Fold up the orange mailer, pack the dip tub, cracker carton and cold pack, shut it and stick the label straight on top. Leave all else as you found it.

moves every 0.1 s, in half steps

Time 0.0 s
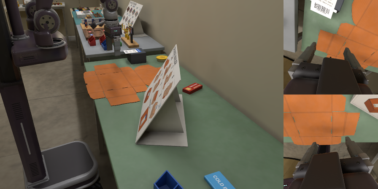C527 R461594549500600500547500412094e426478536 L453607635499600500547500411094e407498623

R497498500 L497498500
R514496508499480499500 L499488510501520499500
R540490522499448499500 L498474525503552500500
R559486534499424496500 L498464540504576499500
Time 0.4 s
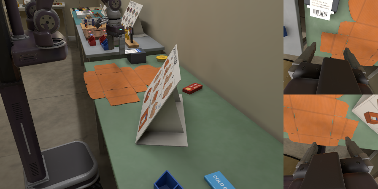C527 R467592552500600499567499426094e428478537 L452604639499600501524501403094e406497624

R564484537499418496500 L496464544506582500500
R563486536499418496500 L495464543506582500500
R563486536499420496500 L496462541506580500500
R564484537499418496500 L496460541506582500500
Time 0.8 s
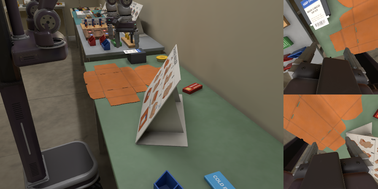C527 R479590559503600499595497469094e433482541 L452597647501600503472504404094e402493626

R563484536498418493500 L496462541506582500500
R564486537498418493500 L496462541506582500500
R564486537499418496500 L496462541504582501500
R554486533499430496500 L498466534504572501500
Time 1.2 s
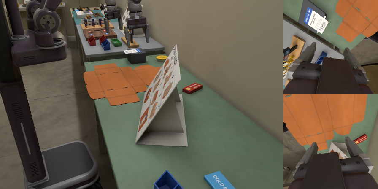C527 R493587567505600500596495528094e440486544 L452590655504600504423506436094e399491629

R541490523500446494500 L498474525503556500500
R524492512500466497500 L497484517503534500500
R509496506 L497492506
hold
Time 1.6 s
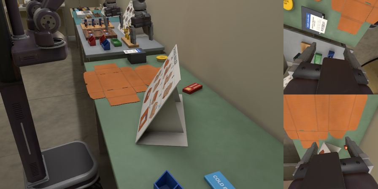C527 R499586571506600501585494553094e443489546 L452586659505600505409506460094e397490631

hold
R497498497501500499500
hold
R499498499
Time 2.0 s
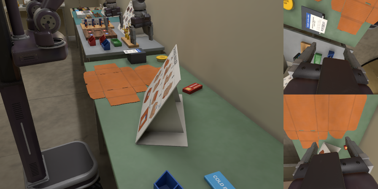C527 R499586571507600502585493553094e443489546 L452586659505600505409506459094e397490631

L496496499
hold
hold
hold
B495499495
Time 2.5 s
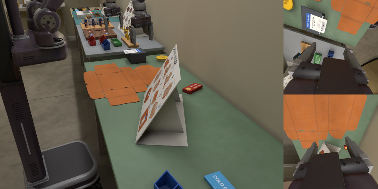C527 R499586571507600502585493553094e443489546 L452586659505600505409506459094e397489630

B482496482
B466493466
B455491454
B452491452
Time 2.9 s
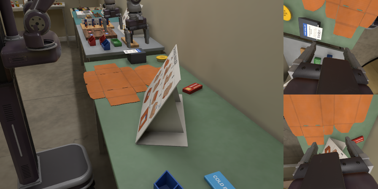C527 R490586552507600501589493546094e431488531 L451586644505600504406506467094e393489619

B458492458
B471494471
hold
hold
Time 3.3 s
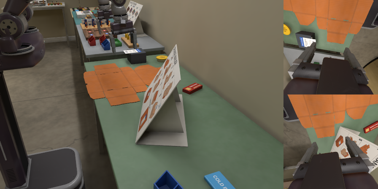C527 R478586531508600501592492538094e419489517 L446585626506600504403507476094e389490608

hold
hold
hold
hold
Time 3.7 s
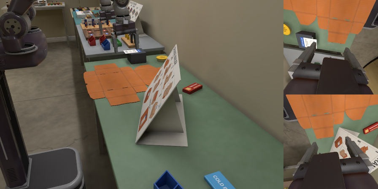C527 R479586532507600501592493538094e419489517 L448586627506600504403506475094e389489608

hold
hold
hold
R497504500 L497502500
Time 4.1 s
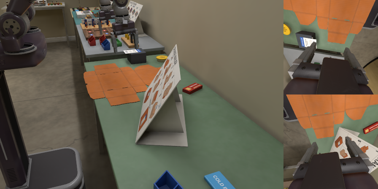C527 R479586532507600501592493538094e420489517 L448586627506600504403506475094e389490608

R496512499e500516500 L496512499e500516500
R496528499e500534500 L496528499e500534500
R499542499e503546500 L499544499e503548500
R500552500e507550501 L500552500e506550503
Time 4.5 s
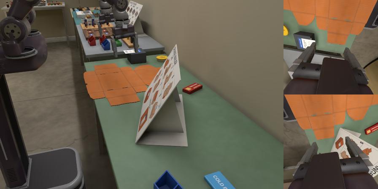C527 R479591532507600501592493538094e420495517 L447591627506600504403506475094e389495608

R500552500e506548503 L499552499e506548503
R497546500e503546500 L497546500e503544500
R496540499e500544500 L497540500e500544500
R496538499e500544500 L497538500e500544500
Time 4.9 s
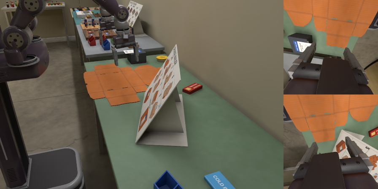C527 R479602532507600501592493538094e420504517 L448602627506600504403506475094e389505609

R497540500e501546501 L497540500e500544500
R500540500e501546501 L499542499e501544501
R500542500e503546500 L499542499e501546501
R499540499e503544500 L499540499e500544500
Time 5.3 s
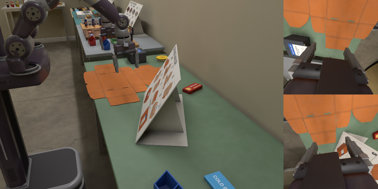C527 R479611532507600501592493538094e420513517 L448611627506600504403506475094e389514609

R496536499e500542500 L497534500e500542500
R497524500e496534499 L497524500e497534500
hold
hold
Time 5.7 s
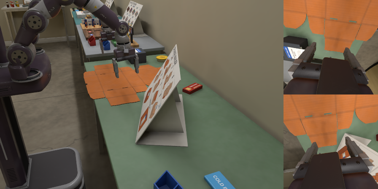C527 R479617532507600501592493538094e419520517 L447617627506600504403506475094e389520608

hold
hold
hold
R506536517500500503500 L515538490499500501500
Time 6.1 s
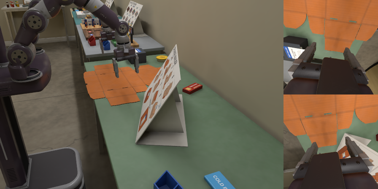C527 R479617533507600501592493538094e419520517 L448617627506600504403507475094e389520608

R515574534500500506466 L531576480496500504466
R521598542499500510500 L541598475496500507500
R521594542499500507460 L542594477497500506460
R512574534499500504465 L531576480497500503465
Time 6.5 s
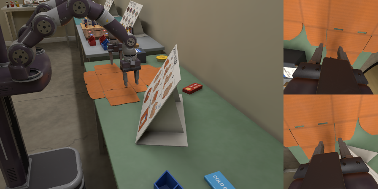C527 R483636541501600500593499538035e430533523 L456636622500600501403501475035e401534609

R506552525500500503500 L518554484496500501500
R502534516 L508536491
R500524506 L503526497
R499520499 L499520499501500499500
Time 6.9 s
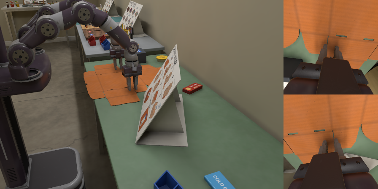C527 R484643544500600499593501538025e434541526 L458644621500600499403500475025e406541609

R499518499 L499518499
R499510499 L499514499
hold
hold
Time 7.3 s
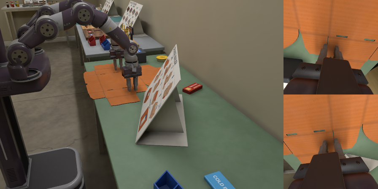C527 R484644544500600500593500538025e434542526 L458644621500600500403500475025e406542609

R483510509 L483510509
R469508517 L469508515
R464506520 L464506518
R475504512 L472502523
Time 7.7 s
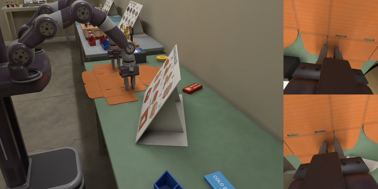C527 R480644546500600500593500538025e432539527 L454644623500600500403500475025e404540610

R515490481 L497490550501500501500
R559478451497500500500 L521478579
R577482446 L532482581503500500500
R563498458 L527498565
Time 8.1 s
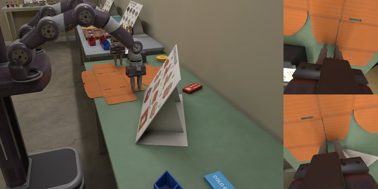C527 R491642538500600499593501538025e436542524 L458642638500600500403500475025e404543617

R536510477 L513510538503500500500
R511516494 L503516511
R499516501 L499518499
R496516501 L499516499
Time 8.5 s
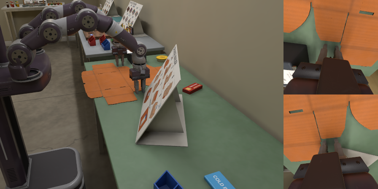C527 R494645537500600499592501538025e439547522 L459645640499600501403500475025e406547619

R497510500 L499510499
hold
hold
R500504503 L504504499
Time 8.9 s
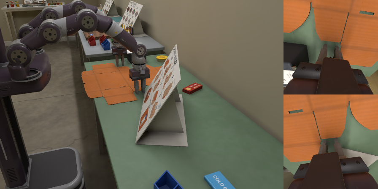C527 R494645537500600499592500538025e439548522 L459645640499600501403500475025e406548619

R502500507 L507500496
R500500514 L514500483
R497500517 L514500471
R496500513 L507500476
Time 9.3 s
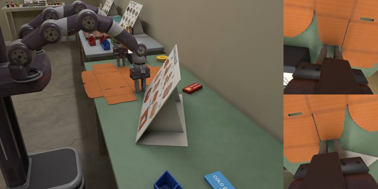C527 R495645538501600498593500538025e439548523 L461645638499600502403500475025e407549618

R494498509501500499500 L503498483
R495496511504498493500 L501496484500500492500
R495492511507498484500 L503492486503502483500
R493486513511498474500 L501486484505502472500
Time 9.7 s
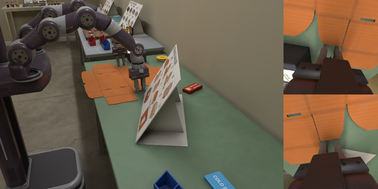C527 R495644538509600499593492537025e437545523 L462644638506600506404507475025e406546617

R492482514516498469500 L503480483505500466500
R489476517525508477500 L500476480494492466500
R488474519531518494500 L500474477480484475500
R486472526534514508500 L505470474469486486500
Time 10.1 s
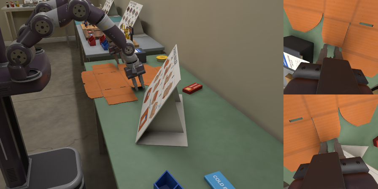C527 R494638539522597513593475527024e432536520 L461639637526596503409526466024e399536616

R485470536533504518500 L509468464463494495500
R481470551526494522500 L516470449465504502500
R481474560517490522500 L520474439473510508500
R481476563507492515500 L522478437485510510500
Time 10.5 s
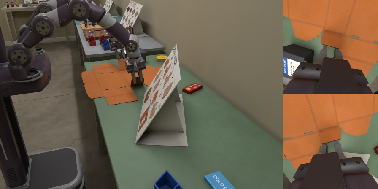C527 R491632549508596528595484527025e432535519 L465632627523596483408516465025e399535617

R476484563499494510500 L519486435493506510500
R474500561493498507500 L517498436500502508500
R478510560492498503500 L517510439504500507500
R481524554490498502500 L517524445507500507500
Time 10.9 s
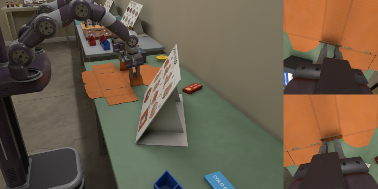C527 R487633562504597522595490530025e431537527 L469633614516597484406510466025e403537611

R484536546490500502500 L515534453507502507500
R486540534490500502500 L509540464507502507500
R491536524492500500500 L505538474506500506500
R495526514 L503528486
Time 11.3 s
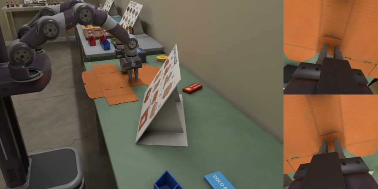C527 R485641568502599515595493530025e432543534 L471641608511599489406507467025e408544605

R496516507499500501500 L501514493503500500500
L499506496
R497502500
L497500500
R499498499501500499500 L496496501
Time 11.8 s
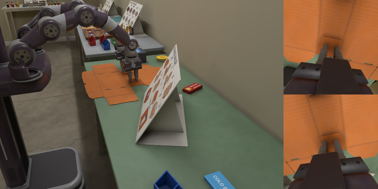C527 R484642569502599515595494531025e432545535 L472643607511599490406507468025e409545604

R500480492 L494478509499500499500
R504458482501500496500 L492458517500500497500
R507446470501500493500 L489448528501500496500
R509450462 L484450537503498494500
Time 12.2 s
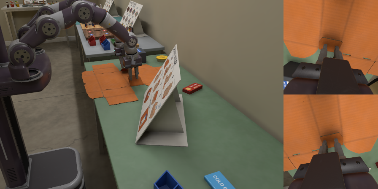C527 R486636566505599516595490530025e430539532 L470636610513599489406509468025e406540606

R512462456501502496500 L484460543
R513470455 L485470544501500496500
R512476459499500496500 L487476540503500497500
R506478462496500499500 L482478536504500501500
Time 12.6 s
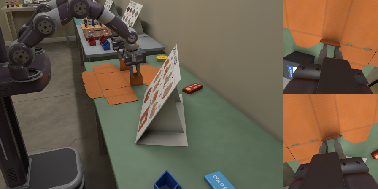C527 R488629557507598517595488530025e429534526 L467629619516598491406512467025e401534610

R493488432494502500500 L454486550506498506500
R477500403492502503500 L423500565506498508500
R454508392490502504500 L399508558504496507500
R432510401490504504500 L386512540506496508500
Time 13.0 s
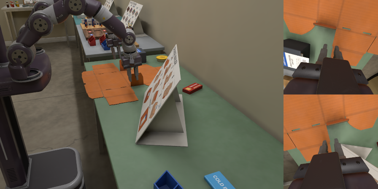C527 R485629540506599512595491529025e427529519 L454629630512599494406510466025e395529614

R412512418490504504500 L380514515506498508500
R397516434490504504500 L378516494504498510500
R390518444490502504500 L378518482504496510500
R386518445490502504500 L377520478506496511500
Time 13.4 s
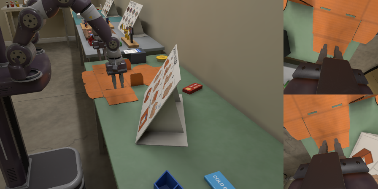C527 R465632525504600506596494527025e419521513 L430632631507600498407506464025e384521614

R387524447489504506500 L379524475506498511500
R395532451490504507500 L386532476504498510500
R423540467493502504500 L418540482503496508500
R452544481494502503500e520516502 L450544488
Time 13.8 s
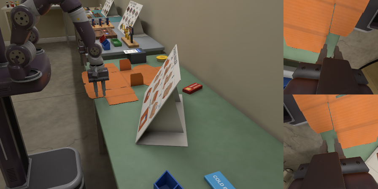C527 R445638515502600500597498525025e414518510 L408638626501600501407502462025e378519612

R477538492 L480538492501500504500
R493526499 L493526496
R496520501 L497520497
R496514501 L497514497
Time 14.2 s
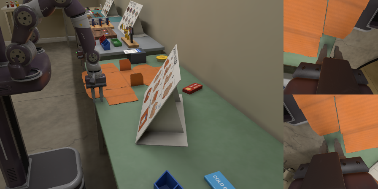C527 R442644514501600499597500525025e418521511 L405644626499600502407500462025e382522614

R496510501 L499512499
hold
hold
R500502506499498501500 L497502494500498503500
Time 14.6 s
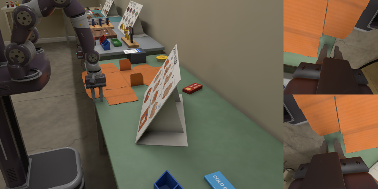C527 R442644514501600499597499525024e418522511 L405645626501600502407501462025e382522614

R500496511 L498496487
R500496517500498500500 L504496476499498501500
R496498516 L509498467
R495500511 L505500474
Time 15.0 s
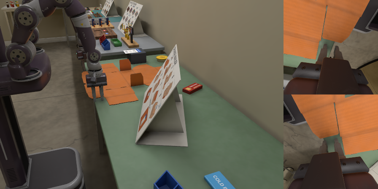C527 R443644517500600498597500526025e418522513 L406645621499600502408500461025e383522611

R494500509 L504500484
R493500513 L503500486
R490500519 L505500480
R493500516 L504500484
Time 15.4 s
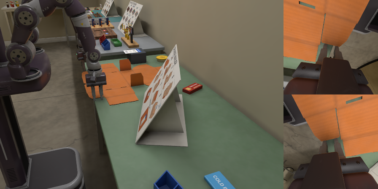C527 R442644519501600497596500526024e417522515 L407645619499600502408500461025e384522609

hold
R493496513502502507500 L504498487494498506500
R493492513500504517500 L503494486492498514500
R493488513495504528500 L504488484485496524500
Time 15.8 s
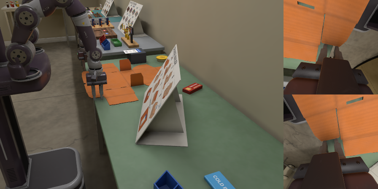C527 R442644519498600495596503527025e418522516 L407644619495600503408497462025e385522609

R493486516496502535500 L503484483482498530500
R492480520508492532500 L507480481473508522500
R492476523522484527500 L508476480466516506500
R489470526534488516500 L508470474463512492500
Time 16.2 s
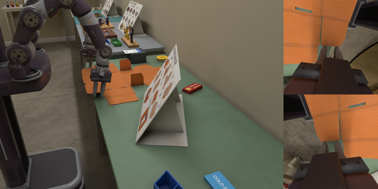C527 R442639521477597494591524534025e421523516 L408640617478597490407476471025e388523611

R485468533537496508500 L508466466467504485500
R481468546534506499500 L512466453474494481500
R481466551527510492500 L516466446483490478500
R478474557515508490500 L517474442493490482500
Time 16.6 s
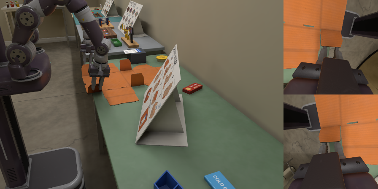C527 R439634528475596514591518537025e416518512 L410634610489596474405481473025e382518611

R477486561504504490500 L517486439503494489500
R477500561498502493500 L519500437507498496500
R478512560496502493500 L520512439508500497500
R482524553494502492500 L519524446508498497500
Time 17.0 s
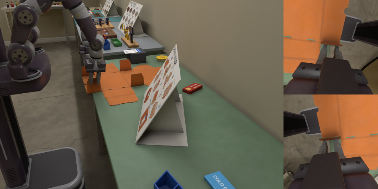C527 R434632542483597516593511535025e411516520 L415633596496597477405489470025e382517602

R484534546494502492500 L515534453508498497500
R486538534494502492500 L509538464508498497500
R489536523496500493500 L507536476508500497500
R493526513 L503528486
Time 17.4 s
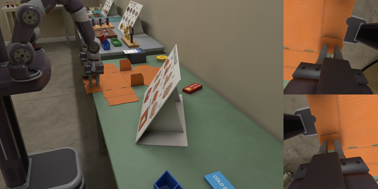C527 R432640549488599511594507534025e412520528 L418640589498599484405493468025e387521596

R496514507499500499500 L501516493501500499500
hold
R499502501 L499500499500500500500
hold
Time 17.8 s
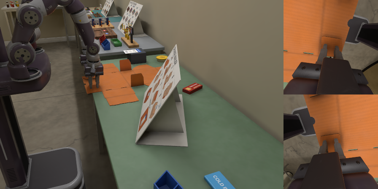C527 R431642550489599510594507533025e413521529 L418642588498599485405493468025e389522595

R499498499 L499496501
R501480493500500503500 L496478507499500501500
R504458484499500504500 L492458517499500504500
R508448472499498504500 L489450528499500504500
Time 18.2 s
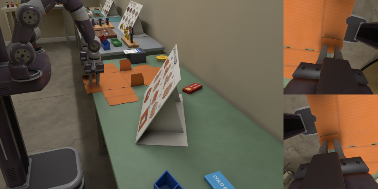C527 R432637548487599510594509533025e411519527 L417637590497599484406492468025e386520597

R508452460499498504500 L484452537499502504500
R513462455499500504500 L482462544499502504500
R513470455497500506500 L484470546500500506500
R512476459 L487476540
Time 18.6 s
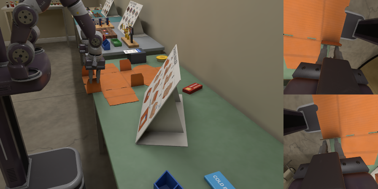C527 R435630540485598510593511534025e409514520 L414630598494598483406489469025e380515601

R509476467494500500500 L492474528504500504500
R502472477489500500500 L521456504507500501500
R497468489486498503515 L555440478508500497510
R491468497487498504500 L588454457510500496500
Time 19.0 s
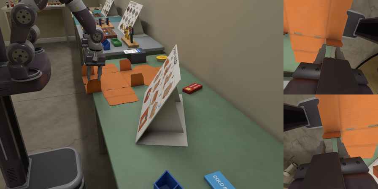C527 R435623535483599502593515533040e406512518 L421620598494599488406491468035e378512600

R485474505487500504514 L605486449510500496533
R479484513486500506500 L612512444510500496500
R476492519486500506515 L607532444508500494530
R483496514 L584564450507500493500
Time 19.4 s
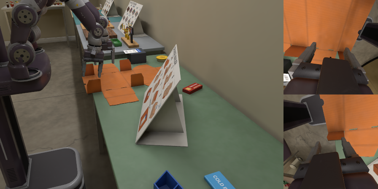C527 R432621538480598494592521532069e404511521 L441623589496600495405494468094e390520593

L557590458507498493500
L538586467507498493500
L524568476506500494500
L511546488
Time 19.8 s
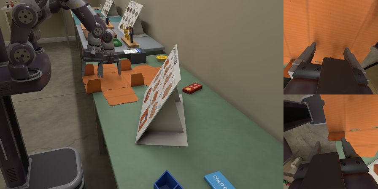C527 R431620538480598493592522532069e404511522 L451640582499600500405499467094e401533587

L501534496
L500526500
L497522500
L499512501
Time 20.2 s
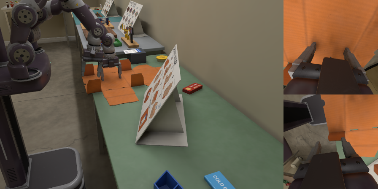C527 R431620538480598493592521532069e404511522 L451644581499600500405499467094e404536587

hold
R500500500
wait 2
R501504496
R503512491
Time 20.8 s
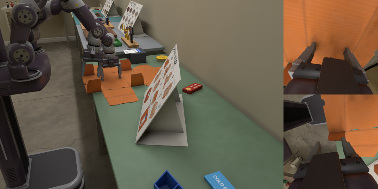C527 R431621538480598493592521532069e404511522 L451644581499600500405499467094e404536587

R504522493
R506526500
R511518505
R516516507
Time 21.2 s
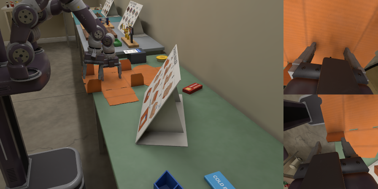C527 R433624537481598494593520532068e406512522 L451644581499600500405499467094e404537587

R523518508
R527520509
R531522511
R533526509
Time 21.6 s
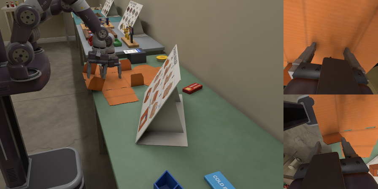C527 R439624540482598494593519532068e410515523 L451644581499600500405499467094e404537587

R530530509
R527528509
R530510512500498497500
R540492516503500489500
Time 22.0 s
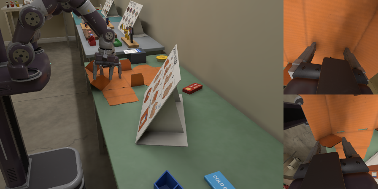C527 R446626542482598494593519532071e414518525 L451644581499600500405499467094e404536587

R554484522507500479500
R557490522509500473500
R553498520509500473500
R546506516507500479496
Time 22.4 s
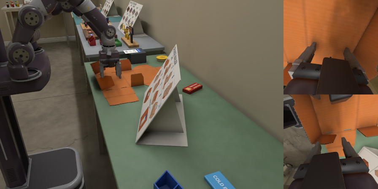C527 R456624546498600499594503533070e413517525 L451644581499600500405499467094e404536587

R538512515
R530516512501500496500 L499506499
R519512510500500500500 L500470494500500500500
L501428490499500501500
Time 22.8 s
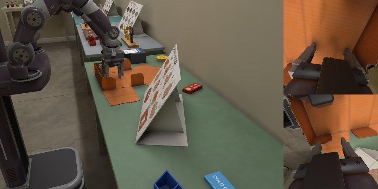C527 R462625548500600500594500533066e416520526 L451643581499600500405499467094e403535586

L498396490
L483394492
L469414489
R501508501501500496503 L456446485
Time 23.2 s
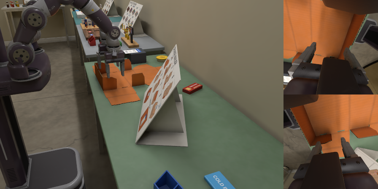C527 R462625548500600500594500533066e416520526 L449624580499600499406499467094e394523586

L450486482
R497508500 L452524484
L469564489
L486586495
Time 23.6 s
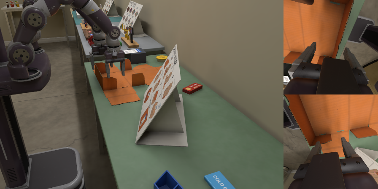C527 R462625548500600500594500533069e416520526 L440626576499600499405499467094e391521585

L501588501
L511572505
L514554505
L514536505
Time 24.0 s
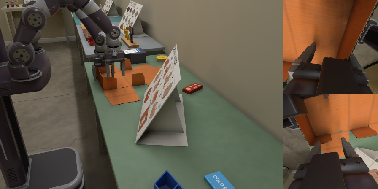C527 R463625548500600500594500533069e416520526 L442642577498600499406498467094e399531584

L509524503
R501504501501502496500 L501518501
R517480505504502490500 L500516500
R538460512505500486500
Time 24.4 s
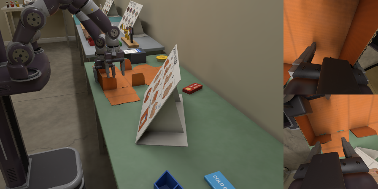C527 R463624548503600501595497533069e416520526 L442644577500600500406500467093e400533584

R568464521507500481500
R588486530507500481500
R600500532505500483500
R598504531505500483500
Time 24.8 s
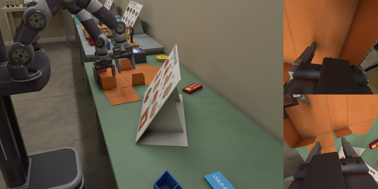C527 R480620554514599505593485533069e420523527 L443644577501600500406501467094e399532584

R581502526504500484500
R560502519504500487500
R531500511
hold
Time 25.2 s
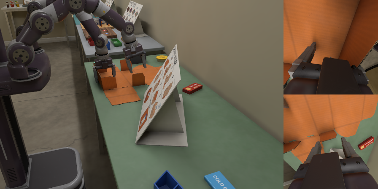C527 R492620558522597507592477532069e425529529 L443644577501600500406501467094e399532584

R501498501
hold
R501500501
R509506506
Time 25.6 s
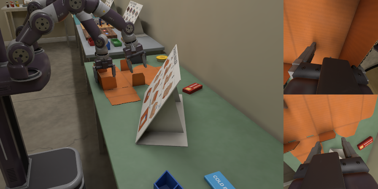C527 R493620558523597508592476532069e425529529 L443644577501600500406501467094e399532584

R514514511500498500500
R509522508
R497528503501498499500
R489518497
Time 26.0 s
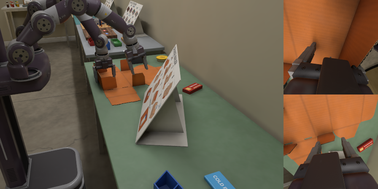C527 R494623559523597508591476533069e427532530 L443644577501600500406501467094e400532584

R481516493
R474518489499500501500
R467520488
R463524486
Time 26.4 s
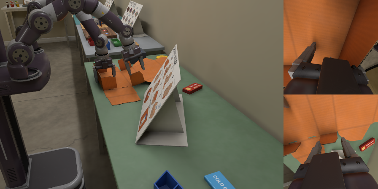C527 R489623557523597508591475533068e425529529 L443644577501600500406501467094e400532584

R462526488
R463530486
R464530488500500503500
R459514485497500511500
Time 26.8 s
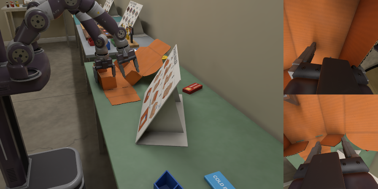C527 R482626555522597508591477533070e421526528 L443644577502600500406502467094e400533584

R453496485493500521500
R443490481489500528500
R439496480489500528500
R442506480491500527500
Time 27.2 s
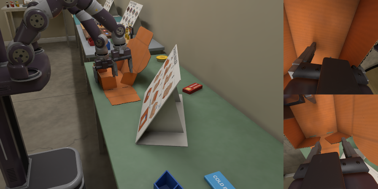C527 R473623552508600503594492534070e419523527 L443644577502600500406502467094e399532584

R447514482492500523496
R456520488496500510500
R465522496500500500500 L497508500
R476518499501500499500 L499490501499498504500
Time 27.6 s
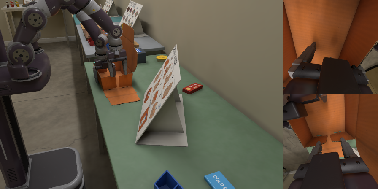C527 R465625550503600501594497534064e417521527 L443644577501600500406501467094e399532584

L499462501
L496424501
L490396502
L485392516
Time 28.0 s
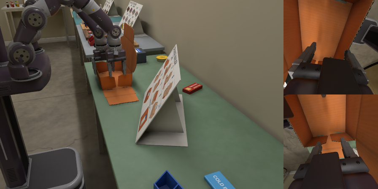C527 R464625550502600501594498534065e416521527 L442629578501600500406501466094e393524585

L485404536
L490438574501500501500
L496468605501502501482
L496488622
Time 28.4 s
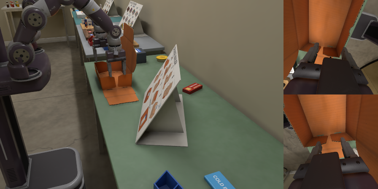C527 R464625550502600501594498534065e417521527 L440618591501600500406500467077e386516592

L492494626501502501481
L484502623503502500500
L475512621504504501483
L470520621
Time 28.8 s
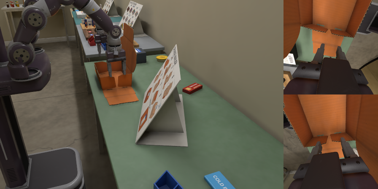C527 R464625550502600501594498534065e417521527 L437619620500600500405500469041e385517604

L465524619503502500484
L462528617503502500500
L465536611
L470562594504504501500
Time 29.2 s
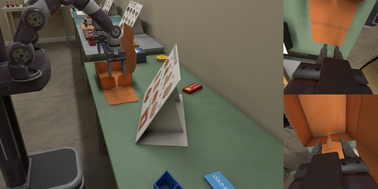C527 R464625550502600501594498534065e417521527 L430626643500600500405500470025e385521617

L476582571
L484582546
L489564526503502500500
R491518494500500500500 L493542510
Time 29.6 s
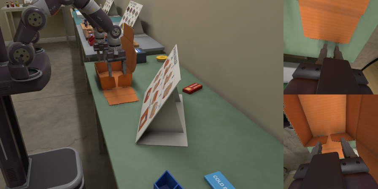C527 R464625550502600501594498534065e417521527 L427642652499600501404499472025e389530626

L499524501
L500518497
L500516497501500499500
L499510496
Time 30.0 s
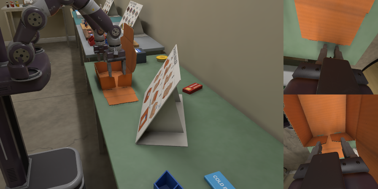C527 R464625550502600501594498534065e416521527 L427645652499600501404500472025e391533627

hold
hold
L513502501500504500500
L524496507500510500500
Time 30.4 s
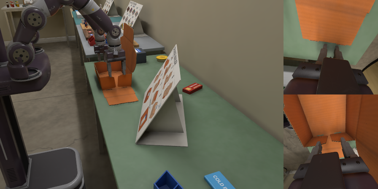C527 R464625550502600501594498534065e417521527 L429645652499600501403499475025e391534627

L523494505
L508496500
L501500496501500499500
L501502493
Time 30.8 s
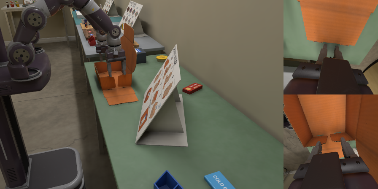C527 R464625550502600501594498534065e416521527 L431645652500600501403500477025e392535627

L503500486
L504500479
L505500483
L503498489
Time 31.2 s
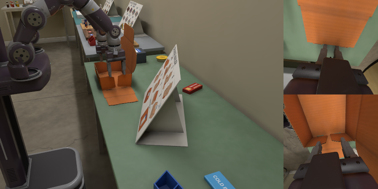C527 R464625550502600501594498534065e416521527 L431645650499600502403500477025e393534626

L503494491500500494500
L503490491503500486500
L503486489505502474500
L503480486505502466500
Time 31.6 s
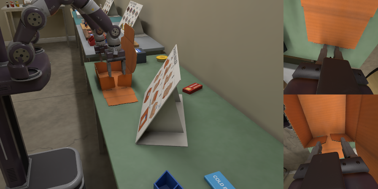C527 R464625550502600501594498534065e416521527 L432643649512599505404513477025e390531624

L503472483499496463500
L501462482492486470500
L501448479477470486500
L501434470462458499500
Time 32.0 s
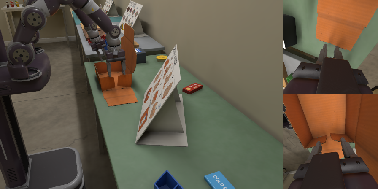C527 R464625550502600501594497534065e416521527 L432634645528596499411525461025e382524622

L504424456449452509500
L506420445447450518500
L509426431450444526500
L509438419454438533500
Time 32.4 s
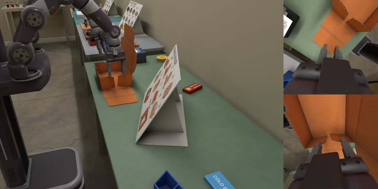C527 R464625550503600501594497534065e416521527 L434619633520595475433495426025e379518620

L510450412464432537500
L510464409472430540500
L508480411478426537500
L508494414485422533515
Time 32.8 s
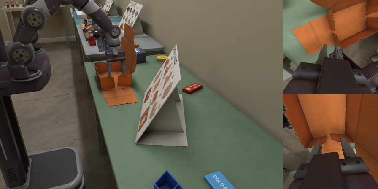C527 R464625550502600501594497534065e416521527 L436613615511593466483468407025e380515614

L504512421491420530500
L500526431493426527529
L499542449495454517500
L504552465496482507512
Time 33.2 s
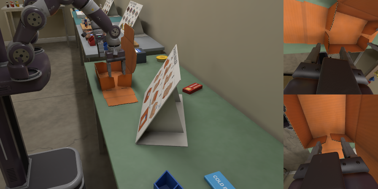C527 R464625550503600501594497534065e416521527 L436619603510594468528466410077e382515607

L507556473
L507554476499500501494
L507546479499504507500
R494518494499500501493 L504540482500506514488
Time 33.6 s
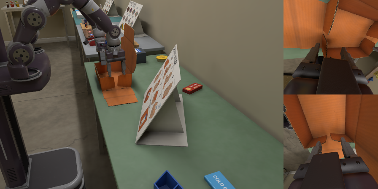C527 R464625550503600501594497534065e416521527 L437629599508594466528466410072e390521607

L498542487512508525500
L489546495527506535491
L483540500536504540500
L480528506536504538490
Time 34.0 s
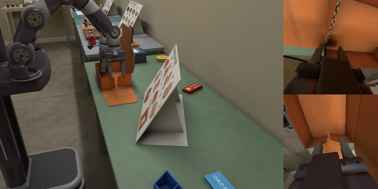C527 R464625550503600501594497534057e416521527 L435638598481597484530491405040e399530602

L480512512522502529500
L480500514507500518487
L485494516500500508500
L490494516500502503488
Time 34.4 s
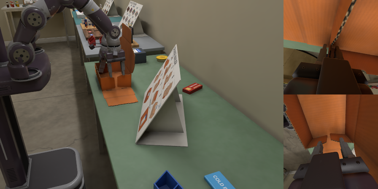C527 R464625550503600501594497534057e416521527 L432639601469595490530500405016e403533601

L495494514
L496496510500500500485
hold
hold
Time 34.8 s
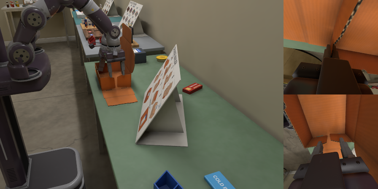C527 R464625550503600501594497534057e416521527 L432638602470595490530500405007e402533602

hold
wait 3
L497492503501502499523
L500462503504502484500
L504428501509504467500
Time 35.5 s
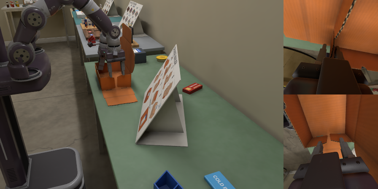C527 R464625550503600501594497534057e416520527 L432633603477597493530500405029e399529601

L508410500513504457500
L509414506512506459500
R496516496 L506448531507526476500
R496516493 L502484558503548491500
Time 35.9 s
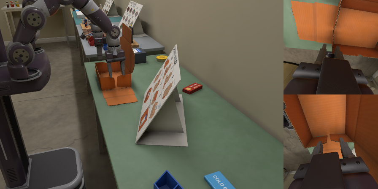C527 R464625550503600501594497534057e416521527 L433620607500600500517500401029e384514599

R497518492 L501506576501558501500
R498518490 L501510579501560501500
L498510576501560501500
L500510575501560501497
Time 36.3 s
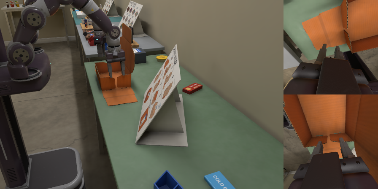C527 R464625549503600501594497534057e416521526 L433621621500600499479500402029e385516607

L500510578504560501497
L501512579504560501500
L501514576503560500500
L500520575501562501500
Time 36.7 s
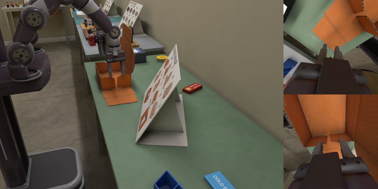C527 R464625549503600501594497534057e416521526 L433624639500600500436500423026e386520615

L498532568503562503500
L498546557504560501500
L495560543503560500500
L493568530503558500500
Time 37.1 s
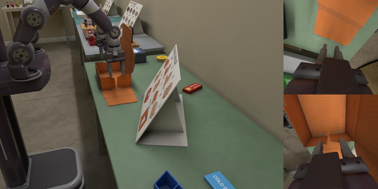C527 R464625549503600501594497534057e416521526 L432634650500600501409500458026e390527623

L495560520503548500500
L497544511503536500500
L499530504501520501500
L500522500
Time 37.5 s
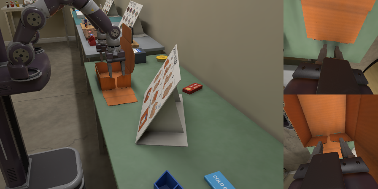C527 R464625549503600501594497534057e416521526 L431643652499600501402499479026e393533627

L503518497
L501518496
hold
L500508497
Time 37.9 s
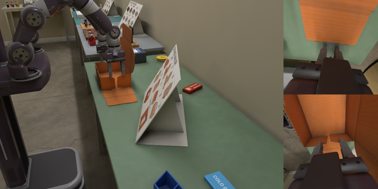C527 R464625549503600501594497534057e416521526 L432645652499600502402500479027e394535627

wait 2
L500504497
L501500493
L504500482
L507500473
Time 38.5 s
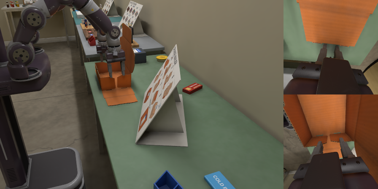C527 R464625549503600501594497534057e416521526 L432645650499600502402499479026e394534626

L507500479
L503498489500500497500
L503496491500500494500
L501490490501500487500
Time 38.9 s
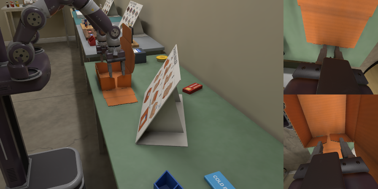C527 R464625549503600500594497534057e416521526 L433645649501600503402502478026e394533625

L503486489502502475500
L503480486505500463500
L501472484501494465500
L501462482491486472500
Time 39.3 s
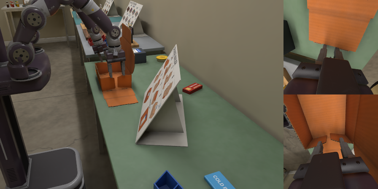C527 R464625549503600501594497534057e416521526 L433641647522597505405523477027e387527623

L501448476476472485500
L499434466462460499500
L503424453451452511500
L505426449449454518500
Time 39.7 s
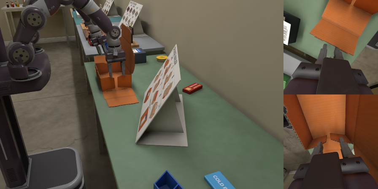C527 R464625549503600501594497534057e417521526 L434626640526596486418514444026e381520622

L505452463466470515500
L503480483
hold
hold
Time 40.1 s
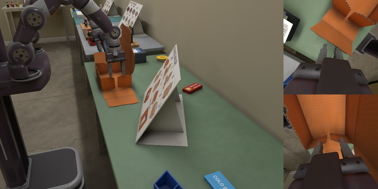C527 R464625549503600501594497534057e417521526 L434622637523595479423504436026e380518621

L504476465483472514500
L507454429467446529500
L510452409467434537500
L510464406474430541500
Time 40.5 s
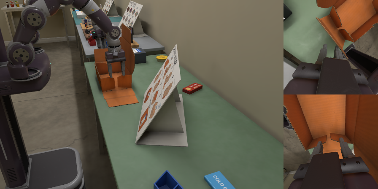C527 R464625549503600501594497534057e417521526 L435615626515594469447481417026e380516617

L508480408481424537500
L507494412486420531514
L503512419491420530500
L500526431493428527531
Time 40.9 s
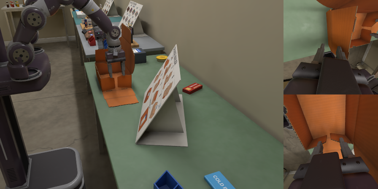C527 R464625549503600501594497534057e417521526 L437614607510594467512466407054e382514609

L501542448496454518500
L505552463499482507513
L507558473499498501500
L507554476499502501494
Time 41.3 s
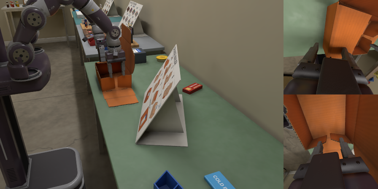C527 R464625549503600501594497534057e417521526 L437625599510594467527466410078e387518607

L507544479499504507500
L504540482500506514487
L497544489512508525500
L489548495527508535490
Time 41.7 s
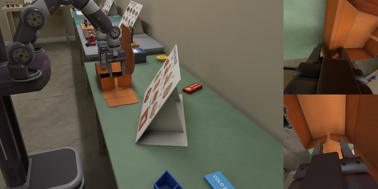C527 R464625549503600501594497534057e416521526 L438633596499595469528470409060e395525605

L483542500537506539500
L480530506537504539490
L480514512523502531500
L480502514509502520487
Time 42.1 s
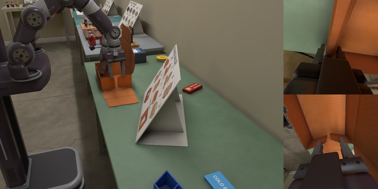C527 R464625549503600501594497534057e416521526 L434639597473596490529498404040e403533599

L483496517502500510500
L486496523501500504490
L492496520501500501490
L493496516503502503490
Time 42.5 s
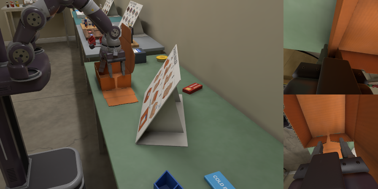C527 R464625549503600501594497534056e416521526 L432638600470595489529498404022e403533601

L496498510503502503490
L496498507504500501491
L496498504504500501492
L497498503503500500492
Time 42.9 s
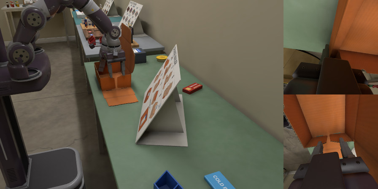C527 R464625549503600501594497534057e416521526 L432638601469595490529499404015e403533601

L497500503501500501493
L497500503501502501493
L497498503501502501493
L499498501500502500493
hold
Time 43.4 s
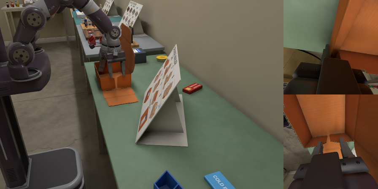C527 R464625549503600501594497534057e416521526 L432638601469595491529500404013e403533601

hold
R490492493500506503500 L496512499500500500506
R488468480500510503500 L494524494500498500500
R506464442499506501500 L493532493
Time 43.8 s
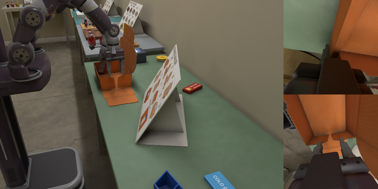C527 R463621546502600501595498530058e415519525 L432640601470595491530500405014e403533601

R527478403499500501497 L491530494499500501506
R538502381499496501500 L494528497499500501500
R538518378499496501497 L496526499
R535528381496496501500
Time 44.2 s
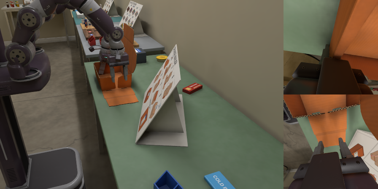C527 R471622522501600501595499532052e418518514 L432642601471595492530500404014e404535601

R536536382496496501500
R532556398497496500500
R526576419496496499500
R516578449496496499500
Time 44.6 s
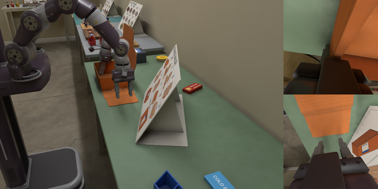C527 R477635502500600499594501535052e427527504 L432642601472596492530500404014e404534601

R508566474
R503544491499498499500 L491518497
R500528500
R500518503
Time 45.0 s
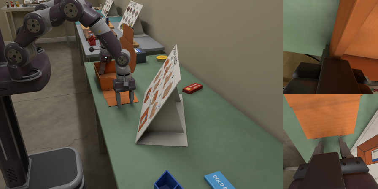C527 R477644501500600499593500536052e432533502 L432642601472596492529500404014e404534601

R500516503
R499510501
hold
hold
R500504503 L491514497496500507490
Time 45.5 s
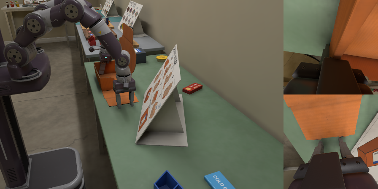C527 R477645501500600498593500536052e432534502 L432642601472596492530500404014e404535601

R500500506500500500473 L491512497
R499500516 L491510497
R495500523
R493500516
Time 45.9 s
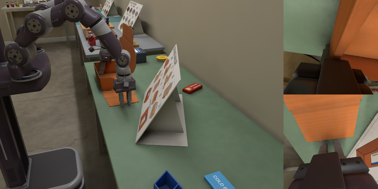C527 R477645503500600499593500536025e432534503 L432642601472596492530500405013e404534601

R493498510
R493494510503498494500
R493490510505498489500
R493486513511498477500
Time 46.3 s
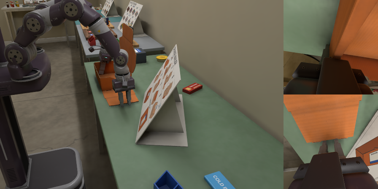C527 R477644503504600498593497536025e430532504 L432642601472596492530501405013e403534601

R495482517516498469500
R490474521522504471500
R486464523525512483500
R482450522531528502500
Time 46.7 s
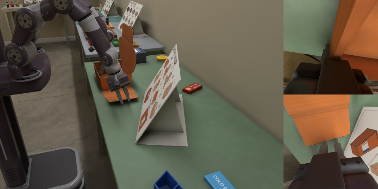C527 R477638505526596510591472530024e423525501 L432642601472596492530500405013e403534601

R479438524536540523500 L494510492
R477430536537548539500
R474424547535550548500
R467426560529556550500
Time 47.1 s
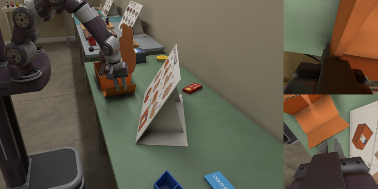C527 R473626510513596525599487499024e418519499 L432642601472596492530500405013e403534601

R462436571519562552500
R456450580509568551500
R456462583501572548500
R457480579496574541500
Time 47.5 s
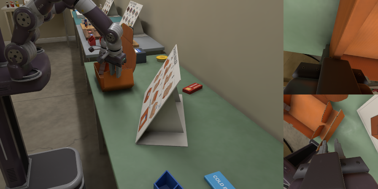C527 R464613527492594534582525449025e415515505 L432642601472596492530500405013e403534601

R459494574494578535515
R460512567492580531500
R461526557491572527527
R471542544495544517500
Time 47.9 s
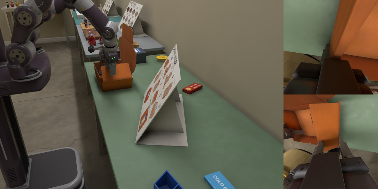C527 R456615541490594533535534413066e413514512 L432642601472596492530500405013e404534601

R481552534499516507512
R491556527
R492552523500498500494
R493546519497496506500
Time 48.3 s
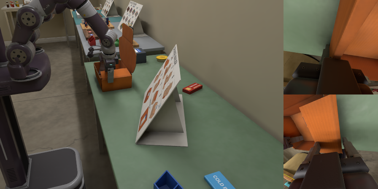C527 R453626547489594532528534410072e417518516 L432642601472596491530500405013e403534601

R492540517493494513487
R492544506475492515500
R490550496456492513491
R487542487448494514500
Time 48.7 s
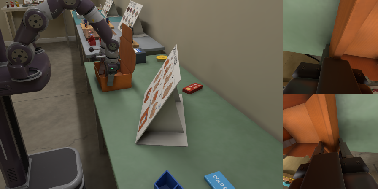C527 R452635548479597516529521407050e423525523 L432642601472596492530501405013e404534601

R484534488449496512490
R488514480463498512500
R490504482485498513490
R495498482497500509490
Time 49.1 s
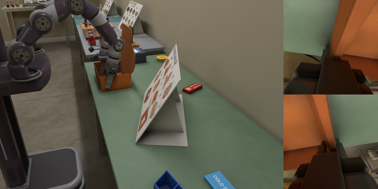C527 R450639545470595490530500405032e426532531 L432642601472596492530500404013e403534601

R500496483500500503490
R500494486499500501490
R500496489497500500490
R500498492497500500490
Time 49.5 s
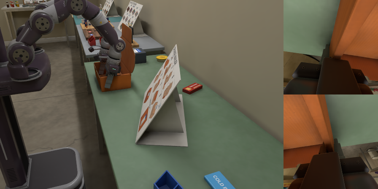C527 R450638543469595491530501405022e426531529 L432642601472596491529500404013e403534601

R500498494497500500490
R500498494496500499490
R500498497496500499491
R499500499497500500492
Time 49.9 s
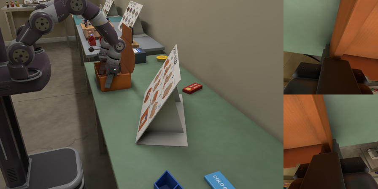C527 R450638542469595491530501405014e426531529 L432642601472596492529500404013e403534601

R500500500497500500493
R500500500497500500493
hold
R499502501499500499506 L491510497497498509506
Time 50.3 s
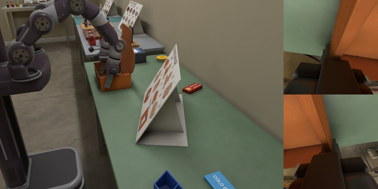C527 R450638542469595491530500405013e426531529 L432642601472596492529500404013e404534601

R499512501
R499524501
R499534501499500501506 L493514499
R497536500 L493518499
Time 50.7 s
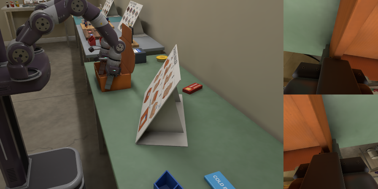C527 R450640542470595490530500405014e427533530 L432642601472596492529500404014e404534601

R497532500 L493522499
R496532501 L493526499
hold
L493526499497500509506
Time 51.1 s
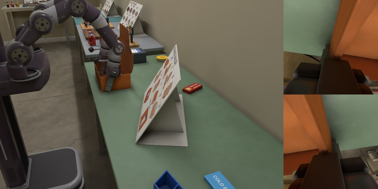C527 R451642542473596491530499405014e427534530 L432642601472596492529500404014e404535601

hold
hold
R492524500
hold
hold
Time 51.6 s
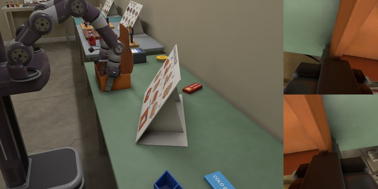C527 R451642542473596491530500405014e427534530 L432643601473596492529501404014e404535600

R492512500499500510490 L491514497496498510490
R492502500497500509512 L491502497494498509512
R492490500499500507500 L490490499497498506500
R492474500500500500513 L490474499499500501519
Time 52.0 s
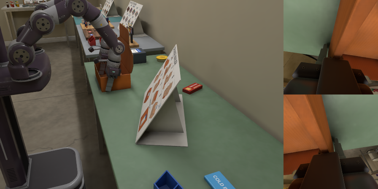C527 R451642543473596491530499405026e426533530 L432642601473596492530500404026e403534600

R496446499504500487500 L496446499504500487500
R500420500508500474500 L500420500508500474500
R503404500511500466500 L503402500511498466500
R501402496512496464500 L502400507509500464500
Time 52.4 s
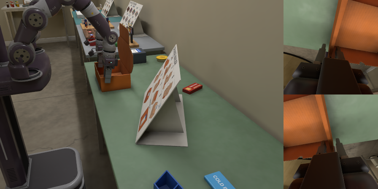C527 R451627543488599496530500405034e415519525 L432628601489599497530500405034e391519598

R485416472508478477500 L488416538507500476500
R465432447503460491516 L470432571503500491524
R456442433501450499500 L462442588501498499500
R454446433500448500540 L460444587501498501540
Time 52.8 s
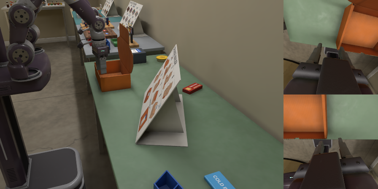C527 R446612534500600500552500414050e399506515 L428612613500600499530499405058e376509602

R459454441499456501500 L466454573501498501500
R470466457497468500500 L474466553
R484484476499482501500 L486484529
L495494511
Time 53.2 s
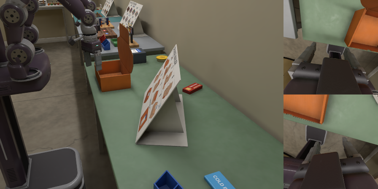C527 R439604525501600501571500429076e389502509 L423605624500600499531499405094e370506605

hold
hold
hold
hold
R496498499
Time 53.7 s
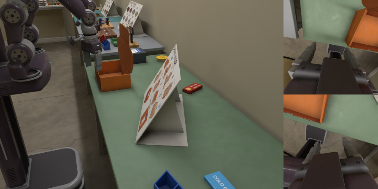C527 R440605525500600500571500430076e389502509 L423605624500600500531500405094e370506605

R496498499
R496498499
hold
hold
hold
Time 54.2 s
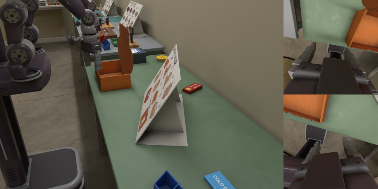C527 R439604524500600500571500430076e388502509 L423605624500600500531500405094e370506605

R499490499e503488500 L497490500e501486501
R499476499e503474500 L497476500e501472501
R497460500e501458501 L499460499e501458501
R497450500e500450500 L499450499e500450500
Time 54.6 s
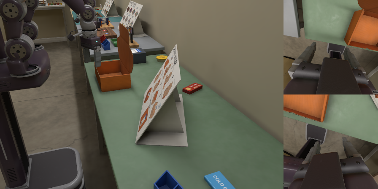C527 R439598524500600500571500430076e388497509 L423599624500600500531500405094e370501605

R497442500e497448500 L499440499e496446499
R499440499e496448499 L497438500e494448497
R499444499e497450500 L497446500e496450499
R499450499e500452500 L499452499e500452500
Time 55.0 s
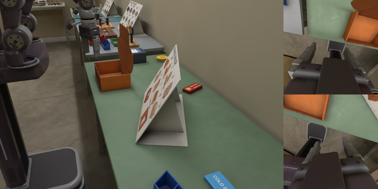C527 R439587524500600500571500430076e388486509 L422587624500600500531500405094e369490605

R500456500e501454501 L500456500e503452500
R500464500e506456503 L500462500e504454501
R497476500e509466503 L497476500e504468501
R496490499 Le503488500
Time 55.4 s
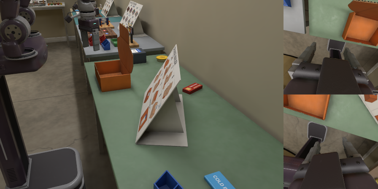C527 R439581524500600500571500430076e389477509 L423581624500600500531500405094e370482605

hold
hold
hold
hold
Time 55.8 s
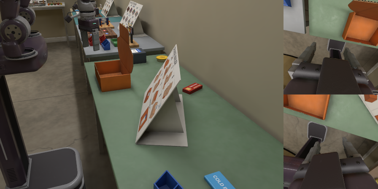C527 R439580524500600500571500430076e389477509 L423581624500600500531500405094e370482605

B502500500
B508500500
B519500499
B530499499
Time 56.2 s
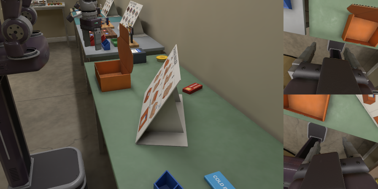C527 R443580525500600500571500429076e392477510 L426580625500600500531500405094e374482606

L507502501500500500500 B541499499
B549499499
B556499499
B561499499
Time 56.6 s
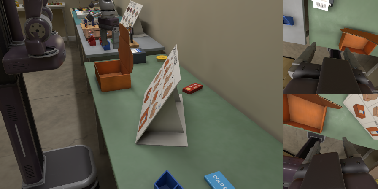C527 R464580531500600500571500429076e411477516 L448581631500600500531500405094e392481611

B565499499
B567499498
B567499498
L500498500 B565499499
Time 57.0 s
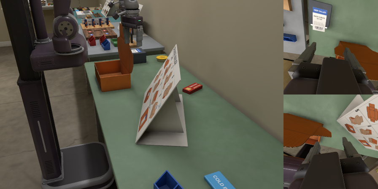C527 R491581539500600500570500429076e437477524 L475581639500600500530500405094e419481619

B561499499
B555499499
B549499499
B539500499
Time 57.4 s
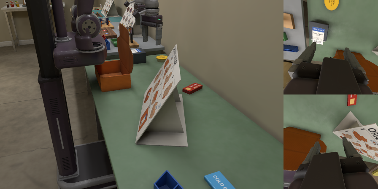C527 R512581545500600500570500429076e459477530 L497581645500600500530500405094e441481626

B530500499
B519500499
hold
hold
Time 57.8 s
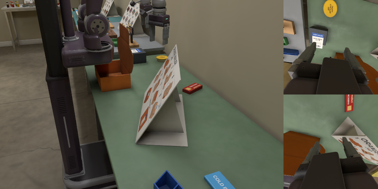C527 R518581547500600500570500429076e467477533 L503581647500600500530500405094e449481628

hold
hold
hold
hold
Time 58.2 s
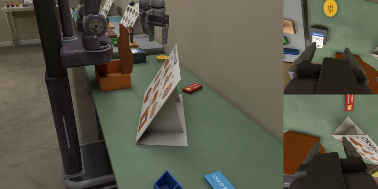C527 R518580547500600500570500429076e467477533 L502580647500600500530500405094e450482628

hold
hold
hold
hold
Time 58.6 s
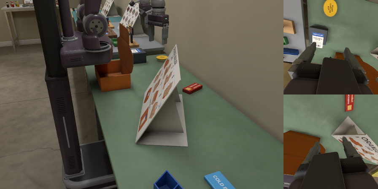C527 R518580547500600500570500429076e467477533 L502580647500600500530500405094e450481628

hold
R541528504 L524530515
R582558507 L550560529
R608576510 L566576536
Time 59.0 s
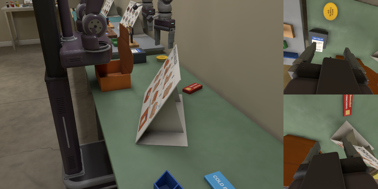C527 R528588548499600500570501429076e477481535 L509588651500600500530500405094e457486631

R610576509 L569576538
R606574508 L564574537
R601572505 L559572534
R599574496 L559574534
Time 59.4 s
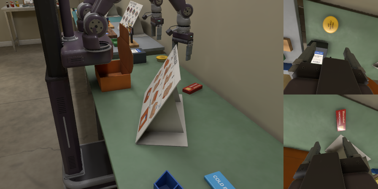C527 R550604550498600500570501429076e499496538 L522604658499600499530500405094e472499638

R594572483 L560572536
R574562472 L551560530
R548544468 L536542521
R519520477 L516520510
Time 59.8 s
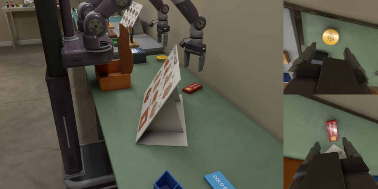C527 R564616545499600500570501429076e512511537 L532616664499600499530500405094e481513643

R505504489
L499498501
hold
hold
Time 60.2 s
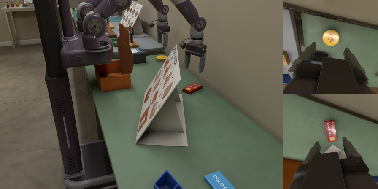C527 R564616544500600500570500429076e513512536 L532616664500600500530500405094e482515643

L500498500
R500498500 L500496500
L500496500
hold
hold
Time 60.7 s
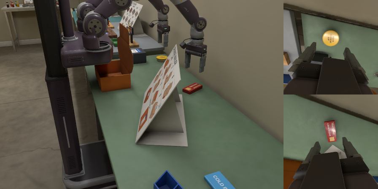C527 R565616544500600500570500429076e513512536 L533616664500600500530500405094e482515643

R496532496500502500500 L499532499
R494568492 L499568499
R494588492499502499500 L499586499
R497584494500502497500 L499582499
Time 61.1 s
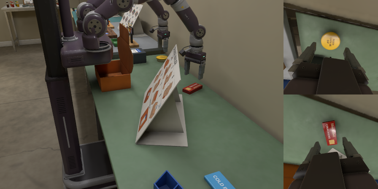C527 R564627543500600500569500428076e516519536 L533627664500600500530500405094e485522645

R496574496 L499572499
R496560499 L497558500
R496544499 L497544500
R499530499 L497532500
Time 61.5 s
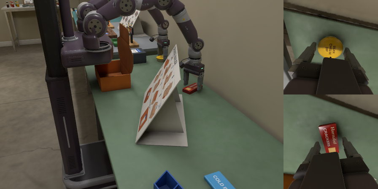C527 R564641543500600500569500427076e520529536 L533641664500600500530500405094e488532646

R499516499 L499516499
hold
hold
hold
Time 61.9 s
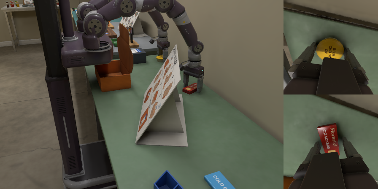C527 R564643542500600500569500427076e521531536 L533643664500600500530500405094e489534646

R499498501500502500494 L497498500500498500494
hold
R499498499500500500494 L499498501500500500494
R499496499500500500494 L499498499500500500494
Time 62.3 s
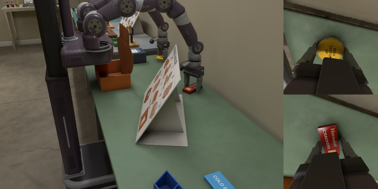C527 R564643543500600500568500427065e521531536 L533643664500600500530500405084e489534646

R497498500500500500494 L499498499500500500494
R497498500500500500494
R497498500500500500494 L497498500501500499494
R499498499500500500494
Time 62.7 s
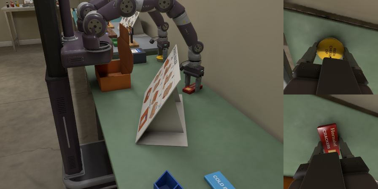C527 R564643543500600500568500427054e521531536 L533643664500600500530500405083e489534646

R499498499500500500494 L497498500500500500500
hold
R499498501500500500494
hold
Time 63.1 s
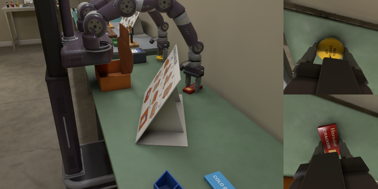C527 R564643543500600500568500427049e521531536 L533643664500600500530500405083e488534646

R497498500500500500494
hold
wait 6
R499446499 L497458500
R500394500 L496420499
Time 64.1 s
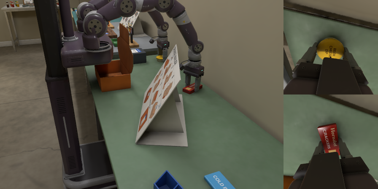C527 R564640543500600500568500427048e520528536 L533641664500600500530500405083e488532646

R504366507500504500500 L494396497
R509376520500508500500 L490400496
R525392543499514501500 L486404492
R528408560500518503500 L476408485
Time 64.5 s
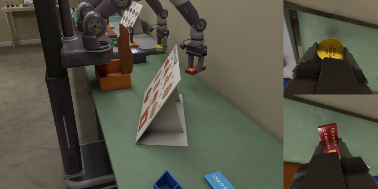C527 R567615547501600500564499423048e513513538 L531620663501600500530500405083e482516643

R484420546501520501500 L463414478
R428428517500520500500 L450420471
R392430496500520500500 L441422466
R381434485501520501500 L437424464
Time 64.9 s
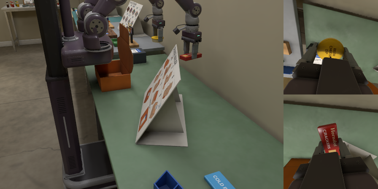C527 R560602553501600500554499416048e502499540 L524606659501600500530500405083e472500638

R381440482500522503500 L439428463
R384442482500522503500 L440430464
R384442482500520503500 L441430466
R385444484500520503500 L441432466
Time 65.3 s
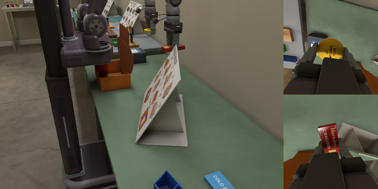C527 R533588548502600500539499408048e481484536 L510590650501600501530500405083e459488632

R405454486500516503500 L450442471
R432466490500512503500 L464458479
R463482495 L481476488
R487494499
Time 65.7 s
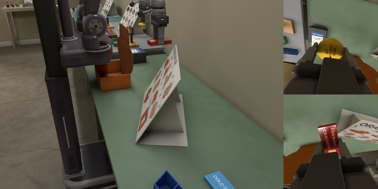C527 R518580546501600500531500405048e467478532 L502581646500600500530500405083e449482628

hold
hold
hold
R496498499500502500500 B494500500
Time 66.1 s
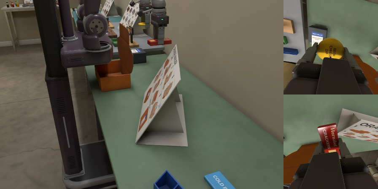C527 R518581546500600500531500405048e467478532 L503581646500600500530500405083e449482628

B484499500
R493498499500500500500 B472499500
B461499500
B451498500
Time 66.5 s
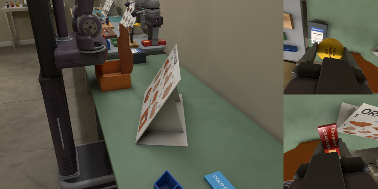C527 R511581544500600500530500405048e456477529 L496581643500600500530500405083e439481624

B443498501
B437498501
B434498500
R500498500 B432497500
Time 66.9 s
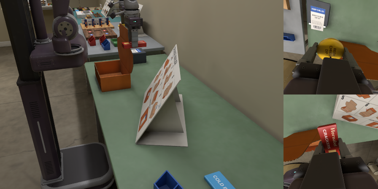C527 R487581536500600500530500405048e433478521 L472581635500600500531500405083e415482616

B432497500
B434497500
B439498500
B446498500
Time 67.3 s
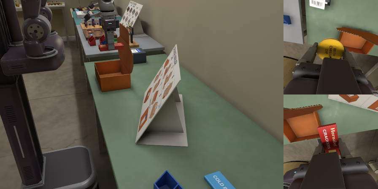C527 R458580525500600500530500405048e408478512 L442580625500600500531500405083e390482607

B454498500
B465499501
B476499501
B488500500
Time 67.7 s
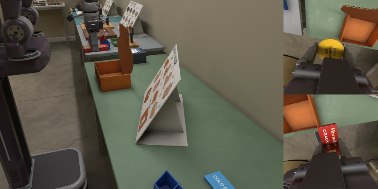C527 R443580520501600500530500405048e393478506 L427580620500600500531500405083e375482602

hold
hold
hold
hold
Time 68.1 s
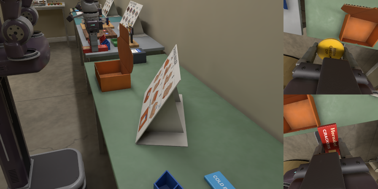C527 R444581520500600500530500405048e392478506 L428581620500600500531500405083e374482601

hold
hold
hold
hold
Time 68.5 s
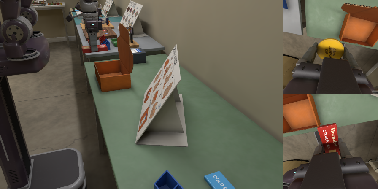C527 R443581520500600500530500405048e392478506 L427581620500600500531500405083e374482601

R511516497 L519522460
R523534494 L537546422
R530544490 L548558402
R530544490 L551558402
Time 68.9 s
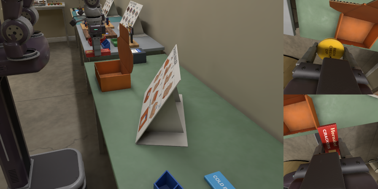C527 R447587519500600500530500405048e399480507 L434588607499600501531501405083e382485598

R528544494 L549558400
R527544495 L546558400
R527542492 L546558403
R527542492 L548558402
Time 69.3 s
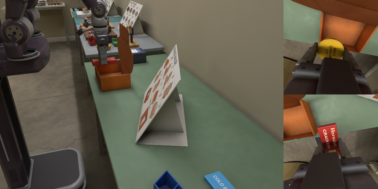C527 R453596518500600500530500405048e409486508 L444601587499600501531502405083e395495589

R528542494 L548558402
R528542494 L545562404
R528542494 L540576419497502497500
R528542494 L533590434
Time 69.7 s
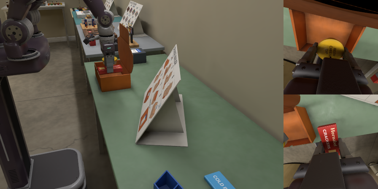C527 R460606516500600500530500405048e418492509 L454615568499600501530502405083e406508578

R524538495 L519594460497500497500
R520532497 L507588481
R517526497 L500578497
R513520498 L499564501
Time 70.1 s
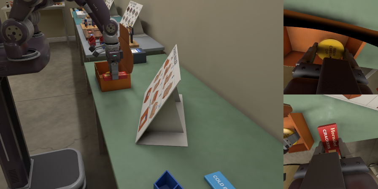C527 R465613515500600500530500405048e425498509 L457634563499600500530501405083e413523574

R510514498 L499548501
R506510500 L497532500
R503504500 L497516500
L499504501500500500511
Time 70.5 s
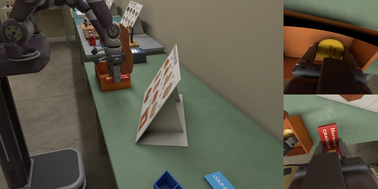C527 R467616515500600500530500405048e427501509 L456642563500600500530500405083e415529573

L499498501
R496498501
hold
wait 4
R496496501 L497498503
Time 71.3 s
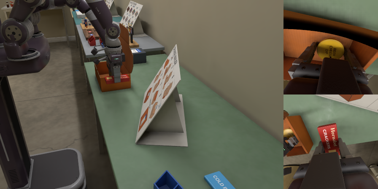C527 R467616515500600500530500405048e427501509 L457642563500600500530500405094e415529573

hold
hold
hold
L497448500
R496498510 L496400504
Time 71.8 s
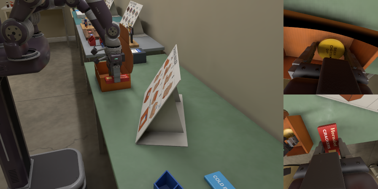C527 R467616515500600500530500405048e427501509 L456639563500600500530500405094e414526573

R485496550 L490380519
R475498595 L481392540
R471498622500500500500 L470426574
R471498625 L461462601
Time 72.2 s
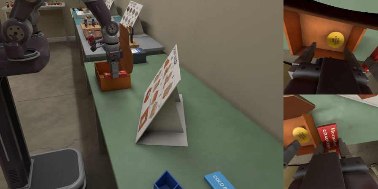C527 R463616531500600499530499405048e425501519 L453618571501600500530500405094e406509580

R471498622 L457486614
R470498621 L454496617
R470498621 L452498615
R470496624503502500500 L451500617501502501500
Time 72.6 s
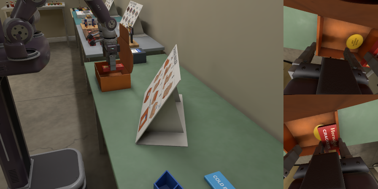C527 R457616556500600499530499405048e421503533 L445616595500600499530499405094e402503593

R470498624 L452500615
R471504619 L454500617
R475526609 L454498617
R478552592 L455498612503500500500
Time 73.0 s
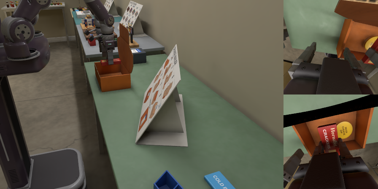C527 R451618580500600499529499404048e417510547 L436616619500600499529499404094e397501607

R484576560 L461498593
R493584524 L470500566
R497578503 L484498534
R500566497
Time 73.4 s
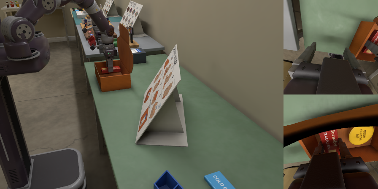C527 R449633589500600499529499404048e419524554 L430616633501600499529499404094e393501616

R500548497 L497498500
R500534497
R499518499
R499506499500500500512
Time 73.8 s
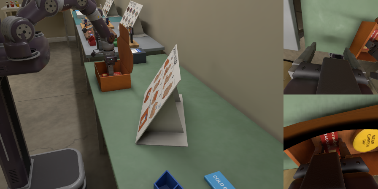C527 R449642589500600500529500404048e421530556 L429616634500600499529499404094e393501616

hold
hold
hold
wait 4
R500498494 L500498494
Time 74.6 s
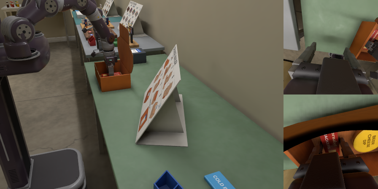C527 R449643589500600500529500404060e421530556 L429616634500600500529499404094e393501616

hold
hold
hold
R499450499 L473476493
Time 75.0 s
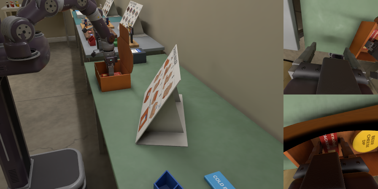C527 R449643588500600500529500404060e421530556 L430616633500600500529500404094e393501616

R499402496500502500500 L448456491
R493378487500514500500 L433444491
R484384473500530500503 L432444490501500501500
R474400450500554500500 L433444491
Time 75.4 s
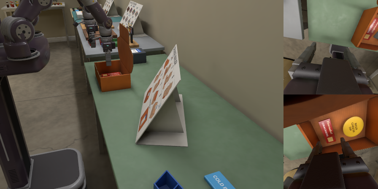C527 R448621586501600500519500402063e416513550 L418607632501600500529500404094e382491613

R461420426499572501505 L435446490
R450438407500584503500 L435444490
R446450400500586503506 L435444490
R445456396499586501500 L433444491
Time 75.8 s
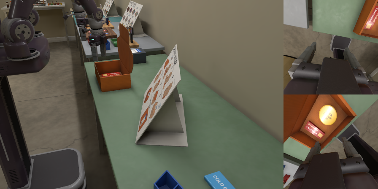C527 R438607566500600501458501409074e408496537 L403594630501600500529500404094e368483607

R445456396499586501506 L433446491
R445456396499586501500 L433446491
R446458400499582501500 L436448491
R453464416497568503500 L446456492
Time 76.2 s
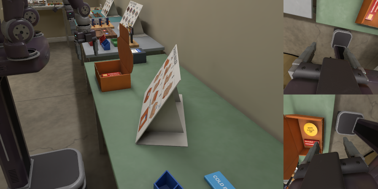C527 R427598546501600501414501449080e397484522 L390584628501600500529500404094e353477599

R466474440497550503500 L462468494
R482486466497528500500 L480484498
R493496487497510500500
L499498501
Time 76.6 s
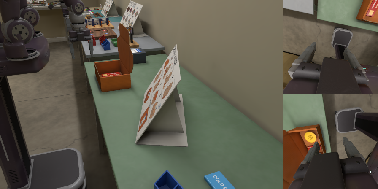C527 R424595540500600500407501464080e392481516 L386581628500600500529500404094e348476595

R500500500
L499498499
hold
B501498500
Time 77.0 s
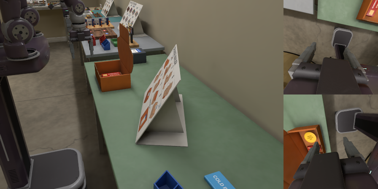C527 R424595540500600500407500464080e392481516 L386581628500600500529500404094e348476595

B506493500
B513485500
B520476500
B526469501
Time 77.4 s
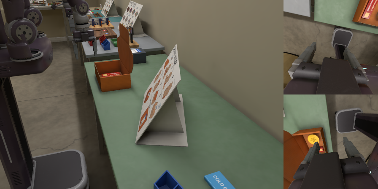C527 R431595536501600500407500464080e398481512 L394581623500600500529500404094e354476591

B532462501
B536456501
B540451500
B543448500
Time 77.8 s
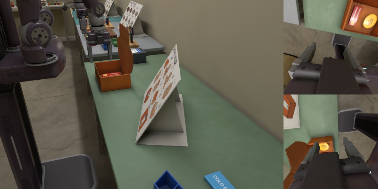C527 R452595522500600500407500464080e417481500 L414580610500600500530500404094e373476578

B545447501
B546445501
B544446501
B542448501
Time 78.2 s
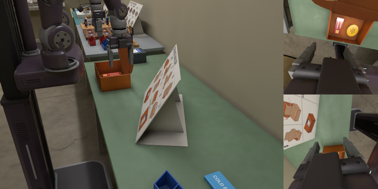C527 R477596507500600500407500463080e442481484 L439581594500600500530500405094e397476563

B540451501
B537456500
B532463500
B526469500
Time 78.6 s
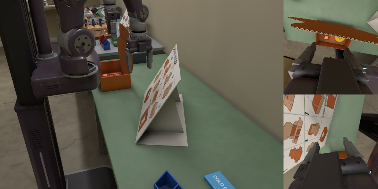C527 R495596495500600500407500463080e462481471 L457580583500600500530500405094e418476550

B520476501
B513484500
B506492500
hold
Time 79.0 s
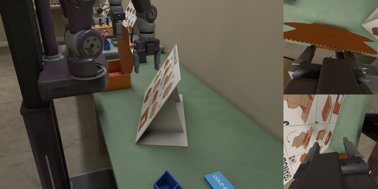C527 R503596490500600500407500463080e470481466 L465580577500600500530500405094e426476544

hold
hold
hold
hold
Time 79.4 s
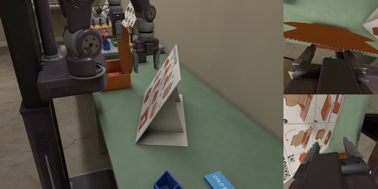C527 R502595491500600500407500463080e470481466 L464581578500600500530500405094e426476545

hold
hold
hold
R509482448
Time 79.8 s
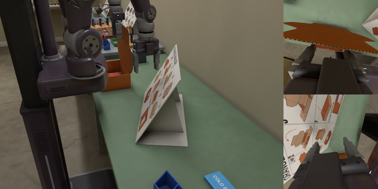C527 R502595491500600500407500463080e470481466 L464581578500600500530500405094e426476545

R521466395
R523458369
R523458367
R523460369
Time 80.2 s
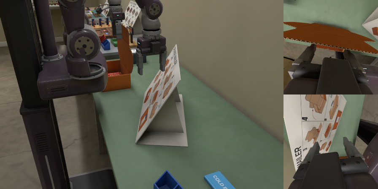C527 R508587464500600502407501463080e464477454 L464580578500600500530500405094e426476545

R525458368
R525458371
R526458369
R525460368
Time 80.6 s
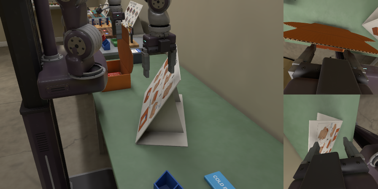C527 R513578437500600502407501463080e461476448 L464581578500600500530500405094e426476545

R526462369
R533476371
R543496375
R559532390
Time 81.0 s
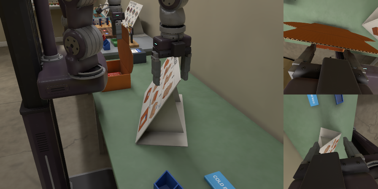C527 R521575412500600502407501463080e469478440 L464580578500600500530500405094e426476545

R571562407
R575582420
R575588428496502499500
R577592429
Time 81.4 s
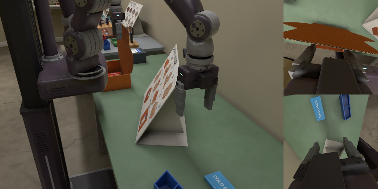C527 R537592395499600501407499464080e488490426 L464580578500600500530500405094e426476545

R575590431
R575590431
R574586432
R561572445
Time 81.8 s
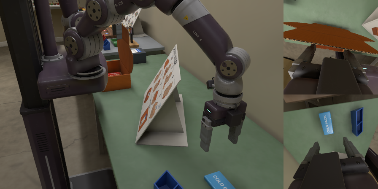C527 R550609383499600501407499464080e504510414 L464580578500600500530500405094e426476545

R545552460
R522526480
hold
R500498500
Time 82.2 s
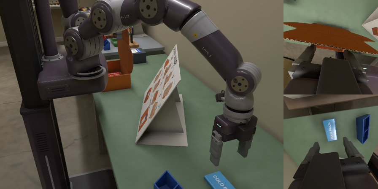C527 R556616378500600500407500464080e509520410 L464580578500600500530500405094e426476545

hold
R500504500
R499534496
R496566493
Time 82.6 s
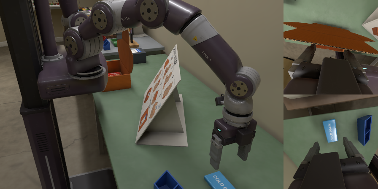C527 R556621377500600500407500464080e509522409 L464580578500600500530500405094e426476545

R494586494
R497586497
R497574500
R497562500
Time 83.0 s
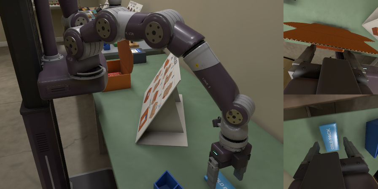C527 R556638376500600500407500464080e512534407 L464580578500600500530500405094e426476545

R497546500
R499532501
R499516501
hold
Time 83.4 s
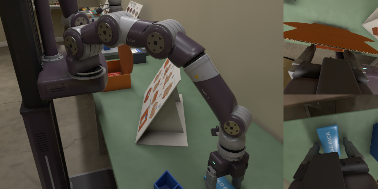C527 R556644376500600500407500464080e513540406 L464580578500600500530500405094e426476545

hold
R499496501500498500494
hold
R499498501500500500494
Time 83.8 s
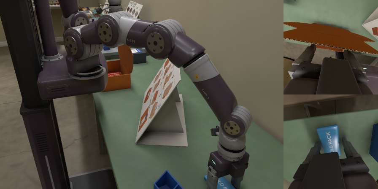C527 R556644376500600500407500463068e513540406 L464580578500600500530500405094e426476545

R497498500
R497496500499500499494
hold
R499496501500500500494
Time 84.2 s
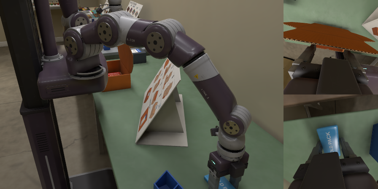C527 R556644376500600500407500463057e513540406 L464580578500600500530500405094e426476545

R499498501
R499498501500500500494
hold
R499498501500500500494
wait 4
R499498504
hold
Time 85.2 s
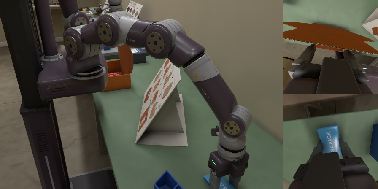C527 R556644376500600500407500464057e513540406 L464580578500600500530500405094e426476545

hold
hold
R497446503
R496396501
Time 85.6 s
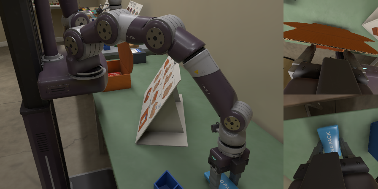C527 R556637376500600500407500464057e513537406 L465580577500600500530500405094e426476545

R492366506500494500500
R480372514501488501500
R464380529501478501500
R447390540501470501500
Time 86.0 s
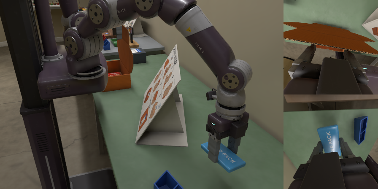C527 R551612380501600500412501453057e506516411 L464580578500600500530500405094e426476545

R430404552501466501500
R423410556501466501500e440398545 Le500502500
R419414561500464503500
R422414561500464503500
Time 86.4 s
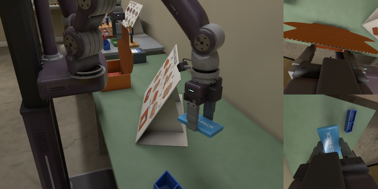C527 R536594392501600499426500432057e493494421 L464580578500600500530500405094e426476545

R420414562500464503500
R420414562503466503500
R420416562503466503500
R422420566503464503500
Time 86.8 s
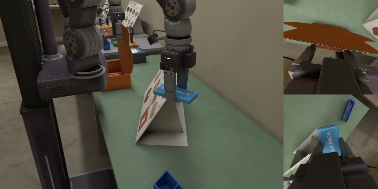C527 R520577404501600499445500416057e475480433 L464580578500600500530500405094e426476545

R429436582500464503500
R441456599500464503500
R455480615501464501500
R470500624503464503500
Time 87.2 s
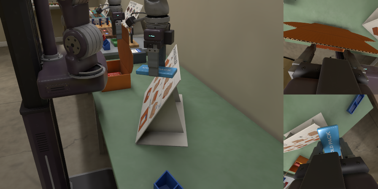C527 R509570425501600498468499405057e457474447 L464580578500600500530500405094e426476544

R478510623503466503500
R479514625504464501500
R478514626506464500500
R478514626504464501500
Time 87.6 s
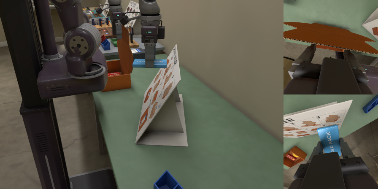C527 R505573450500600498493498400057e450474450 L464580578500600500530500405094e426476544

R478514626503464500500
R480514628504464501500
R480514628506464500500
R479514622504466501500
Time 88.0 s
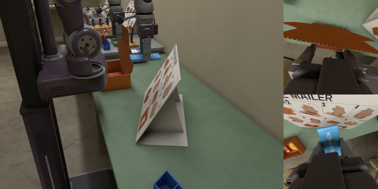C527 R501576476501600498518498402057e452474452 L464580578500600500530500405094e426476544

R480512601504472501500
R487508574504480501500
R494504541504488501500
R497500514
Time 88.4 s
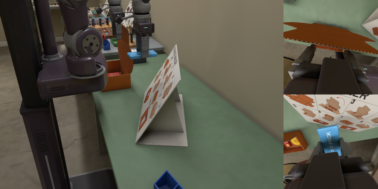C527 R499578489500600500531500405057e457475457 L464581578500600500530500405094e426476544

hold
hold
hold
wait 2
R500500497
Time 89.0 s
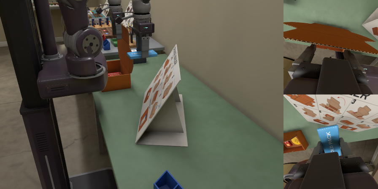C527 R499578489500600500531500405057e457475456 L464581578500600500530500405094e426476544

hold
hold
hold
R500498500 B499502500
B494507500
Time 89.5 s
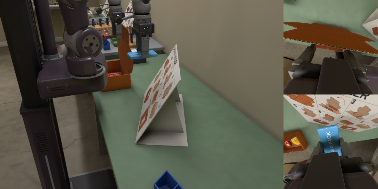C527 R499578489500600500531500405057e457475457 L464580578500600500530500405094e425476545

B487515500
B480524500
B474532500
B468538500
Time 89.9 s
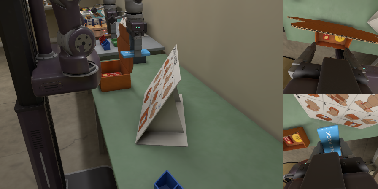C527 R491578494500600500530500405057e447475463 L457580583500600500530500405094e415476551

B463543500
B459548500
B457551500
B455553500
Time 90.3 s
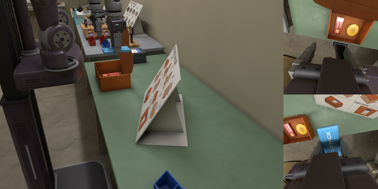C527 R470578507500600500530500405057e426475476 L436580596500600500530500405094e394476564

B455554500
B455554500
B457552500
B460548499
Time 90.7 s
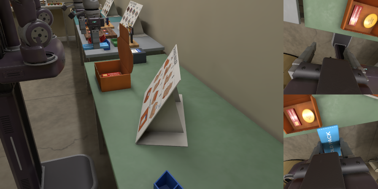C527 R442578525500600500530500405057e401475492 L407581614500600500530500405094e369476580

B464543499
B469537500
B474531500
B480523500
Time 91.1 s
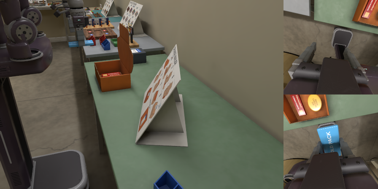C527 R424578536500600500530500405057e383475503 L390580625500600500530500405094e352476591

B487515500
hold
hold
hold
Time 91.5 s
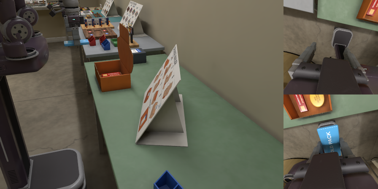C527 R420578538500600500530500405057e379475506 L385580627500600500530500405094e347476594

R523524531 B500500500
R538548567
R548562585
R551562588
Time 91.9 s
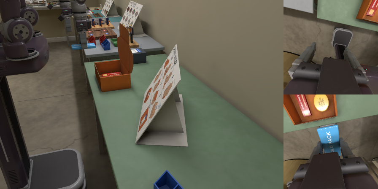C527 R427586549499600499530499405057e391479517 L386580627500600500530500405094e347476594

R552562584
R551562580
R551562580
R549560581
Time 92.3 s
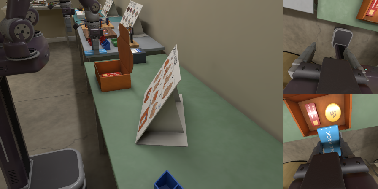C527 R437600566499600499530499405057e404491533 L386581627500600500530500405094e347476594

R550562584
R548562580
R544572573
R536582557
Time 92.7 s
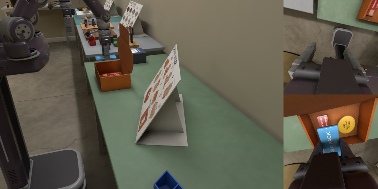C527 R447614583499600499530499405057e414508546 L386581627500600500530500405094e347476594

R523586536
R512584520
R503572506
R500560500
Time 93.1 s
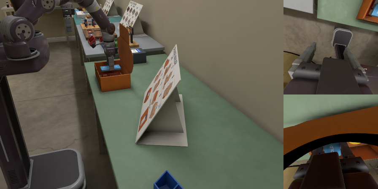C527 R450631588500600499530499405057e419522553 L386581627500600500530500405094e347476594

R499544499
R499532499
R499516499
R499504499501500501512
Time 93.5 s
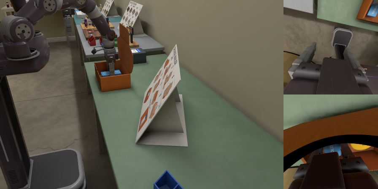C527 R450638588500600500530500405057e420528554 L386581627500600500530500405094e347476594

hold
hold
hold
hold
hold
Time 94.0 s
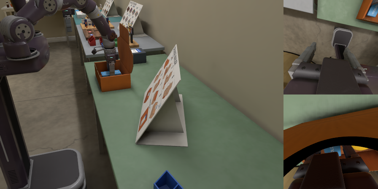C527 R450639588499600500530500405069e421528554 L386581627500600500530500405094e347476594

hold
R499498496
hold
hold
hold
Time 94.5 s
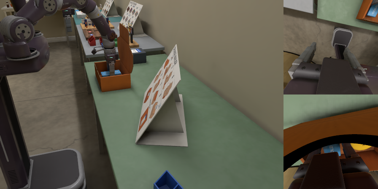C527 R450639588499600500530501405069e421528554 L386581627500600500530500405094e347476594

R499446499 L534508505497504494500
R500394492501500499500 L568520513494510492500
R508378472506496497500 L584524517493514490500e569514553
R513396440508490497500 L585524518493514487500e567516551
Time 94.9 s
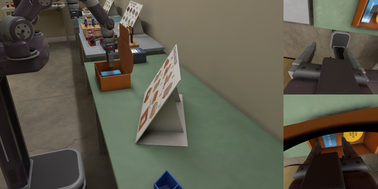C527 R451622586501600502531502405069e418515549 L397584630504600496524495403094e356478601

R520426411511488497500 L584524517493512487500
R526452389513486496500 L585524516493512487500
R529468378513484496500 L585524516494514486500
R529472378513484496500 L585522516493514485500
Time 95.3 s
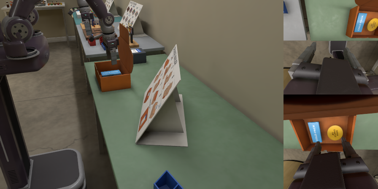C527 R457610562503599513543511410069e418500532 L417590634512599489513487402094e369483610

R529472378514486494500 L585522518491512486500
R530472379514486494500 L585524518493512487500
R545474385513484496500 L585524518494512486500
R563478394513484496505 L585524518494512486500
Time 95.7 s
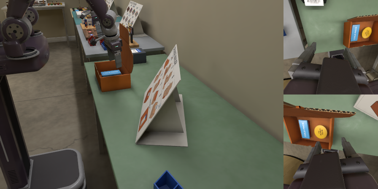C527 R466605539504597525553519417070e419495514 L435595638519597482503481402094e381492618

R588486415514486494500 L585522518493512487500
R606492436514486494506 L585524518491512486500
R619496451514484494500 L585524518491514486500
R617498460513486493509 L581524517493512487496
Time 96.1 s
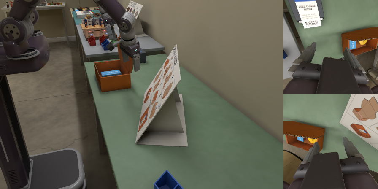C527 R485603528504594534561525425081e430503504 L450600642523594475494475403094e392503625

R597498466513488493500 L567518514496510487500
R569498475508492494500 L548512511496506490500
R535496487504496496500 L524504504498504493500
L507500501
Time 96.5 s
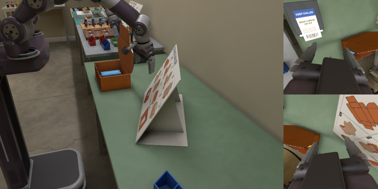C527 R501603523504591540566528431090e439513499 L462604644527592470487473405090e397512628

R500496500
hold
hold
hold
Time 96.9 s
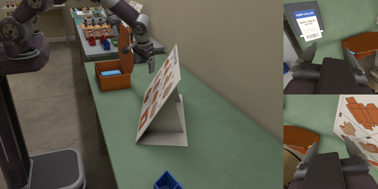C527 R501603523505591540566527430090e439513499 L462603644528591470487473405090e397512628

R500500500 L499498501
hold
R499498501
L497498500
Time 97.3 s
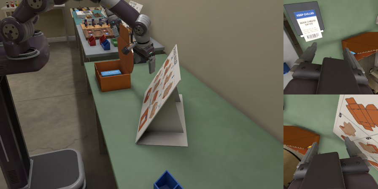C527 R501603523505591540566527430090e439514499 L462603645528591470487473405090e397512628

R497498500
hold
R490498504 L500498492499500501500
R479496513500502503500 L500498477499502504500
R472494520500504503500 L495498468499502504500
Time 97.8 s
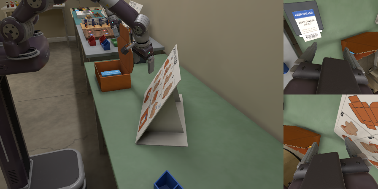C527 R499604524504591540566528430090e438512500 L462603643526592470487472405090e398512628

R469494520 L492496465
R459496513500500497500 L477496466500500497500
R445496502501498496500 L454498467500500494500
R429500504506494491500 L443500459501504490500
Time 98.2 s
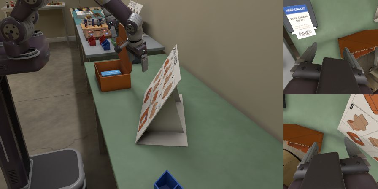C527 R491603526506591540566527429088e433506501 L457603636527591470486473405088e395507624

R427502515510486484500 L445502447503514483500
R437504531510474481500 L464504440502528480500
R460504545508458483500 L491506441501544482500
R481500560508438480500 L517502442505562480500
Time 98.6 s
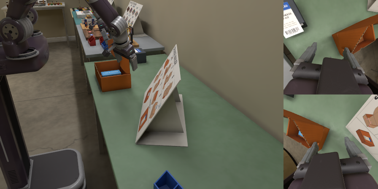C527 R479603532509588547580522444089e427502502 L450603625533588466465478409089e390502620

R497496567507422473500 L533496443509578473500
R498490571508412466500 L539490440511588466500
R493484574514410463500 L536484434509590462500
R487484568518422467500 L529486436505576463500
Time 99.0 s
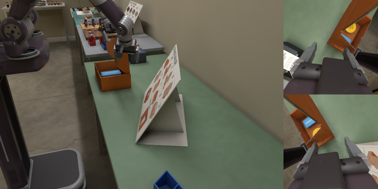C527 R478602546497584554600503502089e429506507 L458602613528584453416497445090e395507617

R488486558521444473500 L522488443498556468500
R485494544521468478484 L513494455495534473484
R479498530518486484500 L499498463494514477500
R479500519514496488460 L492500473495502482460
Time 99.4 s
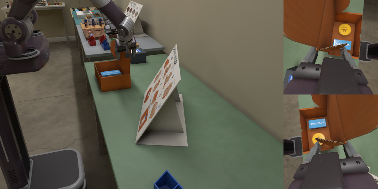C527 R475601556493577563594485530074e429509510 L461601603529577444405515471074e397509615

R485500510508500489460 L494500483498500484460
R490500507507502487460 L496500490503500486460
R492502503504502490490 L494500494503498489466
R493502499503502489495 L491502497504498490500
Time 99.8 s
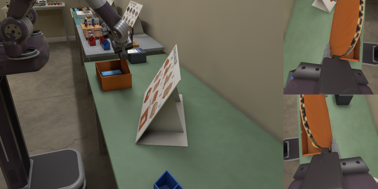C527 R473601558498574567593476529024e427508509 L460601600536574444407524471008e395508614

R489502497504500487476 L490502496504500487500
R486502497505500486500 L489500495503500486500
R487502496505502486500 L487500496503500486500
R489502497504502490500 L490500496503500489500
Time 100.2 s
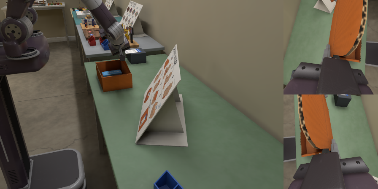C527 R471602557506572569590466528008e424507508 L458602600543572446410533472008e392507613

hold
R497500500501500499500
hold
hold
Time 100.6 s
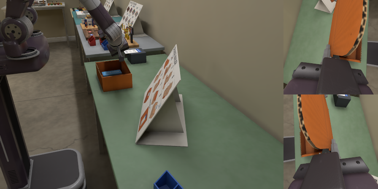C527 R471602557507571570589464528008e423507508 L457602600545572447411535473008e391507612

hold
R498504493499498504500
R500508480496498510534
R505508463492502506500
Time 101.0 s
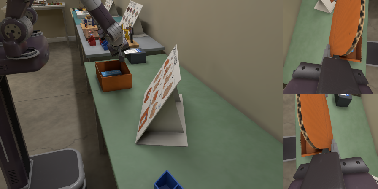C527 R471602556504572569590467529010e424507508 L457602599544572447410535473008e391507612

R510502446486504500540
R512462439489504497522
R513426438490504499500
R523400456480504498500
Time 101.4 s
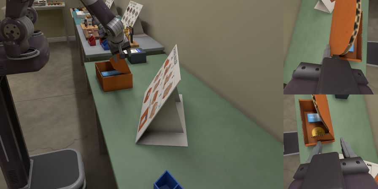C527 R473599545506577564591469529062e421502503 L457602600544572446410535473008e391507612

R534394488466506498500 L497498500
R532398525459510496500
R519410555457512495500
R494444581459510496500
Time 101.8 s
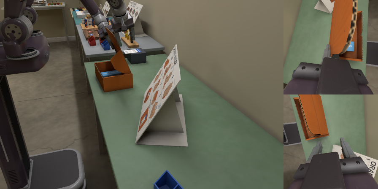C527 R479576547512591540592475531062e413490509 L457602599544572447410535473008e391507612

R473474599459510496500
R461494607459510496500
R457500608462510496503
R457502611475506498500
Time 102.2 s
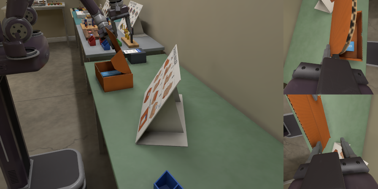C527 R472573568516598511593482531065e410491525 L457602600545572447410535473008e391507612

R455502604489504497500
R453508563497502500500
R451516519500500503500
R452526492501500504500
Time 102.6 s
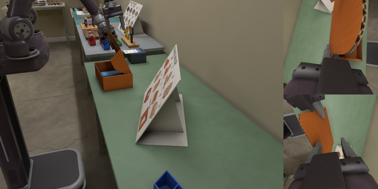C527 R464575582517598505594483531065e407493534 L457602600544572446410535473008e391507612

R456538485
R463552486500500506500
R472562489497500509500
R483564495497500511500
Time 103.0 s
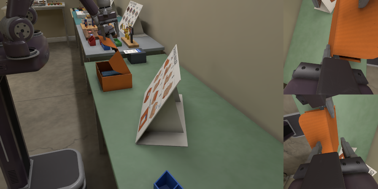C527 R456583580514599505594485531065e406493534 L457603600545572446411536473008e391507613

R491562497499500510480
R501552499499500510500
R507542498497500509500
R508524500
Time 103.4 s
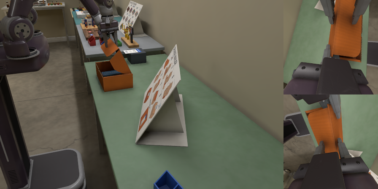C527 R456594580506600502595494532045e411499538 L457603600545572447411536472008e391507612

hold
hold
hold
R500502497
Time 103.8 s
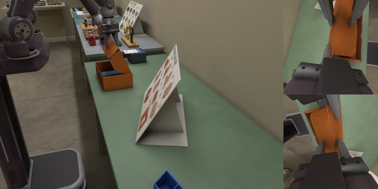C527 R456596581505600502595495531045e411500539 L457603600545572447411535472008e391507612

hold
hold
L490500504499498504500
L482504513499496510534
L476506530504494510500
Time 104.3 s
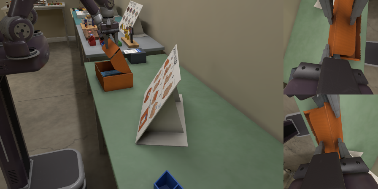C527 R456596581505600502595494531046e411500539 L456603601544573447410533471013e391507613

L474508547510492510540
R499504496500502500497 L470512568507490510520
R497504494500502500496 L472522587500488511500
R494508494500500500509 L506536586493478519500
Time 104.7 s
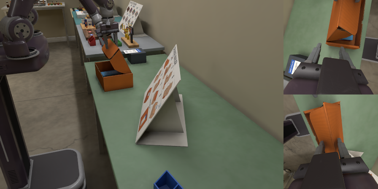C527 R455596580506600502595494531043e411500539 L450607617541578452410526464062e389507619

R490512493 L549544573489468526500
R487518493 L581552542488462530500
R486522492 L591556510486462529475
R481530490 L584560473486460529500
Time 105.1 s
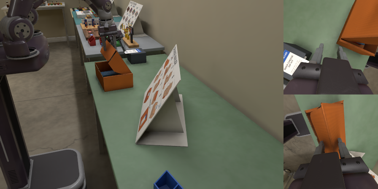C527 R453599580506600502595494532046e410500538 L466618624536581454419502441037e400521625

R479538490501502501506 L571562441488462527466
R481542490 L554556416490468521500
R484538490500500500505 L541548400493474516487
R487536490501500499500 L528532391494484509500
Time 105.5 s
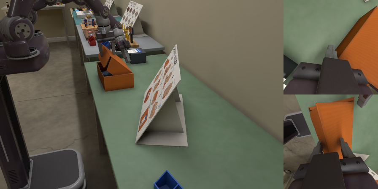C527 R449606578505600502595494531058e410502540 L476628610533584456433488427000e410531617

R491532494501500496505 L517520388497494503500
R496520496 L508510402
L503506425
L496506455
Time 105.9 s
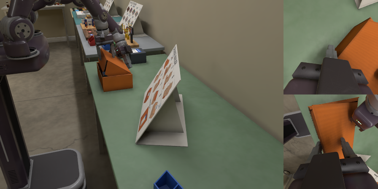C527 R448610577507600502595493531064e410503541 L479631591533584456435486425000e413532606

R501500501
hold
hold
R506508503503506500500
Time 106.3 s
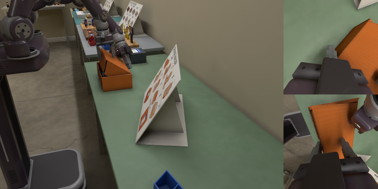C527 R448611578507600502595493531064e410504541 L479631590533584456435486425000e413532605

R510518504501510499503
R509526503503508494500
R509530503504502490509
R509532503505500489500
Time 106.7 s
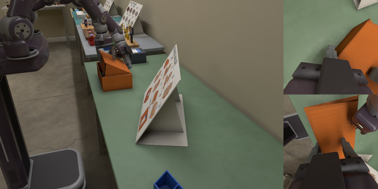C527 R448615578511599503595488527068e411506542 L479631590533583456435487425000e413532605

R509532503505500489511
R509526503
R503508503 L494502494
R494500500500502503500
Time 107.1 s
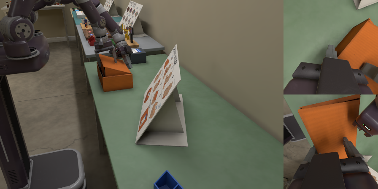C527 R449619578514599504595485527080e411508543 L479631590533584456435486425000e413532605

R486504497499502510508
R482510496497500517500
R484514496495500523505
R489518495493500524500
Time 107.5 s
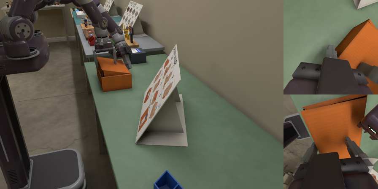C527 R446621577503600501596497527094e413509544 L478632589533584456435486425000e413532605

R493518496495500520500
R497514497497500514500
R499510499499500510500
R499506499
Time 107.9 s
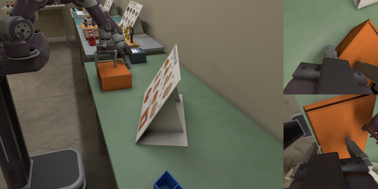C527 R445623577494600498596506527093e416513545 L478632589533584456435486425000e413532605

hold
hold
R500480480500500497500 L505474530514502508500
R499458463503500494500 L508450561527506515500
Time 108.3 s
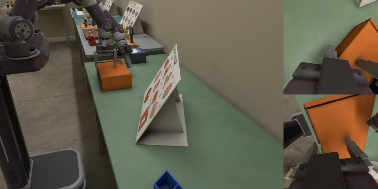C527 R446621575496600499596504527094e416512544 L479629594529587461434488425000e413531605

R499442455503500491500 L490438577534506516500
R499444449503506491500 L462444574536506518500
R504464426501532496500 L445444572537506519500
R508490399500558500460 L440454570537506516500
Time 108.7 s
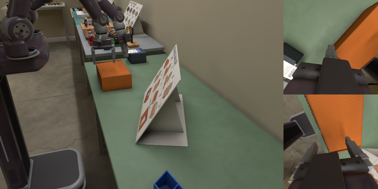C527 R446613562500600501599500513094e412501535 L471617609516597482432498427000e410519606

R514502385499574501460 L469490570538506495500
R512504384499578501460 L498526568536508474534
R512504384497580500476 L510536565536512463500
R511506382497578500500 L507526562537514458500
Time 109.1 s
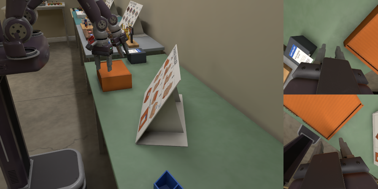C527 R449614541500600501594501465054e414498522 L470621621530596502429523433034e407515607

R512504384499578499500 L502510552537514458500
R511504382500580500500 L497498547537516458500
R511504382499580501500 L491488538537516458500
R512506387497576500500 L485480533536516460500
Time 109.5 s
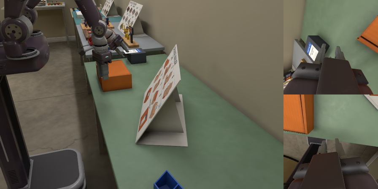C527 R452615515500600502555501417030e417497509 L470622631560577521436562454034e404515609

R508504405497562500500 L481466523536516460500
R505502432497546500500 L473456513536516460500
R501500462497526500500 L466446503535516458500
L466442498533514460500
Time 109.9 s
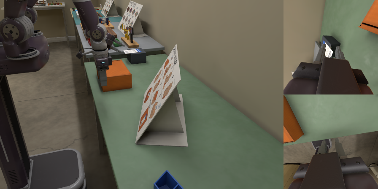C527 R453616503500600501530501405030e418498501 L465612633581551529453586479034e400516610

R500498497 L477460498521508473500
L490482499
hold
L497498500
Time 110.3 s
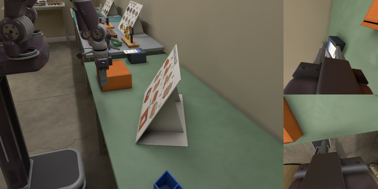C527 R453616503500600500530500405030e418498501 L463609633585543530460590486034e398517610

L496502504503500497500
L493520530507502484500
R497498500 L490540557509502470500
L486554572511502463500
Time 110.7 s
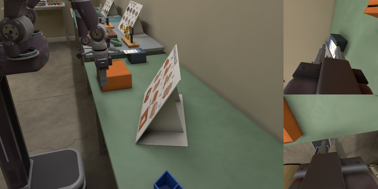C527 R453616503500600500530500405030e418498501 L462615640591529530472596491034e399526616

L484554571512502462500
L483546561511502466500
L484538551509502470500
L486528537508502477500
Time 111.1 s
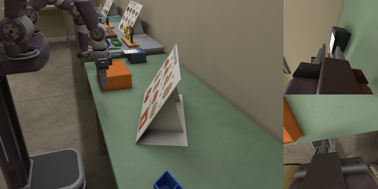C527 R453616503500600500530500405030e418498501 L460623652595508530492600497034e397550629

L489520526507500484500
L493510516
hold
hold
hold
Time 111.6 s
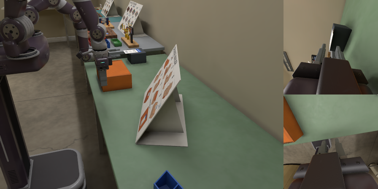C527 R453616503500600500530500405030e418498501 L459626655595501530499600500034e395558632

L516496504
L533498509
L540498511
L537498511
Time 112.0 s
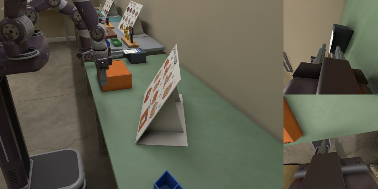C527 R453616503500600500530500405030e418498501 L464626657595500530500600500034e397558631

L530498509
L521498507
L510498501500500500500
hold
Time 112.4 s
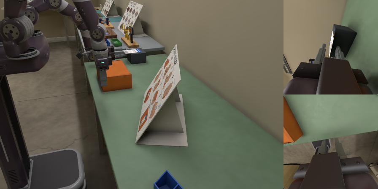C527 R453616503500600500530500405030e418498501 L469626659595500530500600500034e399559630

hold
L497498500500500500466
hold
hold
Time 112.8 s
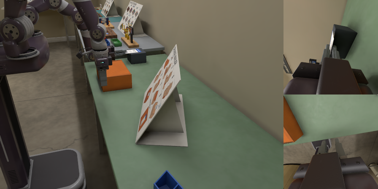C527 R453616503500600500530500405030e418498501 L469626659595501530499600500000e399559630

hold
hold
hold
L494488497
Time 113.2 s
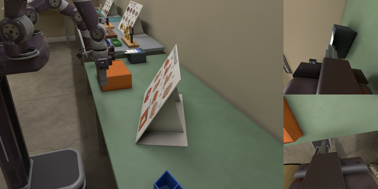C527 R453616503500600500530500405030e418498501 L469626659595500530500600500000e399559630

L489476495
L473452491
L462432488
L463434489
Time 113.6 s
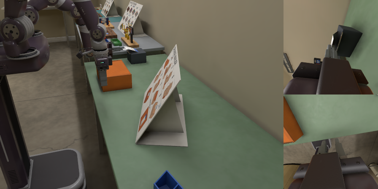C527 R453616503500600500530500405030e418498501 L465617657595501530499600500000e397550631

L472452492
L486474495
hold
L499496499
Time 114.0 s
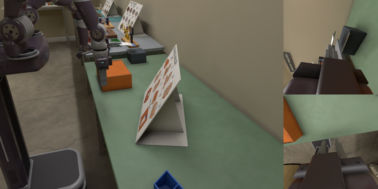C527 R453616503500600500530500405030e418498501 L461611656595501530499600500000e395543630

hold
B499500500
B491501500
B476503500
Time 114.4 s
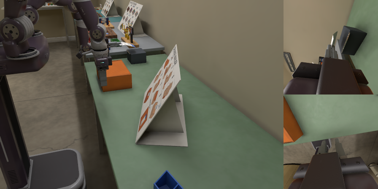C527 R453616503500600500530500405030e417498501 L461611656595501530499600500000e394543630

B461505499
L487492499 B450506499
B447507499
B451506499
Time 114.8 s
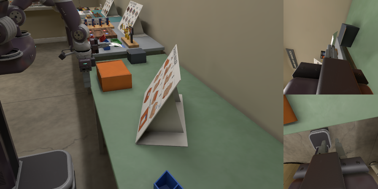C527 R433615499500600500530500405030e398497497 L441611652595500530500600500000e375543627

B463504499
B480502500
hold
hold
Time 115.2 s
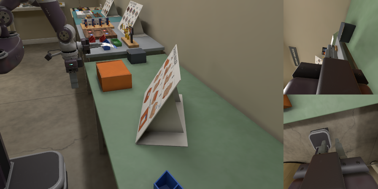C527 R423615497501600500530500405030e389498495 L431611650595500530500600500000e366543625

hold
hold
hold
hold
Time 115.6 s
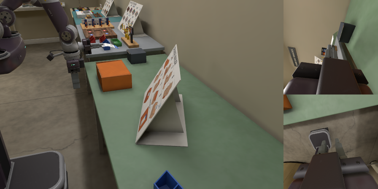C527 R424616497500600500530500405030e389498495 L432611650595501530499600500000e366543625

hold
hold
hold
hold
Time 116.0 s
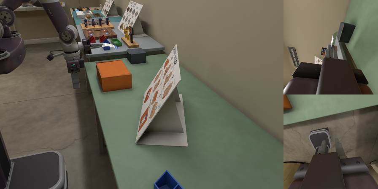C527 R424616497500600500530500405030e389498495 L432611650595500530499600500000e366543625

R520492539501500496500 L504496456
R545486580503500491500 L513496412499500501500
R560484599503500491500 L518496392499500504500
R560484599504500490500 L519494394
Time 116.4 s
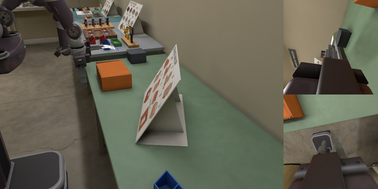C527 R430614507503600501530500405030e390499502 L434611639595502530498600499000e371541615

R558482601504500490500 L517494391499502501500
R557480599504502490500 L515494392499502501500
R557480599504502490500 L515494392
R558482601505500489500 L517494394500500503500
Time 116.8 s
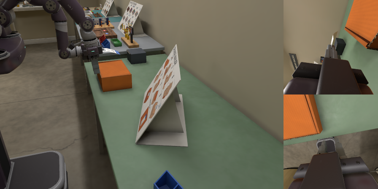C527 R443611530510599502529499404030e393502513 L438610614596504529496600499000e376539596

R558482604505500489500 L518496392
R558482601505500489500 L517496394499502501500
R558482601505500489500 L515496392497502503500
R558480601504500490500 L515494392
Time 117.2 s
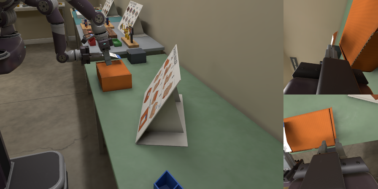C527 R456608551517598505529500404030e397508523 L442609592596506529494600498000e377538576

R557480602504500490500 L517494394500502503500
R555482598505500489500 L515494398500502503500
R545486580504500490500 L513494415
R534488560503500491500 L507496438499500501500
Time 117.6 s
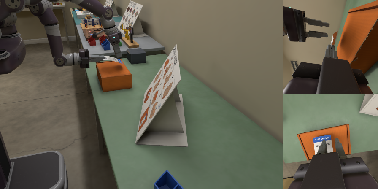C527 R467604571523597506528500404030e401519532 L445609571596508528493600498000e375537560

R518492534 L504498467499500501500
L500498489
hold
hold
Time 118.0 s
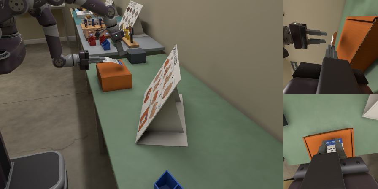C527 R469604575525597507528500404030e401522534 L446609567595508528492600498000e374537557

hold
R499516499 L497514503
R497536500 L496532507
R497546500 L494544509
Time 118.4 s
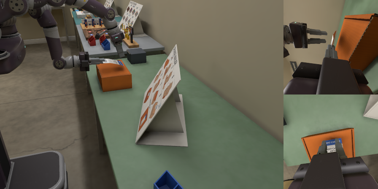C527 R469607575525597507528500404030e402524535 L446612568595508528492600498000e375540557

R499542501 L494542509
R497534500 L494534506
R494528500 L494524503
R496532501 L496512501
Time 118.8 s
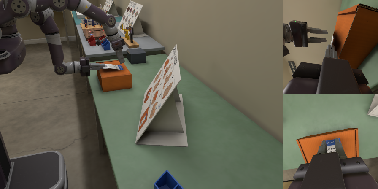C527 R469615575525597507528500404030e403528536 L445620569596508528492600498000e376547558

R497540500
R499538499
R500526500501500499500
R497512500
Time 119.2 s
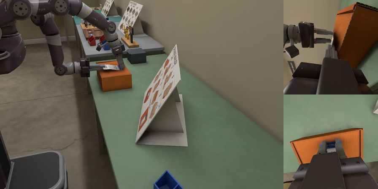C527 R469623575525597507528500404030e404533536 L445620569596508528492600498000e376548558

R497504500 L497496500500500500513
L497492500
L497490500
L499490501
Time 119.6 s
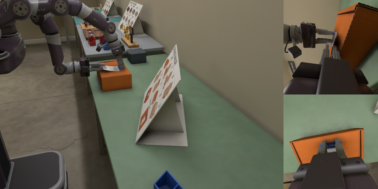C527 R469623575525596507528500404030e404534536 L445619569596509528492600498013e376547558

hold
L500498500
hold
L496498499
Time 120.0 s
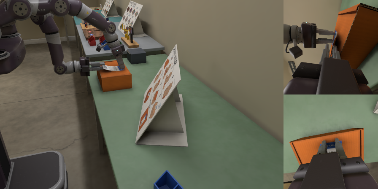C527 R469623575525596507528500404030e404534536 L445619569596509528492600498013e376546558

L477496495
L459496488
L449496484
R496500499 L447494488
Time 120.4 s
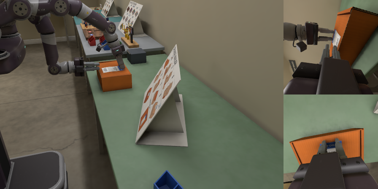C527 R469623575525596507528500404030e404534536 L437618567596509528492600498013e373545555

R480486495 L445492508
R460472489 L443488531500498500510
R449478487 L446478545
R450498485 L453468549501500499513
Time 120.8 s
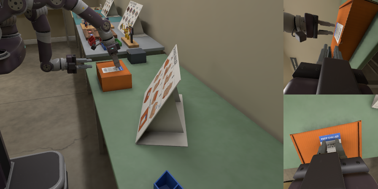C527 R463620573526596508528500404030e401525535 L427616572595509529491600497023e370541555

R467518491 L465458550
R486526497 L478452548499500499511
R496520499 L487456540499498499500
R496502499 L492468528501498499505
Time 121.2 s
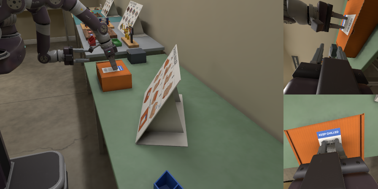C527 R459623572526596508528500404030e400525535 L422607581595509528491600497045e370533562

R476486493 L495482514
R457472487 L497492506
R450476485
R452498487
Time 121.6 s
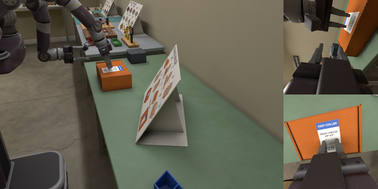C527 R451620570526596508529500404030e395518534 L421605583595508529492600498050e370531564

R467518491
R487524496
R497518500
hold
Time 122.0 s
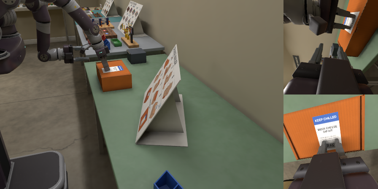C527 R448624569525596507528500404030e395519534 L421605583595508529492600498050e370531564

hold
hold
hold
R497464500
R496424499501500501512
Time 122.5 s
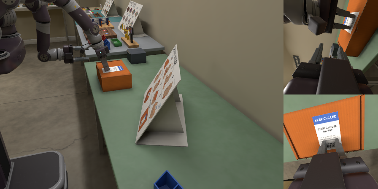C527 R448622569525597507528500404030e394517534 L422605583595509529492600498050e370531564

R499398499
R497402497500500500518
R499420499
R499440501
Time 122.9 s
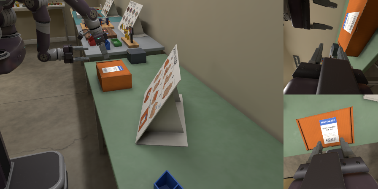C527 R448605569525596508529501404060e389506530 L421605583595508529492600498050e370531564

R499466501
R497486500
hold
hold
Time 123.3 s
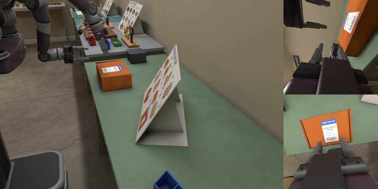C527 R448599569525596508529500404060e388504529 L421605583595508529492600498050e370531564

R499498499
hold
hold
R499498499
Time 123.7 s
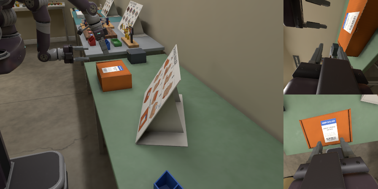C527 R448599569525596508529500404060e388504529 L421605583595508529492600498050e370531564

hold
hold
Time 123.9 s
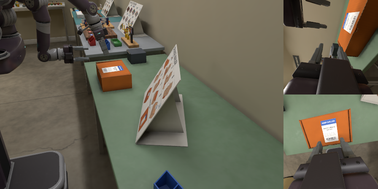C527 R448599569525596508529500404060e388504529 L421605583595508529492600498050e370531564

hold
hold
hold
hold
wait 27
done
